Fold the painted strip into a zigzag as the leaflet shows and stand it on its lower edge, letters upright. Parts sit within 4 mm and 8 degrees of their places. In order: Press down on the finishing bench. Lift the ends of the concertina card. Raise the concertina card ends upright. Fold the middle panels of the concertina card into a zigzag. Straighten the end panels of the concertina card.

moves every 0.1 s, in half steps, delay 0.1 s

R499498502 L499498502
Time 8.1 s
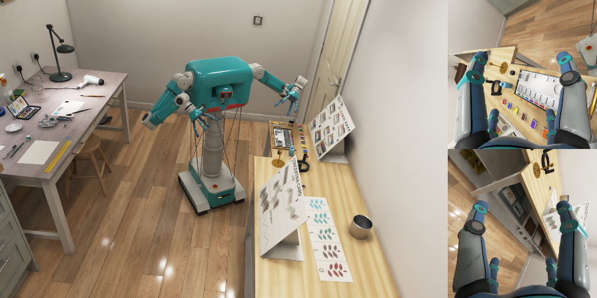C537 R497769655570560462489457410126t500427623i572500623m500572623r428500623e409786690 L624767723452559434424511565126t500573623i573500623m500427623r427500623e641780815

R500492500e482476499 L500492500
R500480500e469450499 L500478500e504474507
R498464501e471438499 L499464502e505452512
R497452503e480434498 L499452504e507444512
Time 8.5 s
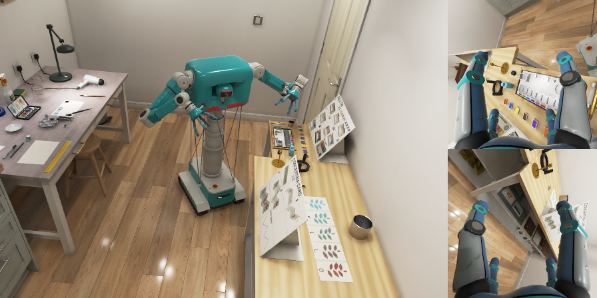C537 R497766654570560462489457411126t500427623i572500623m500572623r428500623e406781690 L624764723452558434424511564126t500573623i573500623m500427623r427500623e642778815

R499446502e487434494 L499446502e506442506
R500448500e490440497 L500448500e505446506
R500450500e490442499 L500452500e503446505
R499456502e491446501 L498456501e502450507
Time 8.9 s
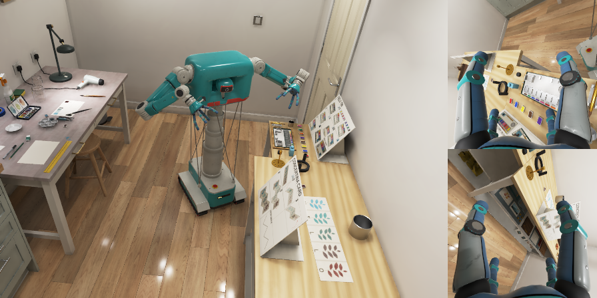C537 R497755655570560462489457410126t500427623i572500623m500572623r428500623e403767689 L624754723452559434424511564126t500573623i573500623m500427623r427500623e643766817

R499458502e491448503 L498458501e500452506
R500462500e490448505 L500460500e500454508
R500468500e489452509 L500468500e497456510
Re489468507 Le498474508
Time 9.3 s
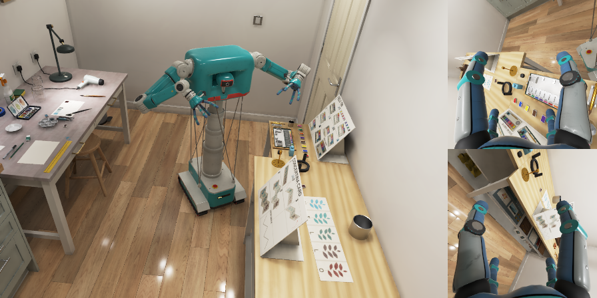C537 R497747655570560462489457410126t500427623i572500623m500572623r428500623e401755689 L624745723452559434424511564126t500573623i573500623m500427623r427500623e643755818

L499494502
hold
R500494500
hold
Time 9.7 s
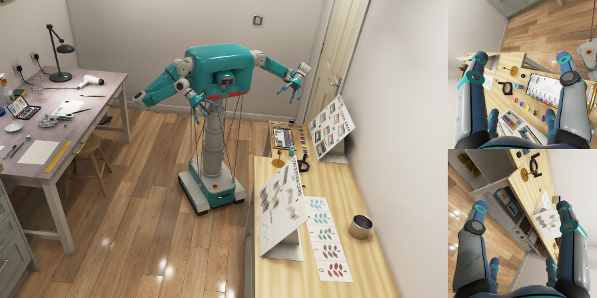C537 R497746655570560462489457410126t500427623i572500623m500572623r428500623e400751690 L624744723452559434424511564126t500573623i573500623m500427623r427500623e643751819

Rt500502500i498500500m500498500r502500500 Lt500497500i497500500m500503500r503500500
R490496497t500511500i489500500m500489500r511500500 L502494507t500489500i489500500m500511500r511500500
R480496492t500512500i488500500m500488500r512500500 L504492516t500488500i488500500m500512500r512500500
R465498483t500510499i489500499m500489499r511500499 L508488530t500490500i489500500m500511500r511500500
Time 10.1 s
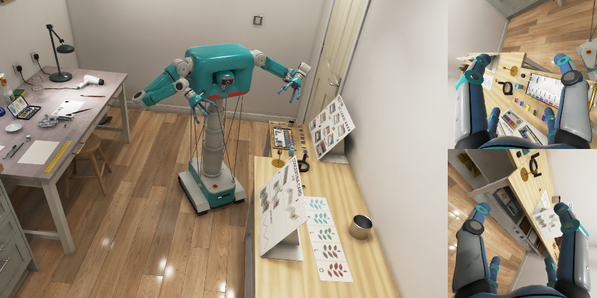C537 R495746654570560462489457410113t500437624i563500624m500563624r437500624e398751691 L624744725452559434424511564113t500563623i563500624m500437624r437500624e643751820

R451498476t500507499i490500499m500490499r510500499 L512482541t500493500i489500500m500511500r511500500
R440498471t500506500i489500500m500489500r511500500 L516480549t500494500i489500500m500511500r511500500
R434498469t500505500i488500500m500488500r512500500 L517478553t500495500i489500500m500511500r511500500
R436498470t500506500i488500500m500488500r512500500 L517478553t500495500i489500500m500511500r511500500
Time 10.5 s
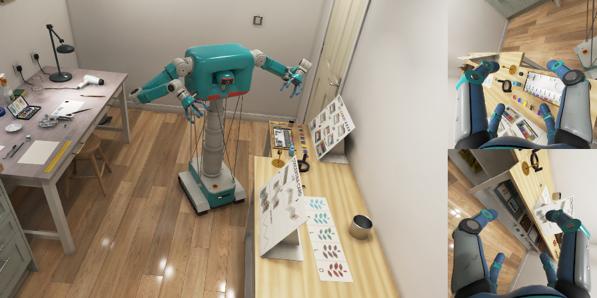C537 R485746649570560463489457410095t500444623i553500623m500553623r447500623e393750697 L627741733452558434424511564095t500556624i552500623m500448623r448500623e641751825

R440498471t500507500i488500500m500488500r512500500 L514480548t500493500i489500500m500511500r511500500
R453498477t500508500i488500500m500488500r512500500 L512484537t500492500i488500500m500512500r512500500
R469498484t500509500i488500500m500488500r512500500 L509488526t500491500i488500500m500512500r512500500
R483498493t500509500i495500500m500495500r505500500 L506494514t500491500i493500500m500507500r507500500
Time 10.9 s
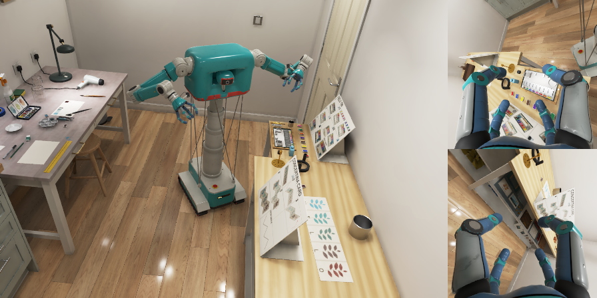C537 R474746643571560463490457410073t500452623i539500623m500539623r461500623e388749704 L630737742453558434424511564074t500548624i540500624m500460624r460500624e639750832

Rt500511500i495500500m500495500r505500500 Lt500491500i494500500m500506500r506500500
Rt500512500i497500500m500497500r503500500 Lt500488500
Rt500506499i488500497m500488497r512500497 Lt500493499i487500497m500513497r513500497
Rt500501500i498500500m500498500r502500500 Lt500498500i498500500m500502500r502500500
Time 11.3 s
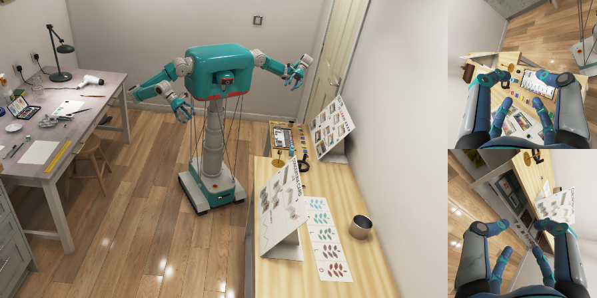C537 R472746642570560463489457410051t500466623i531500623m500531623r469500623e388749705 L631737744452558434424511564051t500534623i531500623m500469623r469500623e638750832

Rt500506499i492500498m500492498r508500498 Lt500498500
Rt500517495i481500493m500481493r519500493 Lt500498500
R500496500t500502501i503500501m500503501r497500501 L500496500
hold
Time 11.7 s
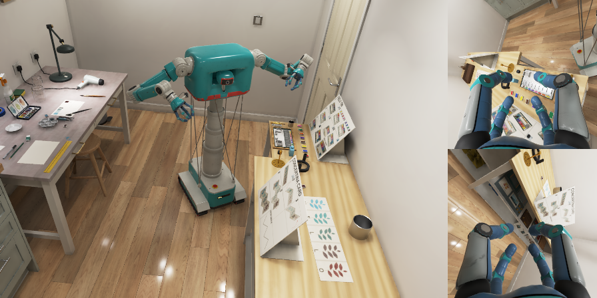C537 R472746642570560463489457410028t500477621i518500619m500518619r482500619e388749705 L631737743452558434424511564049t500532623i531500623m500469623r469500623e639750832

Rt500492503i513500504m500513504r487500504 L499496502
hold
hold
B500500499
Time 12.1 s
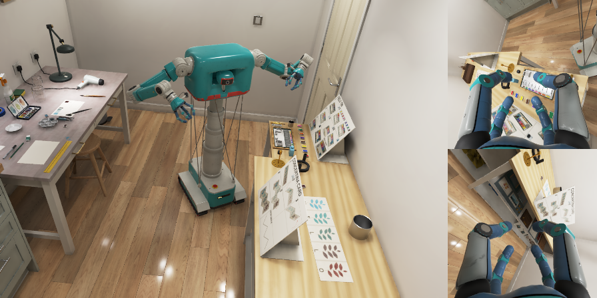C537 R472745642570560463489457410048t500469623i531500623m500531623r469500623e388749705 L631737744452558434424511564049t500532623i531500624m500469623r469500624e639750832

B500500493
B501500483
B501500472
L498498499 B501499462
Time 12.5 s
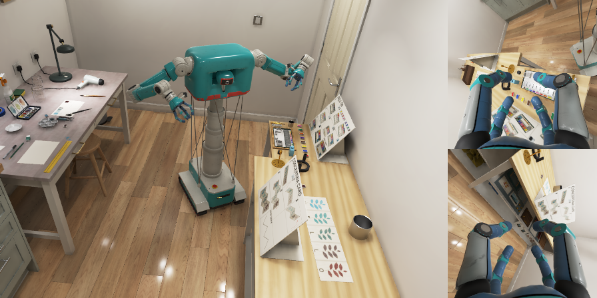C537 R468745644569560460486457411049t500469624i531500623m500531623r469500623e386749709 L630737739450558436427511567049t500532623i531500624m500469624r469500624e641750827

R498498501 L499498498 B502499454
B503498445
B503497438
R500498500500502500500 B503496431
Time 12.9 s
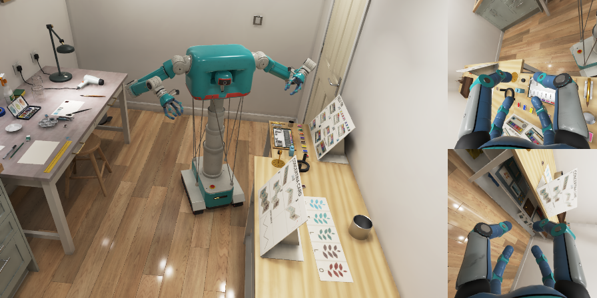C537 R450745651562560450473457414049t500469624i531500623m500531623r469500623e379749728 L624737721441558444438511577049t500532623i531500624m500469624r469500624e649750807

L500498500 B503495427
R498498500 L498498498 B503494423
B503492421
B503491420
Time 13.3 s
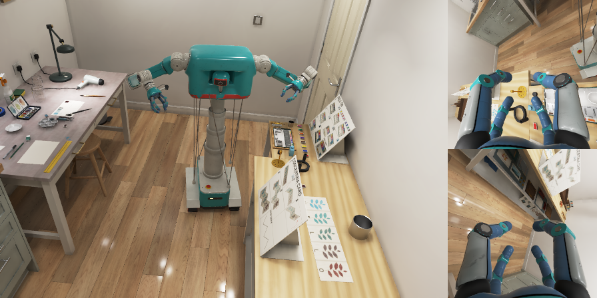C537 R429745664551560439456457421049t500469624i531500623m500531623r469500623e374749750 L613737698431558457454511588049t500532623i531500624m500469624r469500624e654750783

B502489422
B502487423
B502485424
B502484430
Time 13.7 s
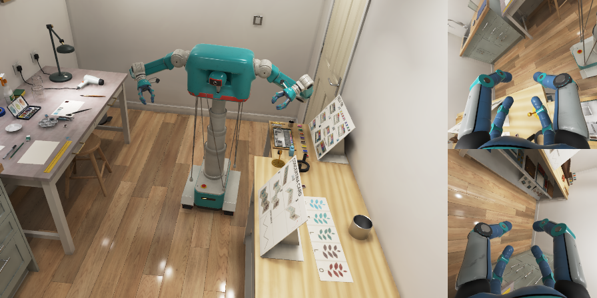C537 R407745686534560428438457434049t500469624i531500623m500531623r469500623e375749782 L594737674423558475477511597049t500532623i531500624m500469624r469500624e654750746

R500498500 B501483433
B502481437
B502479440
B503478447
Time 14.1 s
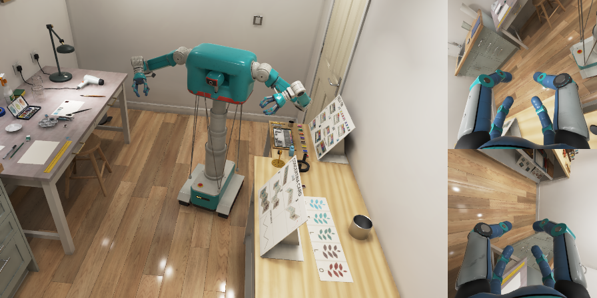C537 R393745709518560422426457449049t500469624i531500623m500531623r469500623e383749813 L573737658419558492497511599049t500532623i531500624m500469624r469500624e645750711

B503477454
B504476463
L501498502 B505475473
R498500497 B505475483
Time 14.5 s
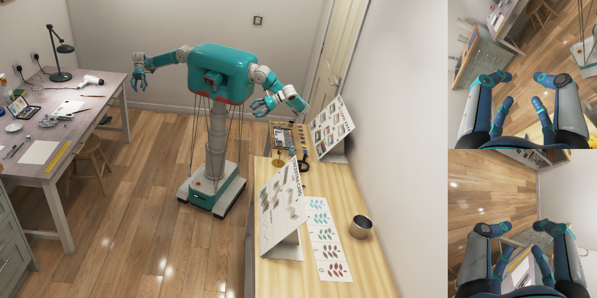C537 R387745722509560421420457458049t500469624i531500623m500531623r469500623e389749827 L560737651419558501509511599049t500532623i531500624m500469624r469500624e638750695

R500498497500498500500
L504496502 B507474501
R502496503 B514474501
B522474510
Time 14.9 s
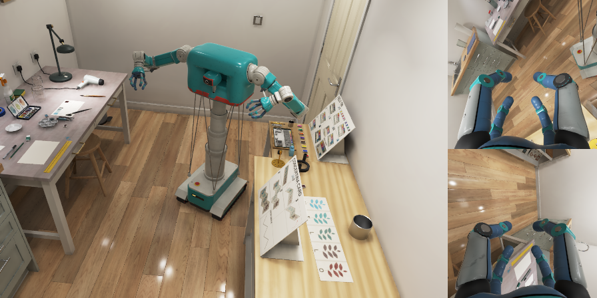C537 R384745726506560420419456461049t500469624i531500623m500531623r469500623e390749830 L555736648419558504513511599049t500532623i531500624m500469624r469500624e634750688

B529476518
R499498493 B535477520
L501498502 B542477520
B549478520
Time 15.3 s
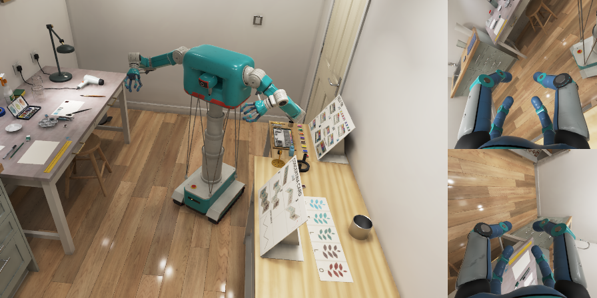C537 R377745715506560420419457461049t500469624i531500623m500531623r469500623e384749819 L547736636419558505514511598049t500532623i531500624m500469624r469500624e626750676

B555479520
B560480521
B565481520
R501498502 L500498500 B569482520
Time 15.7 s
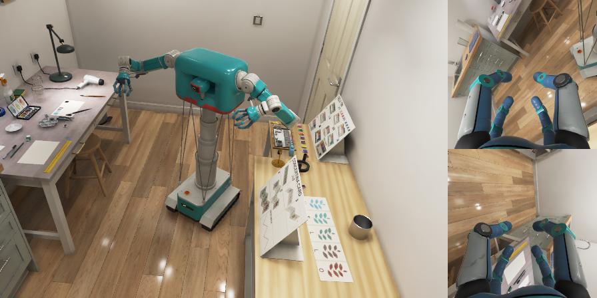C537 R364745694506560420419457461049t500469624i531500623m500531623r469500623e371749799 L534736615419558505514511598049t500532623i531500624m500469624r469500624e613750655

B572483520
B575484520
B576485520
B577487520
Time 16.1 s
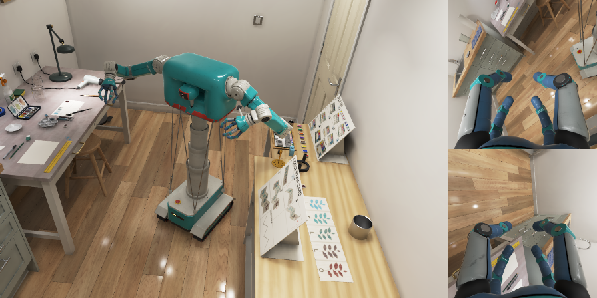C537 R348745669505560421418457462049t500469624i531500623m500531623r469500623e356749774 L518737589419558506515511598049t500532623i531500624m500469624r469500624e597750629

B577488520
B576489519
B574490520
B571491520
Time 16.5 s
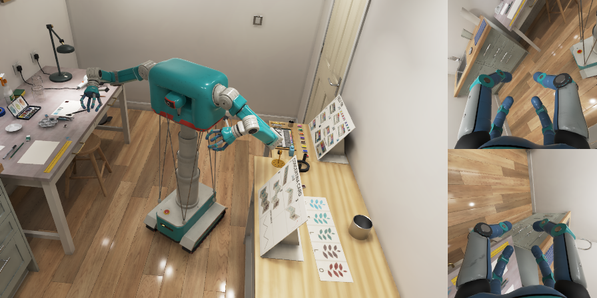C537 R332746644505561421418457462049t500469624i531500623m500531623r469500623e341749749 L501737562419558506515511598049t500532623i531500624m500469624r469500624e581750602

B568492520
B564493521
B558493521
B552494521
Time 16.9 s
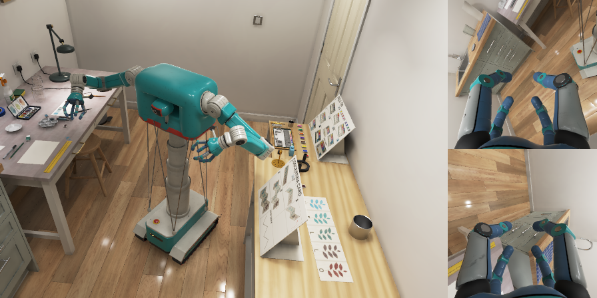C537 R318746623505561421418457462049t500469624i531500623m500531623r469500623e327749728 L486737540419558507516511598049t500532623i531500624m500469624r469500624e567750580

B546495521
R503496503 B540495521
B532495521
B524496522
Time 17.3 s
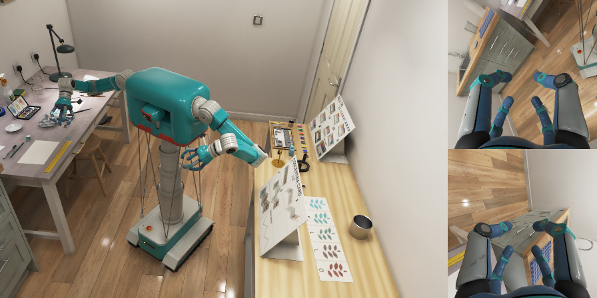C537 R310746610504561421418457463049t500469624i531500623m500531623r469500623e319749715 L478737527419558507516510598049t500532623i531500624m500469624r469500624e558750566

R504496504 L504496504 B516496522
hold
hold
hold
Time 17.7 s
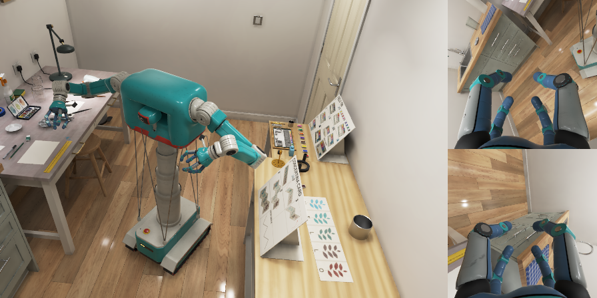C537 R309745602507560421419457460049t500469624i531500623m500531623r469500623e315749708 L480737526419558504513511599049t500532623i531500624m500469624r469500624e559750567

R500498503
hold
hold
hold
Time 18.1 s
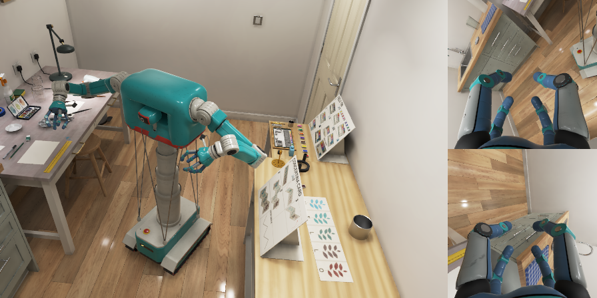C537 R309745602507560421419457460049t500469624i531500623m500531623r469500623e314749707 L480737526419558504512511599049t500532623i531500624m500469624r469500624e559750568

hold
hold
B500500500
B501500503
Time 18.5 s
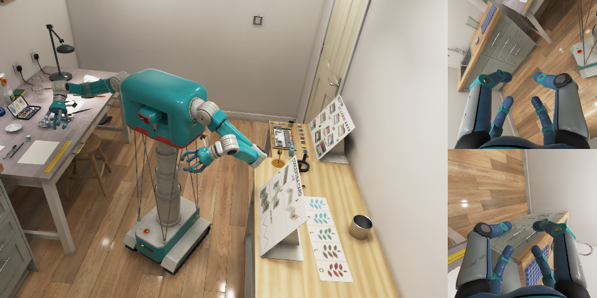C537 R309746602507560421419457460049t500469624i531500623m500531623r469500623e314749707 L480737526419558504512511599049t500532623i531500624m500469624r469500624e559750568

B504500507
B507500513
B510500520
L501498502 B513501527
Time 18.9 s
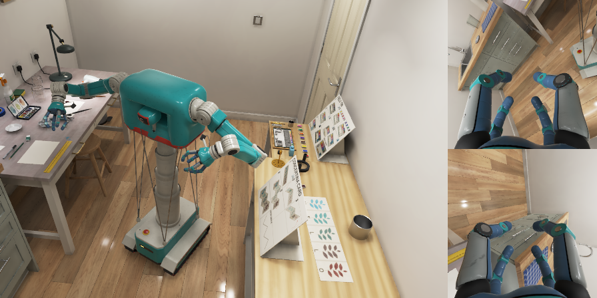C537 R308745597509560421420457458049t500469624i531500623m500531623r469500623e311749702 L481737525419558502510511599049t500532623i531500624m500469624r469500624e559750568

B515501534
R500498497 B518502540
L502498499 B521503546
B523503551
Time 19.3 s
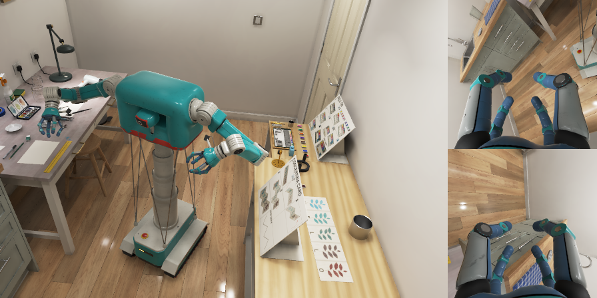C537 R309745578517560422425457450049t500469624i531500623m500531623r469500623e302749683 L489736523419558494500511599049t500532623i531500624m500469624r469500624e562750574

B525504553
R500498500 B528506555
R501498497 B531507557
B533507556
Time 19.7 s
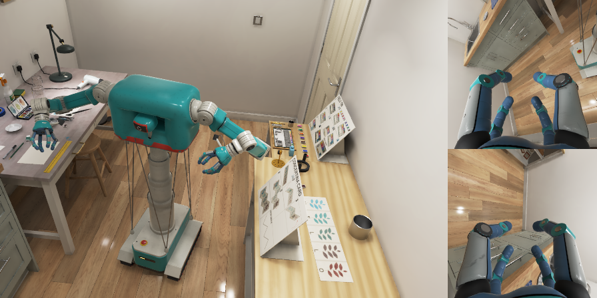C537 R315745551528560425433457440049t500469624i531500623m500531623r469500623e294749658 L501736523421558482485511598049t500532623i531500624m500469624r469500624e565750583

B534507555
B536509554
B538510554
B539510557
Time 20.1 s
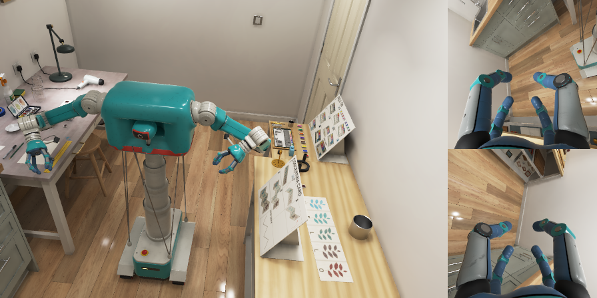C537 R332745509545560434449457426049t500469624i531500623m500531623r469500623e286749603 L519736525427558464463511592049t500532623i531500624m500469624r469500624e567750599

B540511561
L500498502 B541512561
B542514563
B543515567
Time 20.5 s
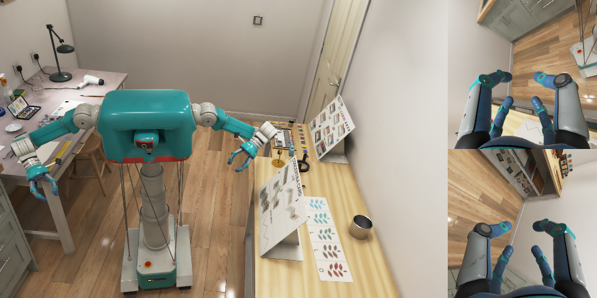C537 R357745471559560446467457416049t500469624i531500623m500531623r469500623e291749553 L535736529437558448443511582049t500532623i531500624m500469624r469500624e566750613

B545516569
R502498500 B547518569
B548518570
B548519570
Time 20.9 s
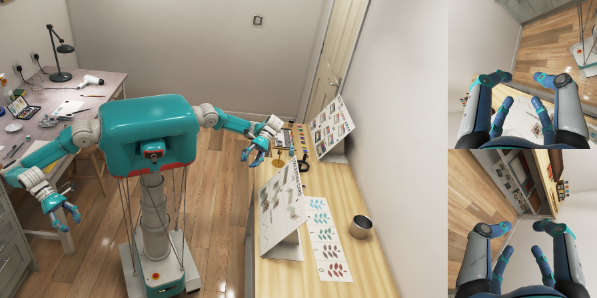C537 R389745442569560460486457411049t500469624i531500623m500531623r469500623e303749513 L550736538450558436427511567049t500532623i531500624m500469624r469500624e562750624

B549520570
B550522569
B550523569
B549523570
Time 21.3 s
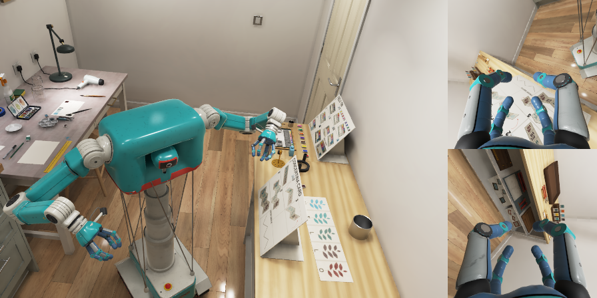C537 R432745417577560479509457410049t500469624i531500623m500531623r469500623e331749465 L564736550468558425412511546049t500532623i531500624m500469624r469500624e554750637

B549524567
B548526565
B546526564
B544527562
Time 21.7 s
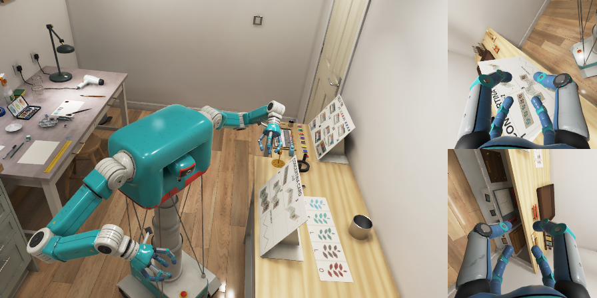C537 R481745403580560498531457415049t500469624i531500623m500531623r469500623e371749424 L575737565487558420403511523049t500532623i531500624m500469624r469500624e544750647

B543529557
B541530554
B538530553
B536532550
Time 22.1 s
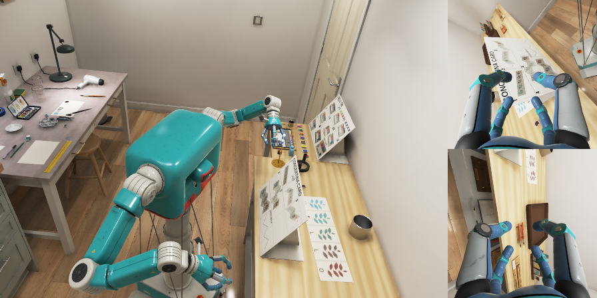C537 R525745401578560516549457424049t500469624i531500623m500531623r469500623e415749397 L582737580505558419401511501049t500532623i531500624m500469624r469500624e533750653

B534533545
B531534541
B529535538
B527536532
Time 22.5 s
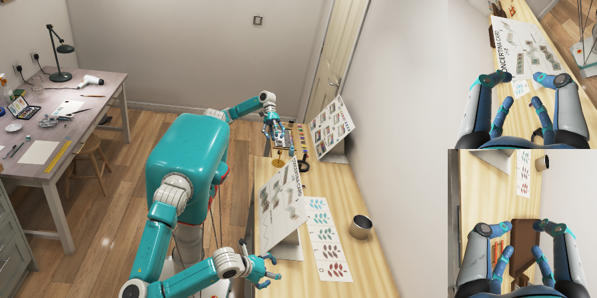C537 R566745408573560532564457436049t500469624i531500623m500531623r469500623e465749380 L585736594522558422402511481049t500532623i531500624m500469624r469500624e520750656

B523537528
R498498501 L501498502 B520538524
B518539518
B515540513
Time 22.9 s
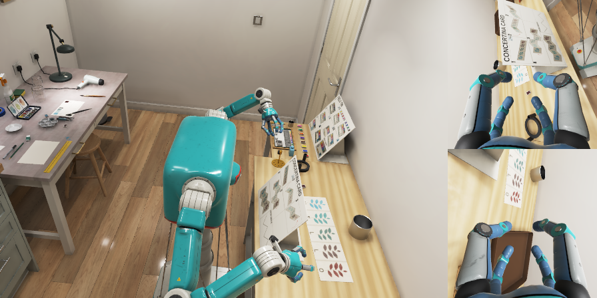C537 R591746416568560541571457445049t500469624i531500623m500531623r469500623e494749375 L586736604532558425406511468049t500532623i531500624m500469624r469500624e514750656

B512540509
L500498500 B510541503
R496496499 B508542497
B505542492
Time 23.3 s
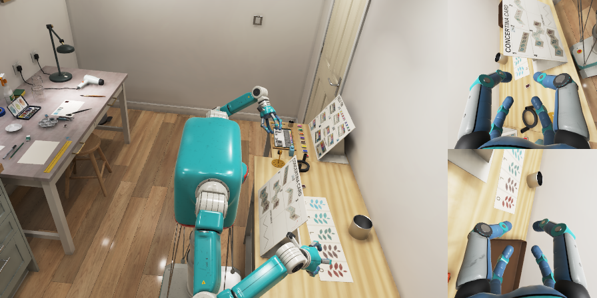C537 R604746422565560546575457450049t500469624i531500623m500531623r469500623e510749374 L585737609537558428408511462049t500532623i531500624m500469624r469500624e510750656

B503543487
hold
hold
hold
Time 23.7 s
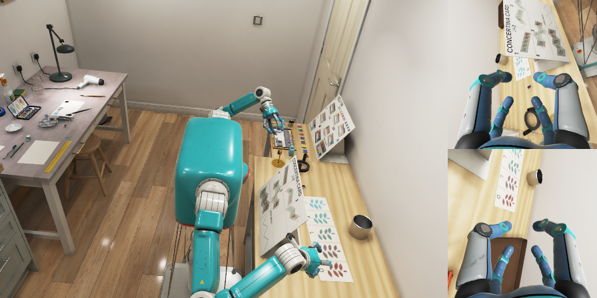C537 R600745419567560543573457447049t500469624i531500623m500531623r469500623e505749375 L588736606534558426407511465049t500532623i531500624m500469624r469500624e515750656

L500498500
hold
hold
hold
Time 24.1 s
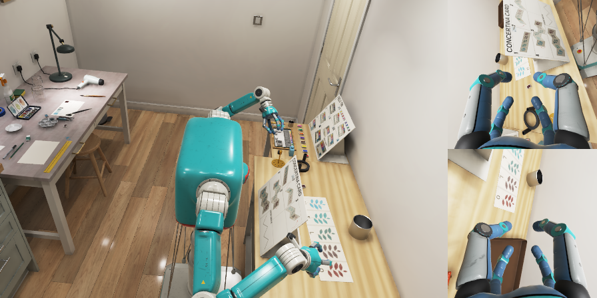C537 R602746420566560544574457448049t500469624i531500623m500531623r469500623e508749374 L587737607536558427408511463049t500532623i531500624m500469624r469500624e512750656

hold
hold
R508502498502502502500 L510502500497496505500 B500500500
R516506497505502503500 L520504500492490510500
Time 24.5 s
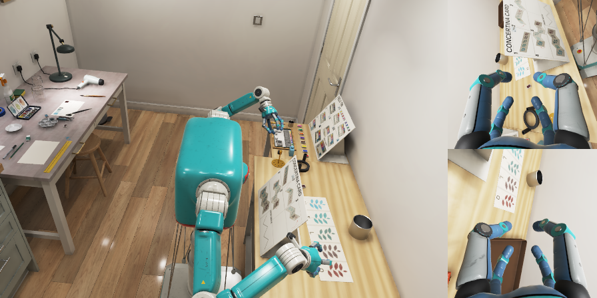C537 R603746420566560545574457448049t500469624i531500623m500531623r469500623e508749374 L588737607536558427408509462049t500532623i531500624m500469624r469500624e512750656

R522508498507502503500 L528506499487486515500
R525510493509504504500 L540508495485484519500
R529514493509506506500 L548510493484482521500
R531516494509504506500 L547510491482482524500
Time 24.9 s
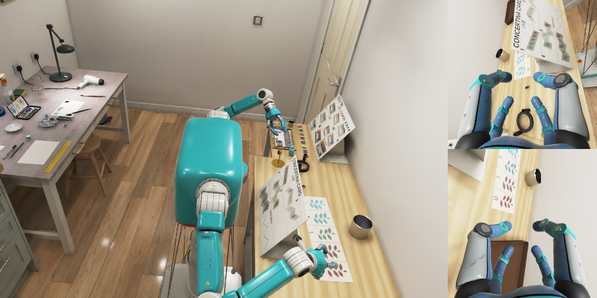C537 R609749419565560547574463444049t500469624i531500623m500531623r469500623e512750375 L596739607537555425413493452049t500532623i531500624m500469624r469500624e517749656

R532516498509504506500 L545510491482480524500
R535516501510504508500 L547512491485480525500
R537518503510504508500 L547514489485480527500
R538518505510502508500 L546514485485480527500
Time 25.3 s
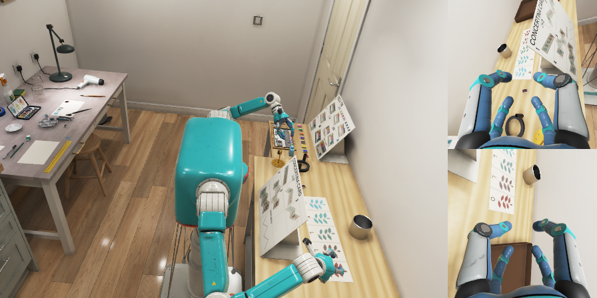C537 R615752419563560549574471440049t500469624i531500623m500531623r469500623e517751376 L605742605537553424422473443049t500532623i531500624m500469624r469500624e522748656

R536520509508502509500 L544514483485480527500
R534520510508502509500 L545514481487480527500
R534520510508502509500 L547516479489480527500
R535522512506502509500 L548518476489482529500
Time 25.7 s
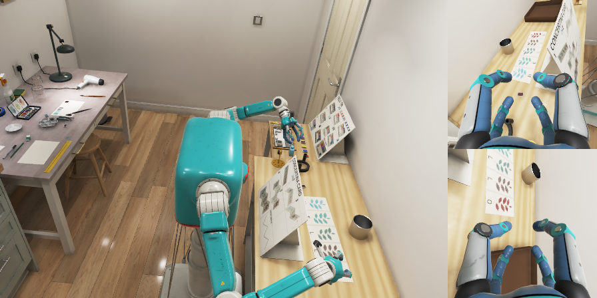C537 R624757421560561552575481437049t500469624i531500623m500531623r469500623e527753379 L617746600537553424441450436049t500532623i531500624m500469624r469500624e532747655

R535524514504502509500 L546520473489482529500
R536524516504502509500 L545522471489480529500
R534524518504500509500 L543524469492480530500
R532528520504500509500 L542526465494480530500
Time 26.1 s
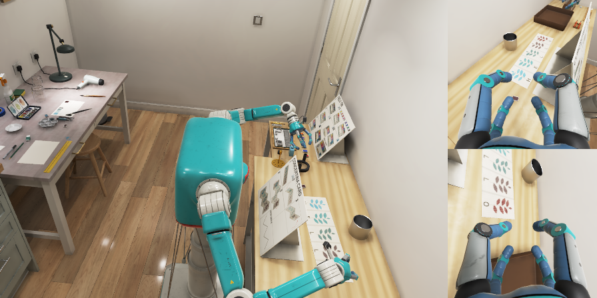C537 R631762424556563553575488435049t500469624i531500623m500531623r469500623e533754382 L625751595536555425461436434049t500532623i531500624m500469624r469500624e540746653

R533530522502500510500 L542530463496480529500
R533530524502500512500 L541534461496480529500
R533532524500500512500 L541538461497480529500
R532534526498500511500 L539542460499478529500
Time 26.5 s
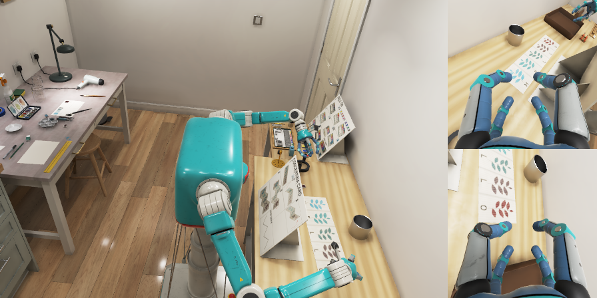C537 R639771429550567555576496435049t500469624i531500623m500531623r469500623e544755388 L636760586533561428489427433049t500532623i531500624m500469624r469500624e552747646

R532536526498500511500 L539546458501478528500
R530538527498500511500 L537550458503478528500
R530542529496500511500 L537556460505476527500
R528544529492500512500 L535562461507474525500e540516454
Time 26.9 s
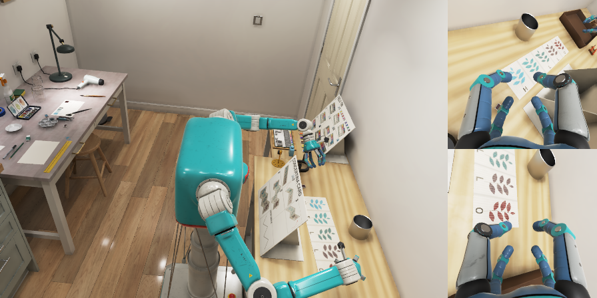C537 R646780435544572554576501436049t500469624i531500623m500531623r469500623e553756394 L644772577531570435516429431049t500532623i531500624m500469624r469500624e562748638

R526542528492500510500 L534562463508476523500
R523542524492500510500 L530560466510476518500
R522538520491498508500 L527558472509478515500
R520534517491498506500 L524554477509480513500
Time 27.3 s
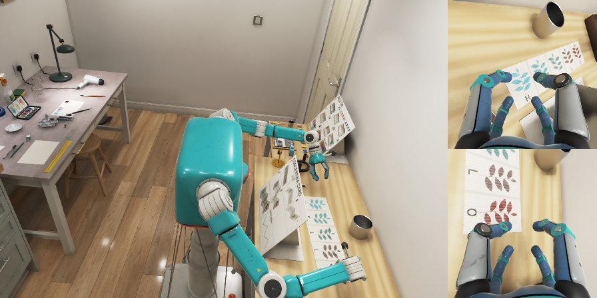C537 R652790440538578549577503436049t500469624i531500623m500531623r469500623e560756402 L651786570530578445538437432049t500532623i531500624m500469624r469500624e569751629

R515530513491500506500 L521546482510482510500
R512526512493500505500 L517538484510484508500
R512516508494500503500 L514530489507486505500
R507512507494500503500 L509524494505490503500
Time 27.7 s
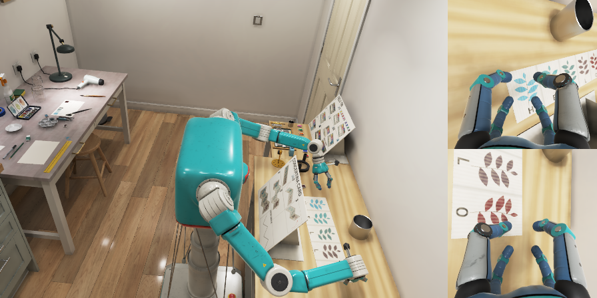C537 R655796443535582545577503436049t500469624i531500623m500531623r469500623e565755407 L656795567531583454550444433049t500532623i531500624m500469624r469500624e573752622

R503504504 L504510497502494502500
hold
L498496498
R498498500
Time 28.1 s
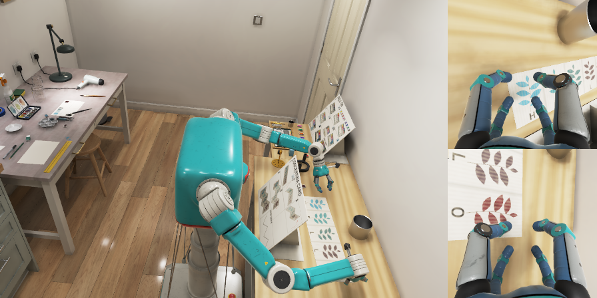C537 R656797443534583544577502436049t500469624i531500623m500531623r469500623e566755408 L656797567532584456552446434049t500532623i531500624m500469624r469500624e574752621

hold
hold
R494504499500502498500 L500506500
R492512500500504498500 L502516500
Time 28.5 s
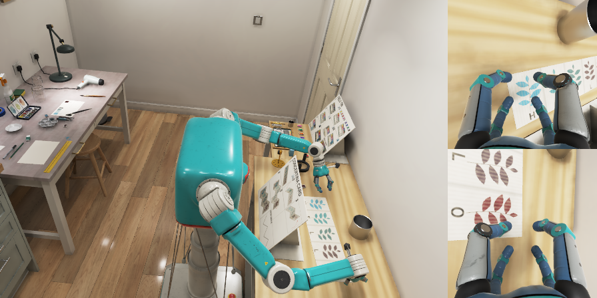C537 R655798443535583544576502436049t500469624i531500623m500531623r469500623e565755408 L656798567532584456552446434049t500532623i531500624m500469624r469500624e574752620

R489524498500506500500 L502528498500502500500
R490530500500506500500 L502536498
R490532500500504500500 L502538500500502500500
R494526499 L500532500
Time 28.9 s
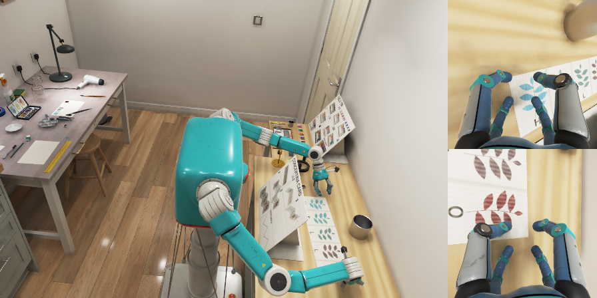C537 R654804443536583542574502433049t500469624i531500623m500531623r469500623e563759408 L657805567531584455551446434049t500532623i531500624m500469624r469500624e574754618

R498520498 L498524500
R498514500 L498516500
R498510500 L500510500
R498512500r496500501 L500510500m500498500
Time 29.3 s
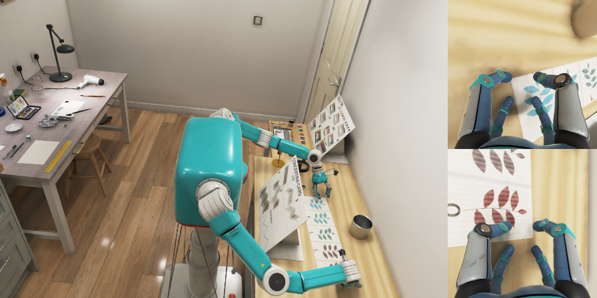C537 R653807442537583542574501433049t500469624i531500623m500531623r473500622e563760409 L657809567531584455551445433047t500532623i531500624m500472623r469500624e574756616

Rr494500502
Rr492500503 L500508498m500494501
Rr490500503 L500506498m500493502
Rr489500504 Lm500492503
R501506504r488500504 L500504498m500491503
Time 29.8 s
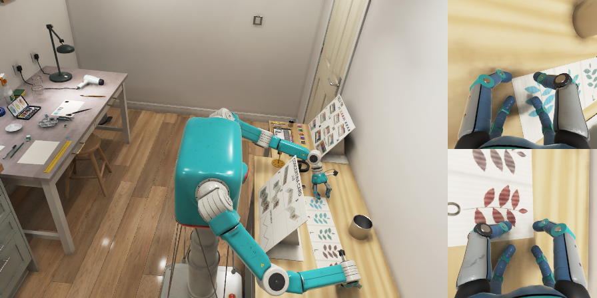C537 R653807442537583542574501433049t500469624i531500623m500531623r474500621e563760409 L657810567531584456551446433045t500532623i531500624m500473621r469500624e574756616

R500502508r487500504 L499500494m500490503
R500498510r486500504 L498498490m500489503
R499498515r487500503 L497498486m500489503
R497500515r488500503 L497500486
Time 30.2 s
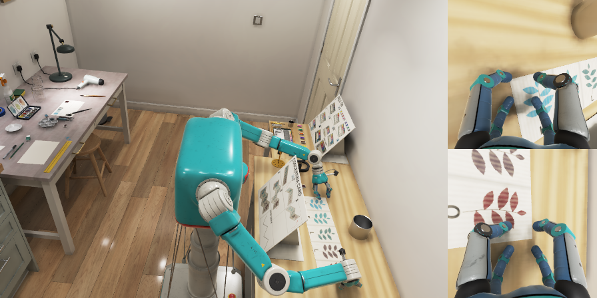C537 R654806444537583542574501433049t500469624i531500623m500531623r469500623e563759409 L657809565531584456551446433049t500532623i531500624m500469623r469500624e574755616

R497504515r489500502 L498502488498500500500m500491502
R498504511 L498504490
R498502511r491500501 L496502491
R496498509 L496498491m500494502
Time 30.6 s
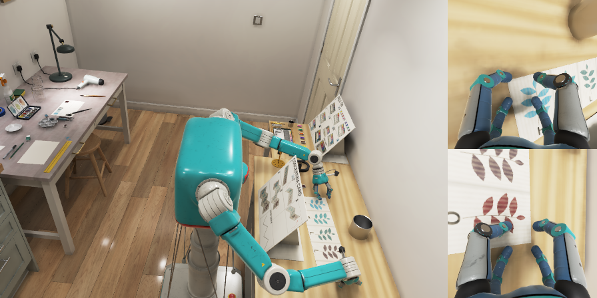C537 R654805445537583541574501433049t500469624i531500623m500531623r466500624e563759409 L657808564532584456551446433052t500532623i531500624m500466623r469500624e574755615

R496490509r493500501 L494490491
R496480509r496500501 L494480491m500497501
R498470509r499500501 L497468493
R500462508r504500500 L498462492m500504499
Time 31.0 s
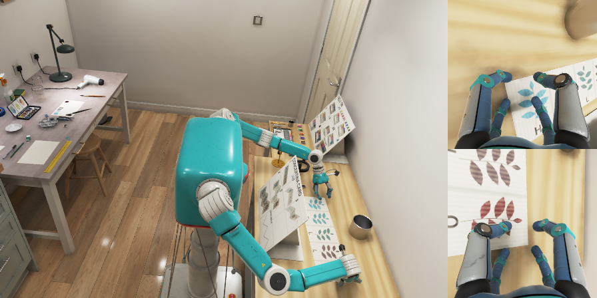C537 R653802446536583542574502433049t500469624i531500623m500531623r458500625e563759408 L657805563531584455551446433059t500532623i531500624m500459625r469500624e575754616

R499472506r507500499 L498472492m500507499
Rr510500498 Lm500509499
Rr512500498 Lm500511498
Rr513500498 Lm500512498
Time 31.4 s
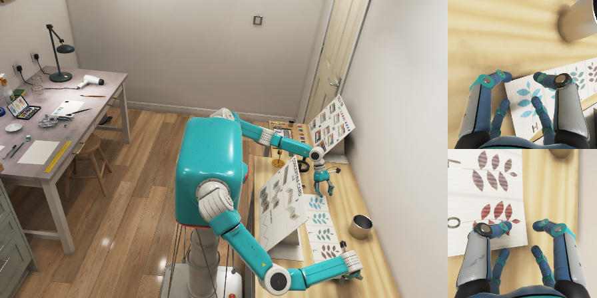C537 R653799446536583542574501433049t500469624i531500623m500531623r460500624e563758408 L657802563531584455551446433058t500532623i531500624m500460625r469500624e575753617

Rr513500498 Lm500513498
Rr514500498 Lm500514498
Rr514500497 Lm500514497
R500498508r514500497 Lm500514497
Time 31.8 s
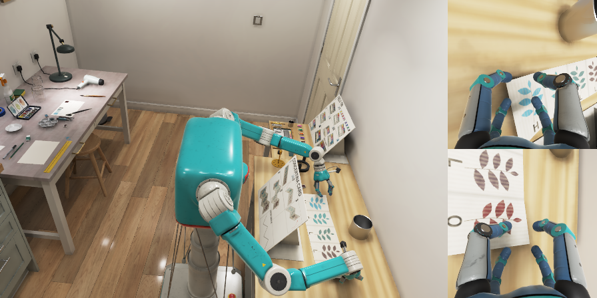C537 R653799446536584541574501433049t500469624i531500623m500531623r464500624e563758408 L657802563531584456551446433054t500532623i531500624m500464624r469500624e575753617

Rr514500497 Lm500514497
Rr514500497 Lm500513497
Rr514500497 Lm500513497
Rr514500497
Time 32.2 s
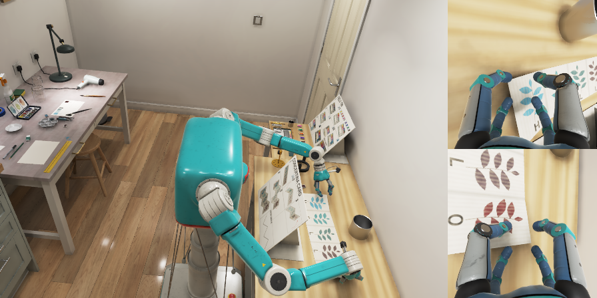C537 R653799446536584541574501433049t500469624i531500623m500531623r467500623e564758408 L657801563531584456551446433051t500532623i531500624m500467623r469500624e575753617

hold
hold
Lm500511498
R500498512 L498498488
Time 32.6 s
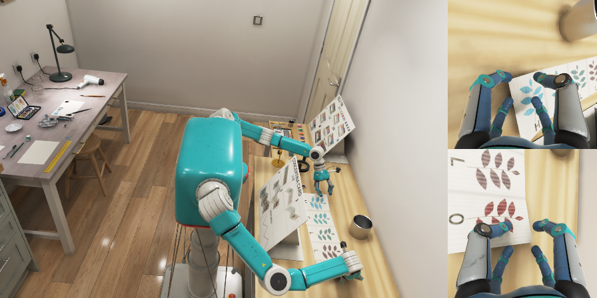C537 R653799446536584541574501433049t500469624i531500623m500531623r469500622e564758407 L657801564531584456551446433050t500532623i531500624m500469622r469500624e575753617

R501488516r511500498 L497488486
R502476520 L498476480e501502494
R501466526 L499466474
R500462531r509500499 L498464470m500509499
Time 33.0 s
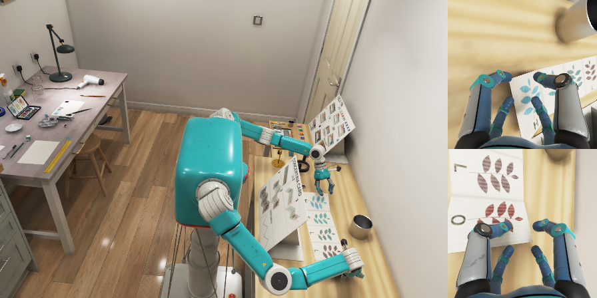C537 R653794448536584541574501433049t500469624i531500623m500531623r472500622e564756407 L657797562531584456551446433047t500532623i531500624m500472622r469500624e576752617

R500466533 L498466468m500507500
R502474530r502500501 L498474470m500503501
R501480524r498500502 L497480476m500499502
R501486516504502501500r495500503 L499486486498498500500m500496503
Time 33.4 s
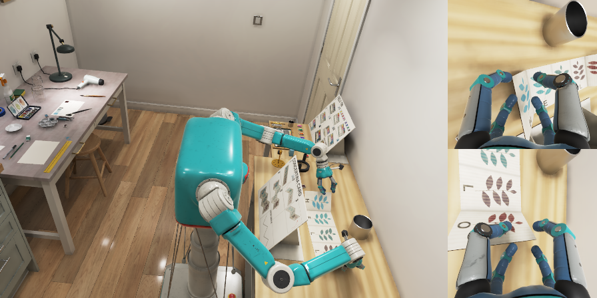C537 R654788453536583542574502433049t500469624i531500623m500531623r479500621e566755408 L657791556531584455551445433040t500532623i531500624m500479621r469500624e577750616

R500494500509508502500r493500503 L502494500492490502500m500493503
R502502487513516504500r492500503 L503500514486480503500m500492502
R502508477517520505500r492500502 L503506524481474506500m500492502
R501508473522522506500r492500501 L503508528479472508500m500492501
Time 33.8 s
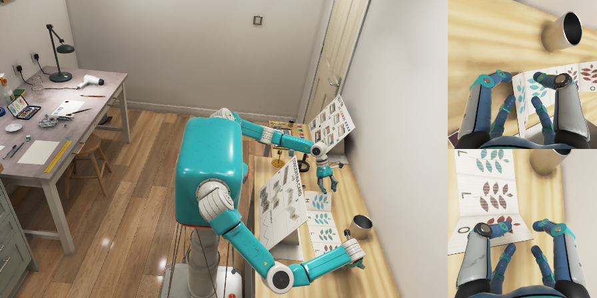C537 R654788451538580545567510426049t500469624i531500623m500531623r472500624e565756408 L658791558535580452560441445047t500532623i531500624m500472623r469500624e575752618

R500510469522522506500r496500500 L504510532479472506500m500496500
R500516467522522508500 L503514534479472506500
R500520467522520508500r500500499 L501520536477472508500m500500499
R502526467522520508500 L503526536477472508500
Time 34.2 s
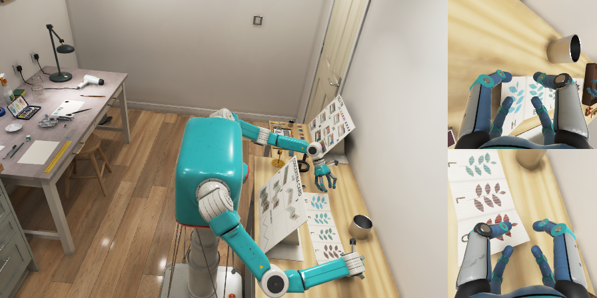C537 R655791445541575551555524420049t500469624i531500623m500531623r468500624e562759407 L659793564540575448571438466050t500532623i531500624m500468624r469500624e571755620

R501536475520520508500 L501538526479474506500
R499546486520518508500 L499546515479478506500
R499544496513512506500 L499546504487486505500
R498540502 L500538498494494501500
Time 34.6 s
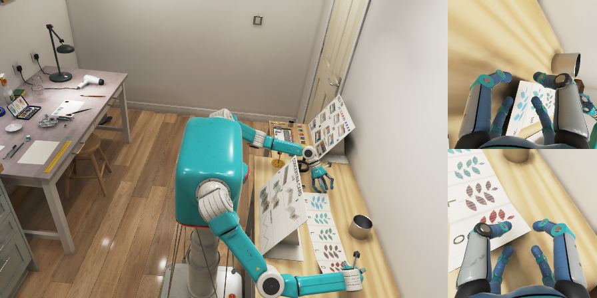C537 R655800441544570557542539418049t500469624i531500623m500531623r469500623e559763408 L659802569546569444578439489050t500532623i531500624m500468623r469500624e566761621

R498524511 L500522488498498500500
R498508519500500500500 L498510480
R500498522 L498500478
R500500520 L496498480
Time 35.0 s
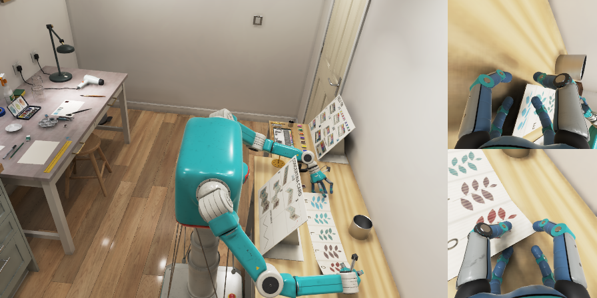C537 R655804444544570557541540418049t500469624i531500623m500531623r469500623e559765411 L659807566547569444579439491050t500532623i531500624m500468623r469500624e566764618

R498498513 L498496488
L499496494
R498496500
hold
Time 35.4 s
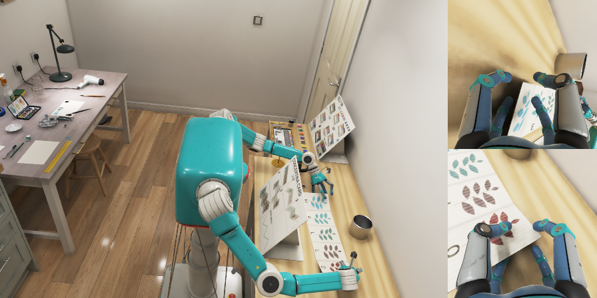C537 R655805446544570557541540418049t500469624i531500623m500531623r469500623e559765412 L659807564547569444579439491050t500532623i531500624m500468623r469500624e566764617

Rt500504500i496500500m500496500r503500500 Lt500497500i496500500m500503500r504500500
R496498501t500506500i495500500m500495500r505500500 L496498501500498500500t500495500i494500500m500504500r506500500
R494500501502502502500t500506500i495500500m500495500 L494500501498498500500t500495500m500504500
R492496502t500506500i495500500m500495500r505500500e494500491 L491498498498498500500t500495500i494500499m500504500r506500499
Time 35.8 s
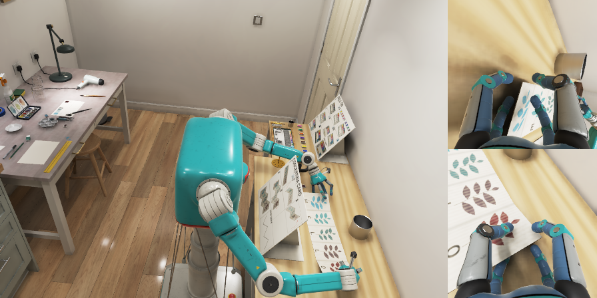C537 R655805446544570557541541418040t500474624i527500623m500527623r472500623e559765412 L659807564547568444579439492043t500528623i526500624m500471623r474500624e565764617

R493490505502500498500t500506500i495500500m500495500r505500500 L491492496t500495500i494500500m500504500r506500500
R491486508499496496500t500506500i495500500m500495500r505500500 L490486492501502496500t500495500i494500500m500504500r506500500
R490482512499494494500t500506500i495500500m500495500r505500500 L489480486503506493500t500495500i495500500m500504500r505500500
R491478514497492493500t500506500i495500500m500495500r505500500 L489478484504508491500t500495500i494500500m500504500r506500500
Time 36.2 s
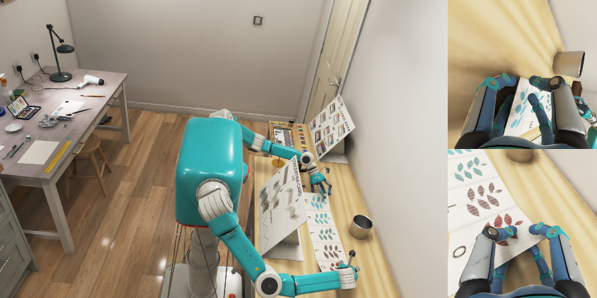C537 R654803448544569558543540419027t500481624i522500623m500522623r478500623e558766410 L657805562548568444577437490033t500522623i520500623m500476623r480500623e564765618

R491478516497490493500t500506500i495500500m500495500r505500500 L488478482504508491500t500495500i494500500m500505500r506500500e496504499
R491480516496490491500t500506500i494500500m500494500r505500500 L488480482506510489500t500495500i494500500r506500500
R491482516496488489500t500506500i494500500m500494500r505500500 L488480482508512488500t500495500i494500500m500505500r506500500
R491484514493486487500t500506500i494500500m500494500r505500500 L489484484510514488500t500495500i494500499m500505500r506500499
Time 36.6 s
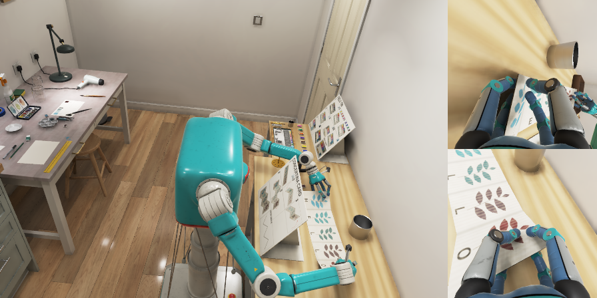C537 R652799451545567559552534422014t500488624i516500624m500516624r483500623e556766409 L655801558549567443571432482022t500516623i514500624m500480623r486500624e563765619

R492486512491486487500t500506500i494500500m500494500r505500500 L489488488509514486500t500495500i494500499m500505500r506500499
R491490508492488489500t500506500i494500500m500494500r505500500 L492490491509514486500t500495500i494500500m500505500r506500500
R493494505494490491500t500505500i494500500m500494500r505500500 L493494495508512490500t500495500i495500500m500505500r505500500
R494496503497494494500t500501499i494500499m500498499r501500499 L495494495t500495500i500500499m500505500r501500500
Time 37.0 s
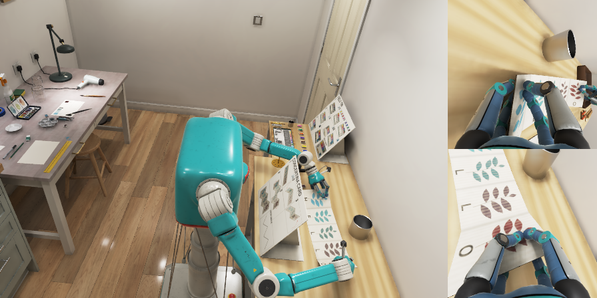C537 R651797453545567559561526425004t500494624i510500624m500511624r487500624e556766408 L653800556549566443563428471012t500510623i510500624m500485623r491500624e563765620

Ri493500499r500500499 L496496499502502498500t500495500i500500499m500505500r500500499
Rt500507497i493500496m500491496r507500497 Lt500499500m500505500
R498498500t500511495i488500493m500486493r512500495 L498498500t500500499m500506499
R498498500500498500500t500514493i484500489m500482490r517500492 Lt500495498i495500498m500504498r505500498
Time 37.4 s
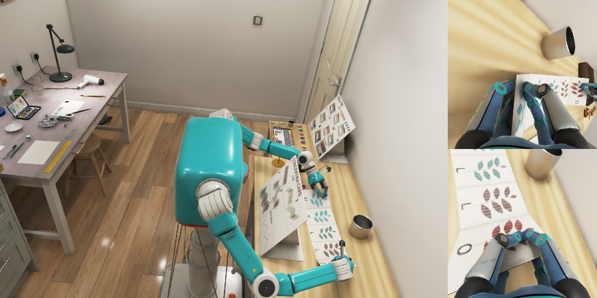C537 R650797453545567559562524426002t500494624i508500624m500509624r489500623e555766408 L653800556549566443562428469005t500509624i511500624m500490624r491500623e563765620

R496492501500496498500t500513492r515500492 L496492499500504500500t500491495i489500494m500508494r511500494
R494484501497492496500t500513492r513500492 L492484500502508498500t500487493i484500491m500513492r516500491
R490478502497488494500 L490476502503512495500m500513492r516500491
R486472503497486494500 L487470505503514495500
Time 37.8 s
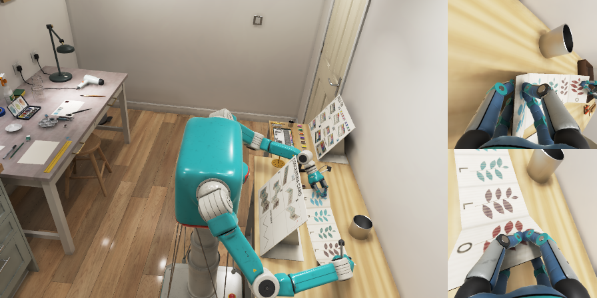C537 R650796454543567561566522428000t500495624i507500623m500508623r491500623e555766408 L652798556547566442560427466001t500506623i508500623m500491622r492500623e563764621

R484470503497484494500 L485466505503516495500
R485466505498482492500 L483464505503518493500
R485466505498480492500t500514492r512500494 L483462507503522493500
R483466505497476493500 L482464510503524493500
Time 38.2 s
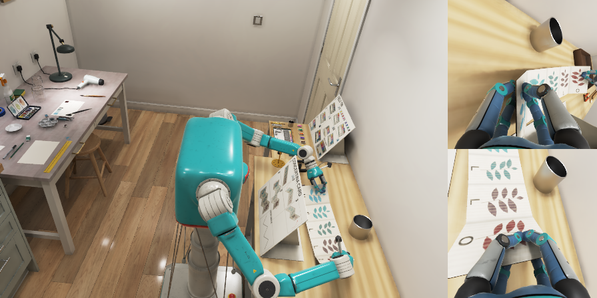C537 R646789455538566565576517438001t500494624i507500623m500508623r491500622e555764405 L649790557542565437551425457001t500506623i508500623m500492622r492500623e563760625

R480468504496474491500 L480466510504526491500
R480472504498474488500 L478470510504528491500
R480478504497472486500m501485492r510499494 L478474514502528489500i487501492r516501489
R482482501497470484500 L480480514502530487500
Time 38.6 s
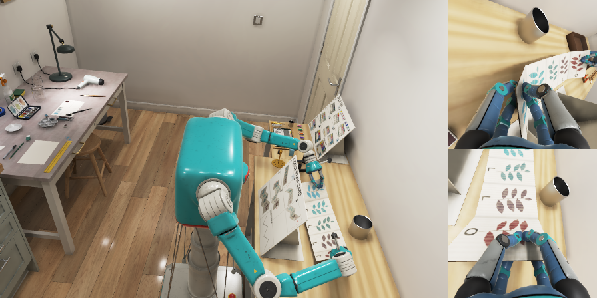C537 R642784456531564570587511451001t500494625i506500623m500508623r492500623e556762404 L645785559534564432538424447000t500506623i508500623m500492622r492500623e563758628

R484486501497468482500 L481486516503532485500
R486488501499466482500t500515491m501485492r510499494 L483486516503534483500i487501493m500511494r517501490
R488492500498466480500m501486492r510499494 L485490517502534481500i487501493r517501490
R490494500498468480500m502486492r510498494 L489492516502534479500t500490494i487501493r517501489
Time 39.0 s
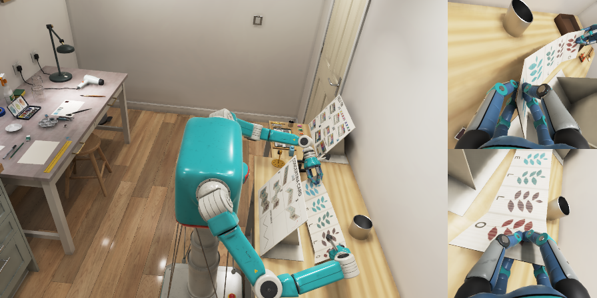C537 R639781456522562576597496476001t500494624i506500623m500508623r492500623e557761403 L641782562524562425513421440000t500506623i508500622m500492622r492500623e562756631

R492496500498468478500t501515491m502486492r510498494 L491494516502532479500i487502492r517501489
R496496499498470478500t501515491m502486492r510498494 L493494516502532477500i487502493r517501489
R498498498499470476500t501515491m502486492r510498494 L495498515502532477500i487502493r517501489
R498498498499470476500t501515490m502486492r510498494 L496498513502530477500i488502493r517501489
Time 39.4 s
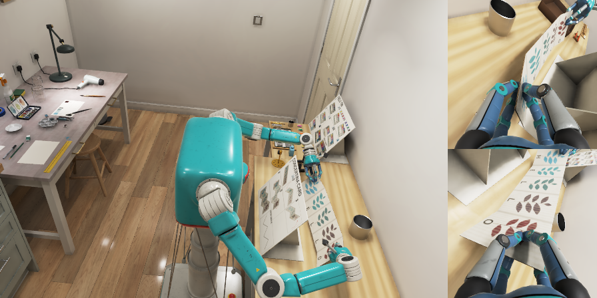C537 R638781457514559579598479498000t500494624i507500623m500508623r491500623e559760405 L639782565515559421485422439001t500506623i508500623m500492623r493500623e563756631

R500500498499472476500t501515490m502486492r510498494 L500498512501530475500i488502493r517501489
R502500498499472476500t501515490m502486492r510498494 L500498512501530475500i488502493m499511493r517502489
R504502497499472476500t501515491m502486492r511497494 L502502512501528473500i488502493r515500491
R506504497499472474500t501515491m502487492r510497494 L504504511499528474500i488502493
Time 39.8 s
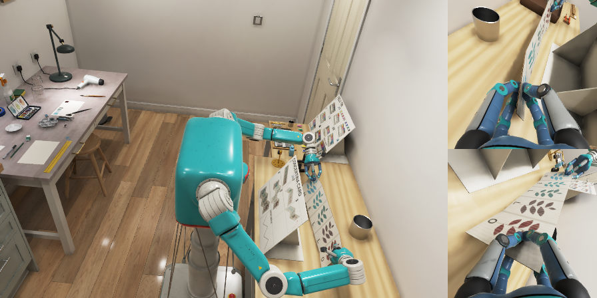C537 R638782457508557582592464515000t500494624i507500623m500508623r491500623e561759406 L639782567508557418462426444001t500506623i508500623m500492623r493500623e565755629

R506506497501474473500t501515491m502487493r510497494 L504506511499528474500i488502493
R506508497501476475500t501515491m503487493r510497494 L504508509499526476500i488502493m499511493
R505508495500478478500t501515491m503487493r510497494 L504508509500522478500i488502493m499511493
R503510495501482482500t501516490m503487493r510497494 L504508509498518480500i488502493m499511493
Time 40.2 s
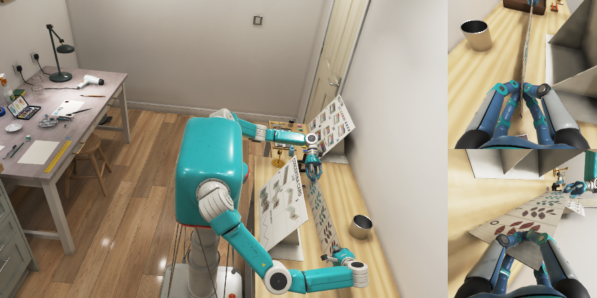C537 R640784457503554584579448531000t500495624i507500623m500508623r491500623e565758409 L640784568502555416439434456001t500506623i508500623m500492623r493500623e567755626

R503510495499486486500t501516490m503487493r510497494 L503508507499514486500i488503493m499511493r515500490
R501508494498492490500t501516490m503487493r510497494 L501508506500508492500i488503493
R501506494499496496500t501516490m503487493r510497494 L501506506501504496500i488503493r515501490
R499506494t501516490m503487493r509497494 L499504506i488503493r515501490
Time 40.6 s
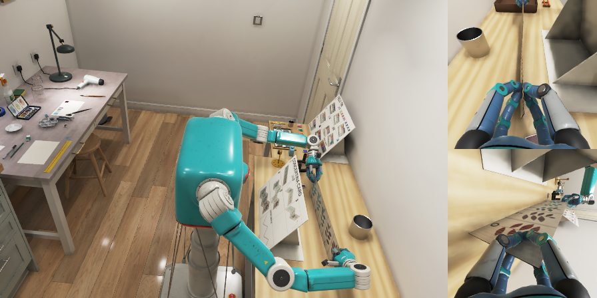C537 R640786457500553585571440538000t500495624i507500623m500508623r491500623e568756412 L641786568499553415429440463001t500506623i508500622m500492622r493500623e570755623

Rt501516490m503488493r509497495 L499502506i488503493m499510494r515501490
Rt501516490m503488493r509496495 Li488503493m499510494r515501490
Rt501516490m503488493r509496495 Li488503493m499510494r515501490
Rt501516490m503488494r509496495 Li488503493m499510494r515501490
Rt501513492i488500493m502490495r507497496 Lt500491495i491503495m499508495r513501492
Rt500505497i495500497m501496498r503499498 L499502504t500497498i496501498m500503498r505500497
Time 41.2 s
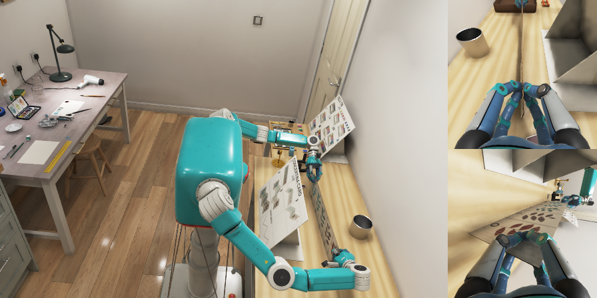C537 R640787457500553585570440538000t500495624i507500623m500508623r491500623e568756413 L641786568499553415429440463001t500507623i508500622m500492622r493500623e570755623

R499498496t500499500i501500500m500501500r499500500 Lt500501500i501500500m500499500r499500500
R500496498496502501500t500498500i502500500m500502500r498500500 L498502500504498501500t500502500i502500500m500498500r498500500
R500494500494504499500t500497500i503500500m500503500r497500500 L498500498506496501500t500503500i503500500m500497500r497500500
R501488506490510500500t500497500i503500500m500504500r496500500 L499494494513490502500t500503500i504500500m500496500r496500500
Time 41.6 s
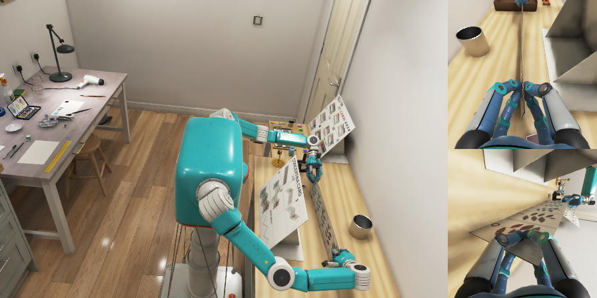C537 R641786457501555583571441538005t500492625i510500623m500510624r489500623e567756412 L641787568500555417429441461006t500509624i510500623m500490622r491500623e569755624

R500482508484516501500t500487498i510500499m500512499r489500500 L500488492521484502500t500512499i512500500m500487500r488500500
R500476512482520501500t500486498i511500499m500513499r488500500 L504482489525480501500i512500500r488500500
R503474514480522502500t500490499i509500500m500509500r492500500 L505482485527478503500i508500500m500492501r491500500
R506478519478520502500r497500501 L506484478529480504500e513484502
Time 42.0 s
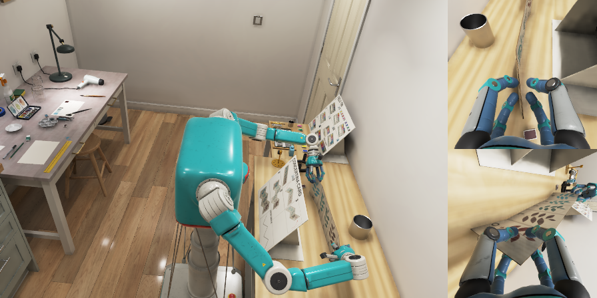C537 R641783459510564576576445536027t500480623i518500622m500520623r480500623e565757409 L642785567508567426435447445026t500520623i520500623m500480622r481500623e568753627

R507482525476514505500m500501501 L505486473529486504500
R509486537478508504500 L507488462527492505500
R511490547482500503500t500501500i501500500 L509492453523498504500
R510496551488492502500m500499500 L509496449516508501500
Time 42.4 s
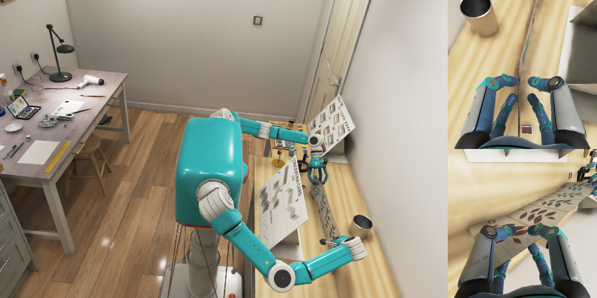C537 R644781467514576563580454538031t500478623i521500623m500522624r478500624e569754411 L644783559511582444443459429029t500521623i521500623m500478623r479500623e575748623

R508496549494484501500 L507498452508518500500
R505496546498474500500 L505496454502526502500
R504496542500470500500 L504496458500530500500
R505498534500478500500 L502496467500522498500
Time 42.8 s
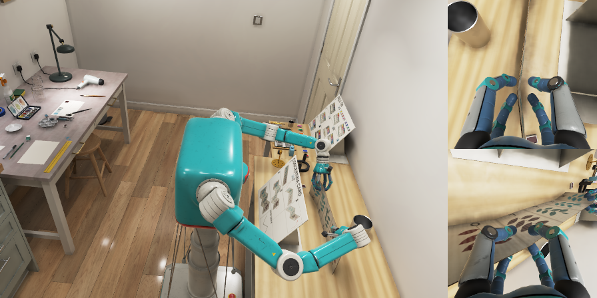C537 R645780475504578562575456550029t500479623i521500623m500521623r479500624e574751417 L645783550503584446433461436029t500521623i521500623m500478623r479500623e580745616

R501498524 L499496476
R496496513 L497496486
R497496505
hold
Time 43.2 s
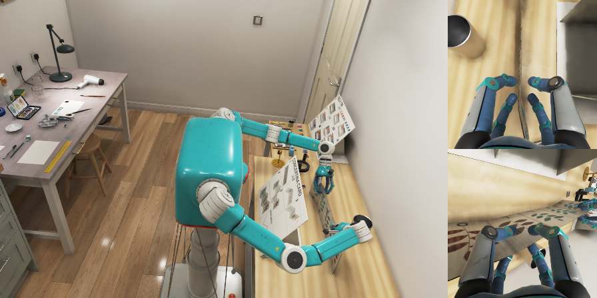C537 R645781480500578562571456555029t500479623i521500623m500521623r479500624e578749423 L646783546500584446429462441029t500521623i521500623m500478623r479500623e583744610

hold
R498496502t500503500i497500500m500496500r504500500 L498498498t500498500i498500500m500504500r503500500
R497496505t500505500i495500500m500494500r506500500 L499496494t500496500i496500500m500505500r505500500
R497496507t500505500r506500500 L498496492m500506500
R499498506t500505500i495500500m500494500r506500500 L499496494t500496501i496500501m500506500r505500500
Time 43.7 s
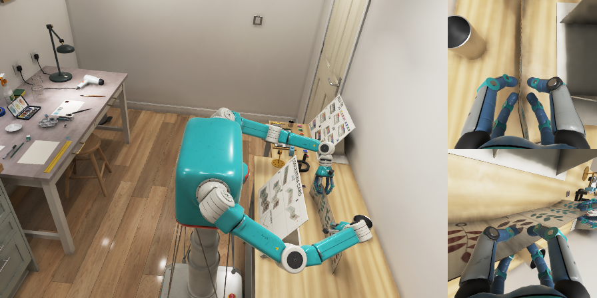C537 R645781481500578562571456555021t500483623i518500623m500517624r483500624e578749423 L646783545500584446429462441022t500518623i519500623m500482623r482500623e583744610

R499498506t500505500i495500500m500494500r506500500 L497498494t500496501i496500501m500506500r505500500
R497496507t500505500i495500500m500494499r506500499 L499498494t500496500i495500500m500506500r505500500
R497496507t500505500i495500500m500494499r507500499 L498498492t500494500i494500500m500506500r505500500
R499496506t500505500i495500500m500494500r506500500 L498496492t500494500i494500500m500506500r505500500
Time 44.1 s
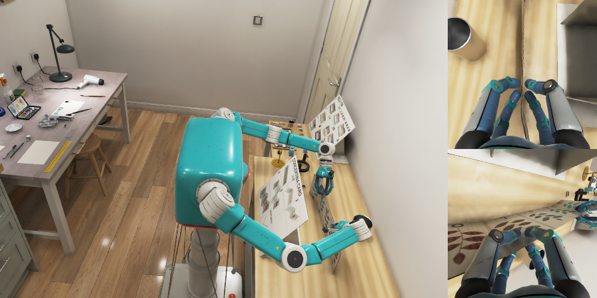C537 R645780482500578562571456555010t500488623i513500623m500512623r489500623e578749424 L646783544500584446429462441013t500514623i515500624m500488624r487500623e584744609

R499492504t500505500i495500500m500495500r505500500 L497492496t500495500i494500500m500506500r506500500
R498486502t500502500i494500500m500495500r502500500 L498484498t500494499i493500499m500507499r506500499
R496472503t500500499i494500499m500499499r501500499 L500472498t500500499i493500499m500502498r506500499
R494462501t500509495i490500494m500488493r513500493 L502462498t500499499i496500499m500504498r502500499
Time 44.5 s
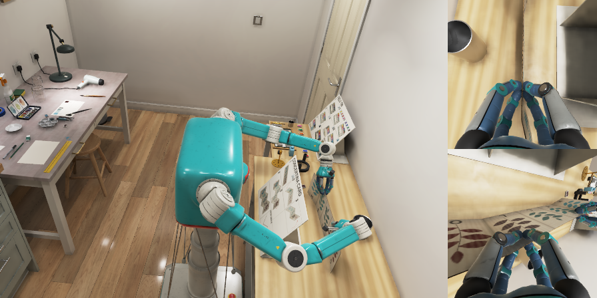C537 R645778483500578562571456555004t500490624i509500624m500508624r491500624e578748424 L646780543500584446429462441004t500509624i509500624m500492625r491500624e584743609

R486460503500498500500t500521485i474500479m500472478r530500477 L510460498500498500500t500487492i481500487m500522485r520500487
R478464504t500530475i463500461m500461460r540500459 L517464495t500475482i467500470m500537468r534500470
R472476512500496500500t500531473i462500458m500460455r541500455 L526476489500496500500t500469473i460500455m500543452r540500455
R469488518500492500500t500530474e492504491 L531486484500494500500i462500457m500542453r539500457
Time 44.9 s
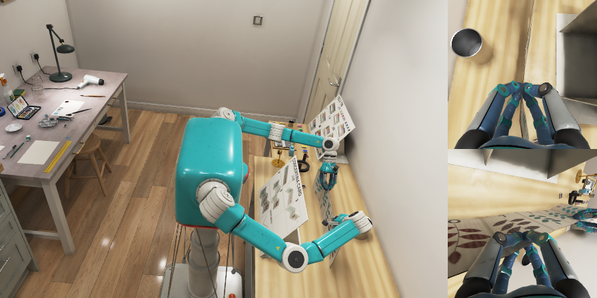C537 R642771484499579562570456556000t500494622i506500622m500506623r494500623e578747422 L650774542501584446430462440000t500506622i506500622m500494623r494500623e587738606

R469494530500490500500m500460456 L531492472500492500500m500541454r539500457
R473496540500490500500r540500456 L529496462500490500500t500472475
R479500551500490500500t500529475 L521498453500490500500
R490498555500492500500 L512498449498492500500
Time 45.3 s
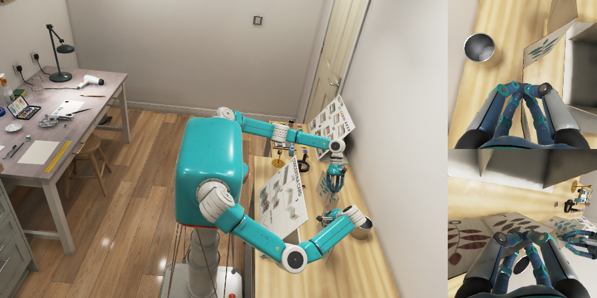C537 R637771490496578562567456560000t500494622i506500622m500506623r494500623e578748422 L656773537503584447434462435000t500506622i506500622m500494623r494500622e590735599

R503498556500492500500 L501496451498492498500
R514498552500494500500 L491496453500492498500
R521498545500496500500 L484498460500494500500
R521498535498498500500 L484496469
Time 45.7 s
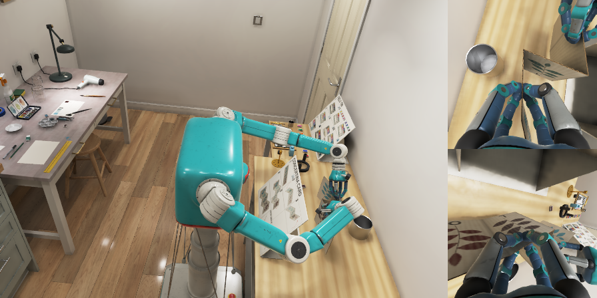C537 R638771501492578562563456564000t500494622i507500622m500506623r494500623e581746431 L657773526507584446438462432000t500506622i506500622m500494623r494500622e591734593

R519498523 L486496480
R515498515500500500500 L490496490
R508498509 L495496497
R505498507 L498496498
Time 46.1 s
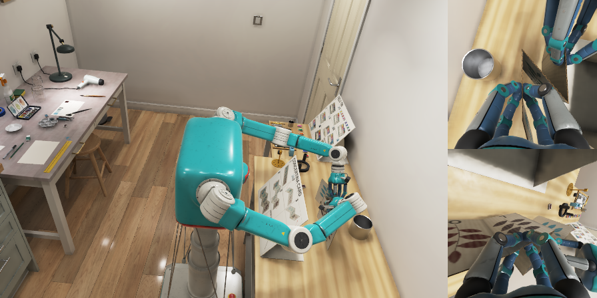C537 R642771506491578562562456565000t500494622i506500622m500506623r494500623e584742438 L655773523508584447439462431000t500506622i506500622m500494623r494500623e591735591

L498496498
R503496504 L498496498
L498496498
R498496498 L500496502
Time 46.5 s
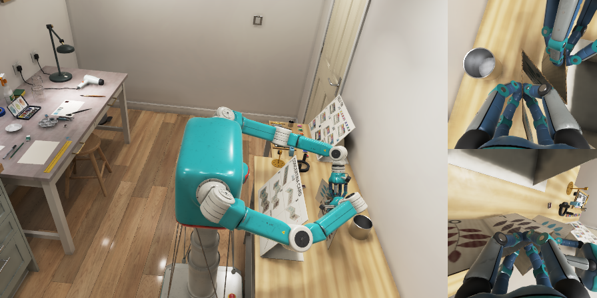C537 R643771507492578562563456564000t500494622i506500622m500506623r494500623e584742439 L656773524508584447439462431000t500506622i506500622m500494623r494500623e591735591

R490496490 L506496511
R483498477 L512496522
R481502463 L515498536
R485506456 L513504544
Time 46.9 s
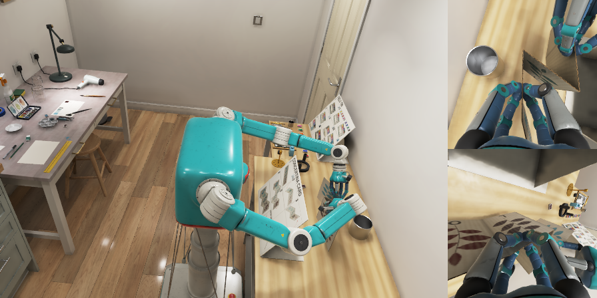C537 R641771503492578562562456565000t500494622i507500622m500506623r494500623e583743437 L658774527507584446438462431000t500506622i506500622m500494623r494500622e591734591

R493516452 L505514548
R499526455 L497524545e489526527
R504532467 L492532532
R506534478 L492532522
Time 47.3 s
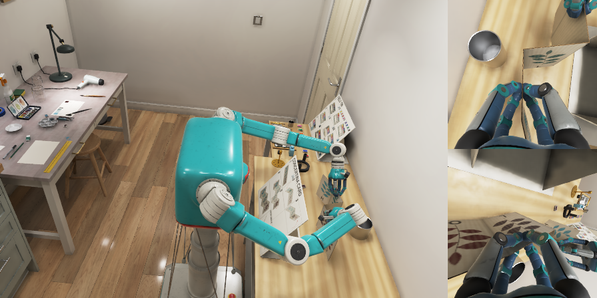C537 R640776493492578562562456565000t500494622i506500622m500506623r494500623e580747429 L659779537507584446438461431000t500506622i506500622m500494623r494500622e590737596

R502528489 L494524511
R498518498 L497518505
R498506500
L498500500
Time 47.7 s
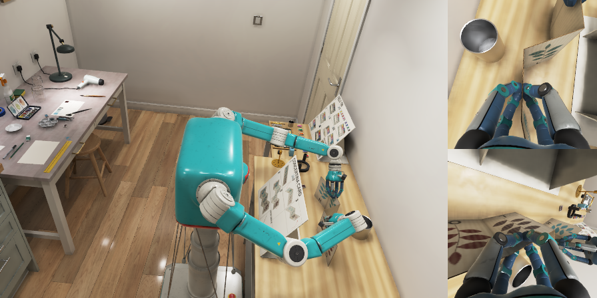C537 R641781492492578562562456564000t500494622i506500622m500506623r494500623e580749429 L658783538507584446438462432000t500506622i506500622m500494623r494500622e589739597

hold
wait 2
Rt500517488i474501480m499473479r527501479 Lt500483488i474500479m499528478r527500479
R498500498t500502499i497500499m500497499r503500499 Lt500498499i497500499m500503499r503500499
Rt500499500i501500500m500501500r499500500 Lt500501500i501500500m500499500r499500500
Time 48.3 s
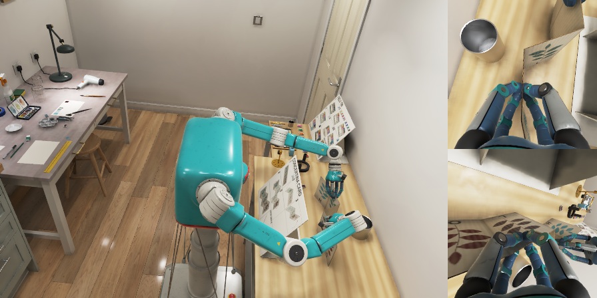C537 R641781492492578562562456564000t500494622i507500622m500506623r494500623e580749429 L658783539507584446438462432000t500506622i506500622m500494623r494500623e589739597

R499498496t500498500i503500500m500502500r498500500 L500498502t500502500i502500500m500498500r497500500
R500498488500502500500t500497499i503500499m500503499r497500499 L500498510500502500500t500503499i503500499m500497499r497500499
R500496478500504500500t500493499i507500499m500508499r492500499 L498496521500500500500t500507499i508500499m500491499r493500499
R497494466500512500500t500482500i517500500m500518499r482500499 L492494534500492500500t500518500i518500500m500481499r482500500
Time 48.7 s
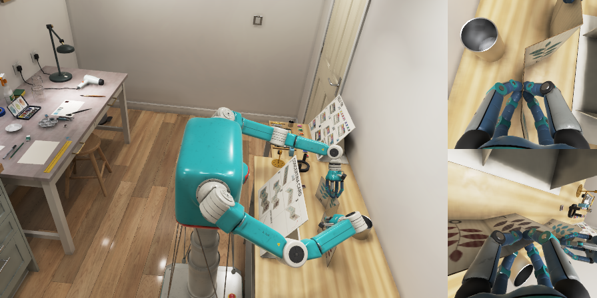C537 R641781489492578562563456564008t500489622i511500622m500511623r490500623e579749427 L658783541507584446438462432009t500512622i510500622m500489623r489500622e588739599

R496494458500520500500t500481501m500520500r482500500 L490494543500482500500t500519500m500481499
R497496454500528500500t500489501m500513501r488500501 L487496547500474500500t500511501m500488500r488500501
R497496454500528500500m500505501 L484496546500472500500t500502501
R494498448500518500500t500501500 L482496552500480500500m500500501
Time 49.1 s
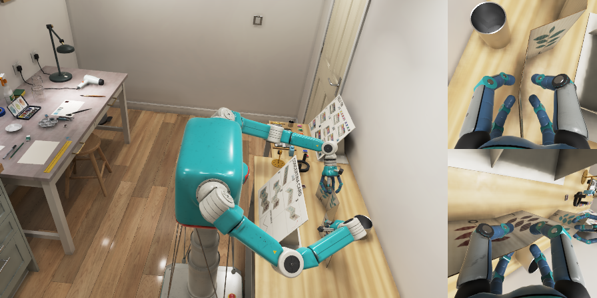C537 R641781481502578562573456553041t500473623i525500623m500527623r474500623e575752421 L656783549514584448448462424041t500528623i525500623m500473623r474500623e585742608

R493496442m500499500 L480496555
R494496450500502500500 L482498546
R495498466 L488498531
R497498482 L493498516
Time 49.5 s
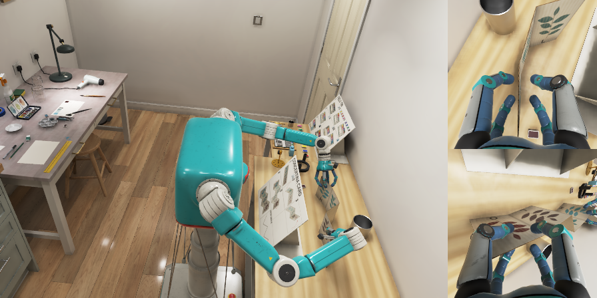C537 R640781470506578562575456549040t500473623i526500623m500527623r474500623e571753413 L653783559517584449453462421039t500526623i527500623m500474623r474500623e580744618

L497496507
hold
hold
Rt500504500i497500501m500496500r505500500 L496496501t500496500i496500500m500505500r504500500
R500496498t500505500i496500501m500495500r506500500 L494496503t500495500i495500500m500506500r505500500
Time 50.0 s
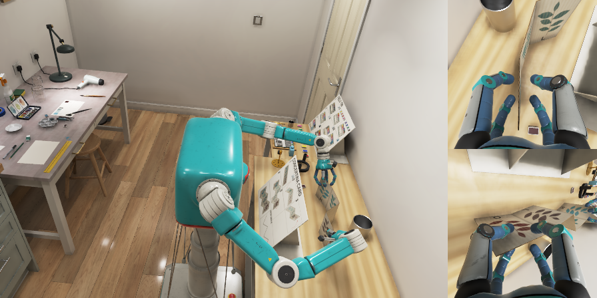C537 R640781469506578562575456549040t500473623i527500623m500527623r474500623e570753412 L653783561517584449453462421039t500526623i527500623m500474623r474500623e579744620

R501496496t500505500i496500500m500495500 L495498505t500495500m500506500r505500500
R503496493t500505500i494500500m500495500r506500500 L495498505t500495500i495500500m500506500r505500500
R503498495t500505500i494500500m500495500r506500500 L493496505t500495500i495500500m500506500r505500500
R503498495t500505500i495500500m500495500r506500500 L491496506500498500500t500495500i495500500m500506500r505500500
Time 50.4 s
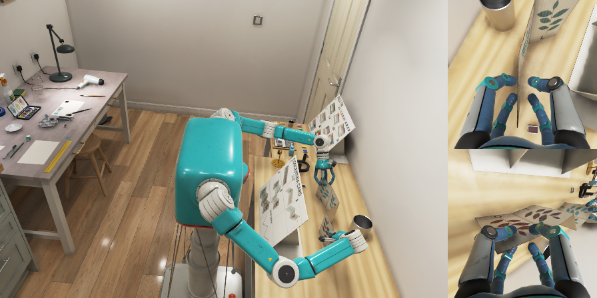C537 R640781468506578562575456549029t500479623i522500623m500522623r479500624e570753412 L652783562517584449453462421027t500520623i522500623m500480624r479500623e578744621

R501496496500502500500t500505500i494500500m500495500r506500500 L493498505t500495500i495500500m500506499r505500500
R501496496t500505500i494500500m500495500r506500500 L495498505t500495500i495500500m500506499r505500500
R501498494t500505500i494500500m500495500r506500500 L496496503t500495500i495500500m500506500r505500500
Rt500505500i494500499m500494500r507500499 L496496503t500495500i495500500m500505500r506500500
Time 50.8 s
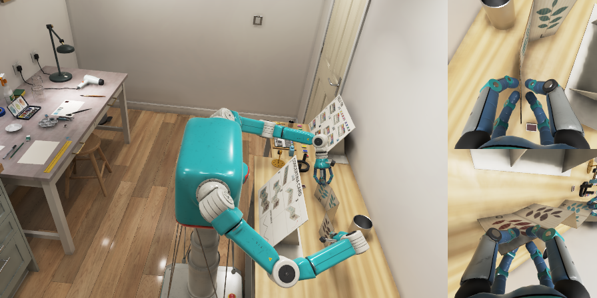C537 R641781467506578562576456548016t500486623i515500624m500516623r487500624e570752412 L651783563518584449453462420013t500513623i516500623m500487623r485500623e577745622

R497496496t500505500i494500499m500494500r507500499 L497496505t500495500i495500500m500505500r506500500
R497492494t500505500i494500500m500494500r506500500 L497494505t500495500i495500500m500506500r506500500
R497482496t500500499i495500500m500494500r501500500 L496482503t500495500i494500500m500506500r506500500
R500470500t500499500i494500500m500494500 L494470501t500500499i494500499m500501499
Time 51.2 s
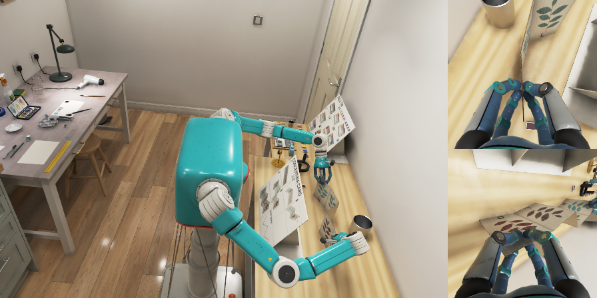C537 R641780466506578562576456548006t500491624i510500623m500510624r492500624e570752411 L650783563518584449453461420004t500509624i511500624m500491624r490500624e577744623

R506460501500502500500t500508496i490500494m500489494r512500493e511476496 L488460500500502498500t500497499i497500499m500505498r504500498
R516458501500504500500t500521487i473500479m500473478r530500478 L478458500500506498500t500485490i480500486m500523484r522500485
R527466505500508500500t500530476i462500460m500462459r541500459 L464466495500508500500t500473480i466500470m500537468r535500468
R537478513500512500500t500530473i461500455m500461454r541500453 L455480488500510500500t500468471i460500455m500542452r541500453e487506515
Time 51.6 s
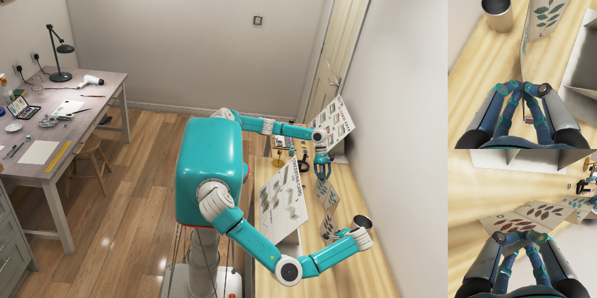C537 R644772466507578562577456546000t500493622i507500623m500506623r494500623e574747412 L647775563517584448451462422000t500506623i508500623m500494624r493500624e576741627

R545488522500516498500t500529474m500462456r541500454 L449488479500514500500t500470473i462500458m500541454r540500455e486512511
R548496529500518498500t500528475i462500457m500462457 L445494470500516500500
R546498540500518500500 L447498455500518500500
R543496553500520500500 L452498444500520500500
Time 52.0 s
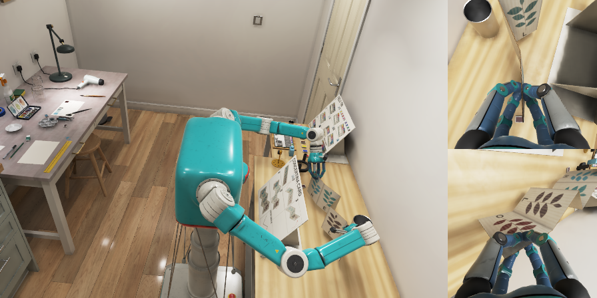C537 R654771471515578561582456537000t500494622i506500623m500506623r494500623e579743420 L637773558512584447444462427000t500505622i507500622m500495623r493500623e574744628

R535496565500522500500 L463498434500520500500
R526496570500522498500 L475496425500520500500
R514496573500520498500 L491496422500520500500
R502496573500520500500 L504498426500518502500
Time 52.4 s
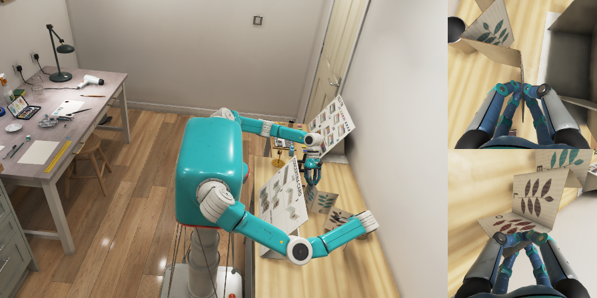C537 R661771483522578558586456526000t500494622i506500623m500506623r494500623e582742427 L630773545505584446435462435000t500505622i507500622m500495623r493500623e577745623

R491496569500518500500 L515498432500516500500
R484496562500516500500 L523498441500516500500
R479496551500514500500 L527496452500514500500
R479496539502512500500 L525498462500510500500
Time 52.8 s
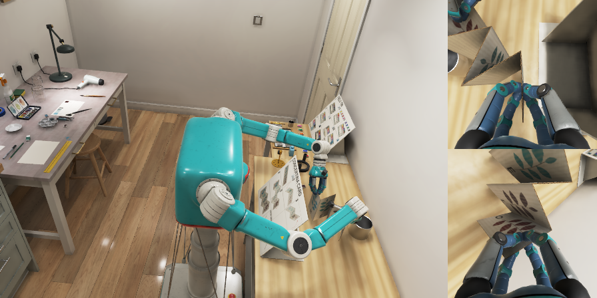C537 R660771499531579554589456513000t500494622i506500623m500506623r494500623e582745435 L634773529497584446426461445000t500505622i507500622m500494623r493500623e585742606

R483496528502508500500i462501457m500462458r540501454 L518498476500506500500
R489496516 L510498488
R493496507500502500500 L505498495
hold
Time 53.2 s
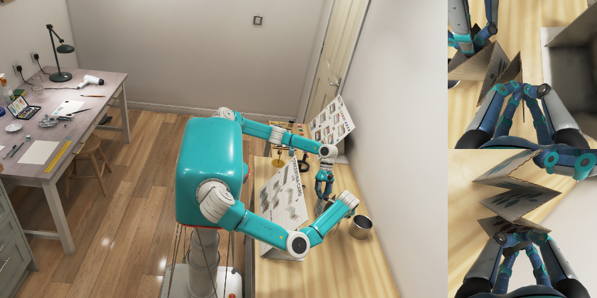C537 R658771503534578552589456508000t500494622i506500623m500506623r494500623e582746436 L637773525494584446424461447000t500505622i507500622m500495623r493500623e587740601

L500496498500502498500
hold
R494496503
Ri462501457r540501454
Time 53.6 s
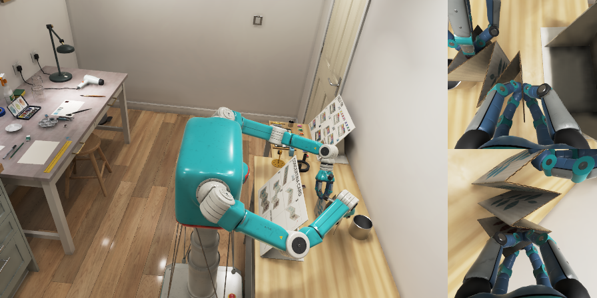C537 R658771504535578551589456507000t500494622i506500623m500506623r494500623e582746436 L638773525495584446424462448000t500505622i507500622m500495623r493500623e587740601

Ri462501457m501462459r540501454
Ri462501457m501462459r540501453
Ri462501457m501462459r540501453
Ri462501457m501462459r540501453
Ri462501457m501462459r540501453
Ri462502457m501462459r540501453
Ri462502457m501462459r540501453
Ri462502457m501462459r540501453
Ri462502457m501462459r540502453
Ri462502457m501462459r540502453
Ri462502457m501462459r540502453
Rt501528475i462502457m501462459r540502453
Ri462502457m501462459r540502452
Ri462502457m501462459r540502452
Ri462502457m501462459r540502452
Ri462502457m501462459r540502452
R496496501t501528475i462502457m501462460r540502453
R498496498t501528475i462502457m501462460r540502453 L496496503500502500500
R502496491500494502500t501528475i462502457m501462460r541502453 L492496512500506500500t500471474i462500459
R506496480t501528475i462502458m501462459r541502452 L488498521500510500500
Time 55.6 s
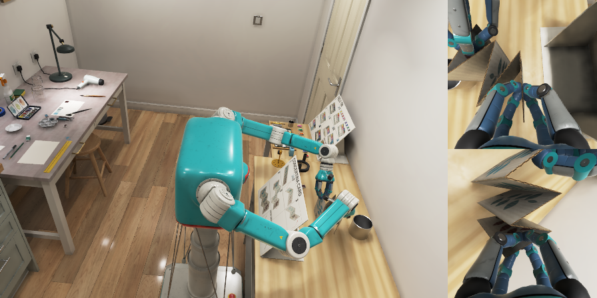C537 R658771503534579552589456508000t500494622i506500623m500506623r494500623e582746436 L637773526494584446423461449000t500505622i507500622m500494623r493500623e587740602

R512496467500496500500t501528475i462502458m501462460r541502452 L484498532500512500500
R514496459502496500500t501528475i462502458m501463460r541502452 L481498540500514500500
R511496453502494500500t501528475i462502458m501463460r541502452 L485498550500518500500
R506496448t501528475i462502458m501463460r541502452 L492498554500520500500e492502524
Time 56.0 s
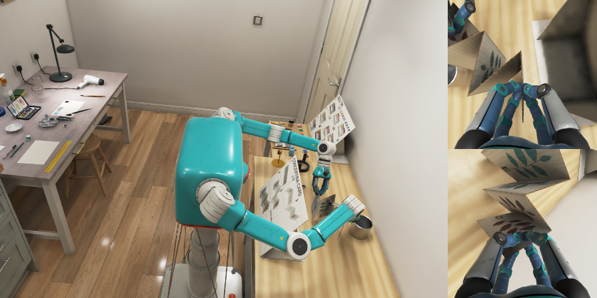C537 R661771495532578553589456511000t500494622i506500623m500506623r494500623e582745432 L634773534488584447418462457000t500505622i507500622m500494623r493500623e585740608

R501496443500496500500t501528475i462502458m501463460r541502452 L501498559502518500500e494498520
R495498444500494502500t501528475i462502458m501463460r541502452 L507498558500518500500
R490500447t501528475i462502458m501463460r541502452 L515500558500518500500
R485506452500496500500t501528475i462502458m501463460r541502452 L522508553500518500500
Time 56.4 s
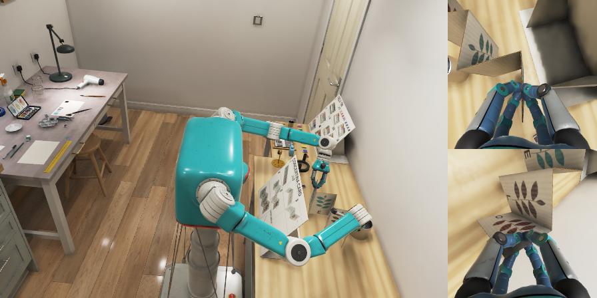C537 R661771483530579554589456514000t500494622i506500623m500506623r494500623e580745425 L635774547481584449413461469000t500505622i507500622m500494623r493500623e585739612

R482516459502496500500t501528475i462502458m501463460r541502452 L526516542502516500500
R481526467t501528475i462502458m501463460r541502451 L525526534502514500500
R485532476500498500500t501528475i462503458m501463460r541502451 L519532523500510500500
R489532486t501528475i462503458m501463460r541502451 L513532514t499472475m499540453r540500454
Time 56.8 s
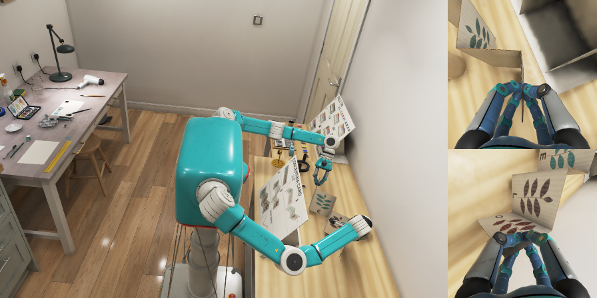C537 R658776476529578555588456515000t500494622i506500623m500506623r494500623e577748420 L640778554476584451411461477000t500505622i507500622m500494623r493500623e586737609

R493526493t501528475i462503458m501463460r541502451 L505526507
R495518497t501528475i462503458m501463460r541502451 L500518502
R498508500t501528475i462503458m502463460r541502451
Rt501528475i462503458m502463460r541502451 L498504500502500500500
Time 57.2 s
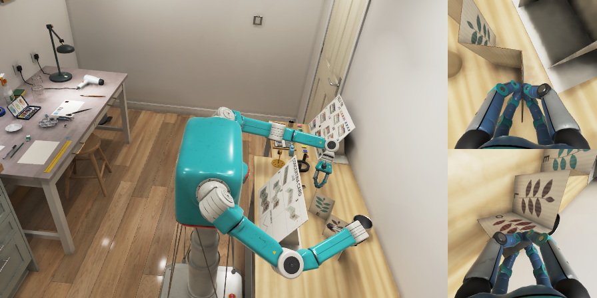C537 R657780475529578555588456516000t500494622i506500623m500506623r494500623e575751419 L641783556476584451410462479000t500505622i506500622m500494623r493500623e587738607

Rt501528475i462503458m502463460r541502451
Rt501527476i462503459m502463461r541502452
Rt501522483i468502471m502469473r535502466 Lt499477482i469500472m499535467r534500468
Rt500508495i487501492m501488493r515501491 L500502500t500492495i487500492m499514491r514500491
R500502502t500499500i501500500m500501500r499500500 Lt500501500i501500500m500499500r499500500
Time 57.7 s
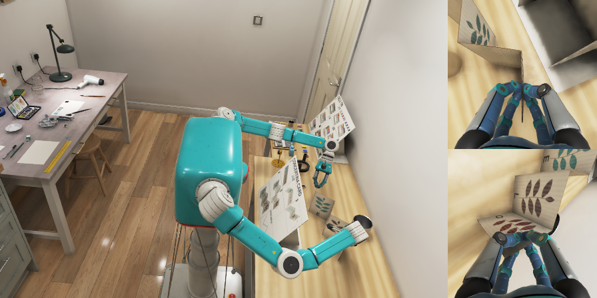C537 R657780475529578555588455516000t500494622i506500623m500507623r494500623e575751419 L641783556476584451410462479000t500506622i507500622m500494623r493500623e587738607

Rt500498500i502500500m500502500r498500500 L500500500t500502500i502500500m500498500r498500500
R500500502t500497500i503500500m500503500r497500500 Lt500502500i503500500m500497500r497500500
R498498500t500496499i504500499m500503499r497500499 L500498502t500503499i503500499m500497499r496500499
R498492498t500486500i514500499m500513499r486500499 L500492502t500513500i513500500m500486499r487500500
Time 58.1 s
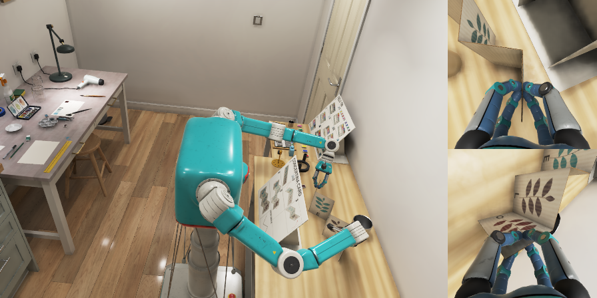C537 R657781475529578555588456516006t500490622i510500623m500510623r491500623e575751419 L642783556476584452410462478005t500509623i510500622m500491623r490500623e587738607

R495480493t500476500i524500499m500523499r475500498 L501480506500500500500t500524499i521500500m500475498r479500499
R491468487t500473501i528500500m500527500r471500500 L502466512t500528500i526500501m500471499r474500500
R486456480t500478501i524500501m500525501r475500501 L505452517t500523500i524500500m500475500r476500500
R483446477m500516501r485500501 L504442522i516500501m500485501
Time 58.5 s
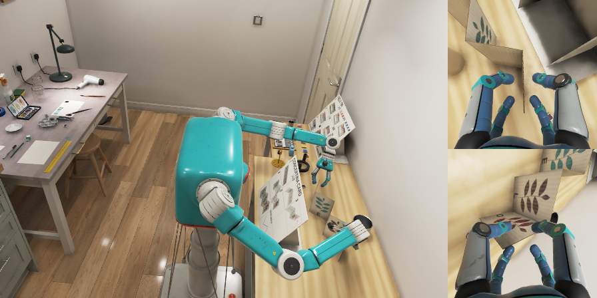C537 R655775472529578555588456516059t500462623i536500623m500535623r464500623e574750416 L643777558476584452410462478060t500537623i534500623m500464622r466500623e588735608

R479438474500496500500e497476466 L501436524500498500500i509500500
R475434474500492500500 L496434523500494500500
R467436476500488500500i501500500 L490434520500488500500
R463440479500482500500 L481438518500482500500
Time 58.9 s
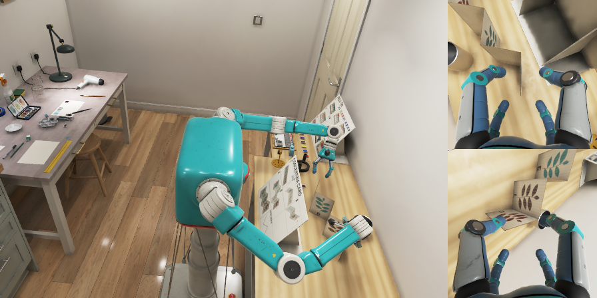C537 R650762467527578556587456520073t500457623i543500623m500543623r457500623e573745409 L643764563478584451411462474072t500543623i543500623m500457623r458500623e587729614

R462448483500478500500 L474446515500478500500
R463456489500476500500 L470456512500478500500
R470470494500480500500 L473470509500482500500
R479480496500486500500 L480482504500486500500
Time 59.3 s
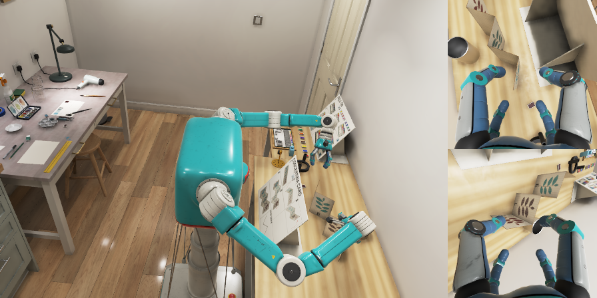C537 R643754464517578560583456534073t500457623i543500623m500543623r457500623e573741406 L638755565486584448416462461072t500543623i543500623m500457623r457500623e582729624

R487490498 L488490500
hold
hold
hold
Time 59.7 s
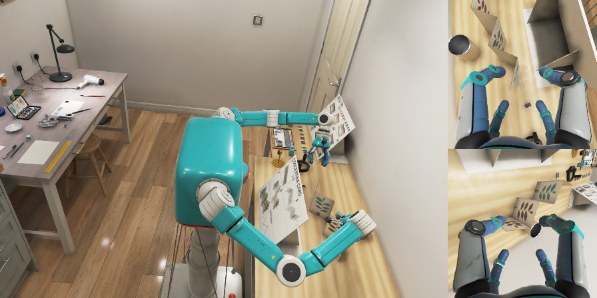C537 R641753464516579560582456536073t500457623i543500623m500543623r457500623e573741405 L636754565488584448418462458072t500543623i543500623m500457623r457500623e581729625

hold
hold
hold
hold
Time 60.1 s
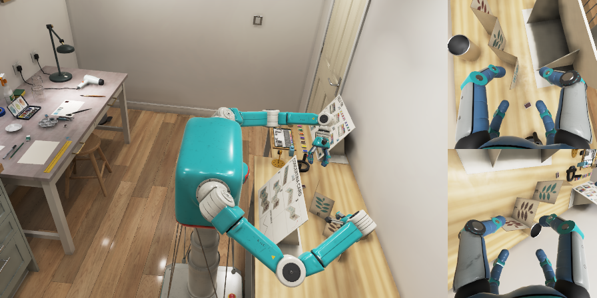C537 R641753464516579560582456536073t500457623i543500623m500543623r457500623e573741405 L636754565488584447418462458072t500543623i543500623m500457623r457500623e581729625

hold
hold
hold
hold
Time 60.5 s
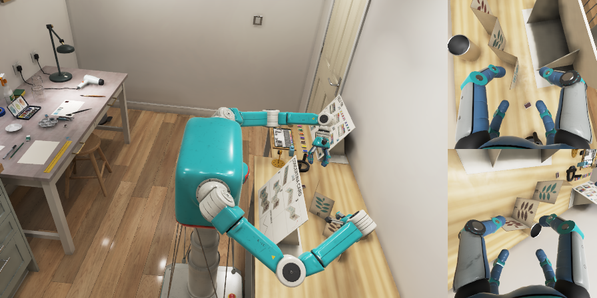C537 R641753464516579560582456536073t500457623i543500623m500543623r457500623e573741405 L636754565488584447418462458072t500543623i543500623m500457623r457500623e581729625

done
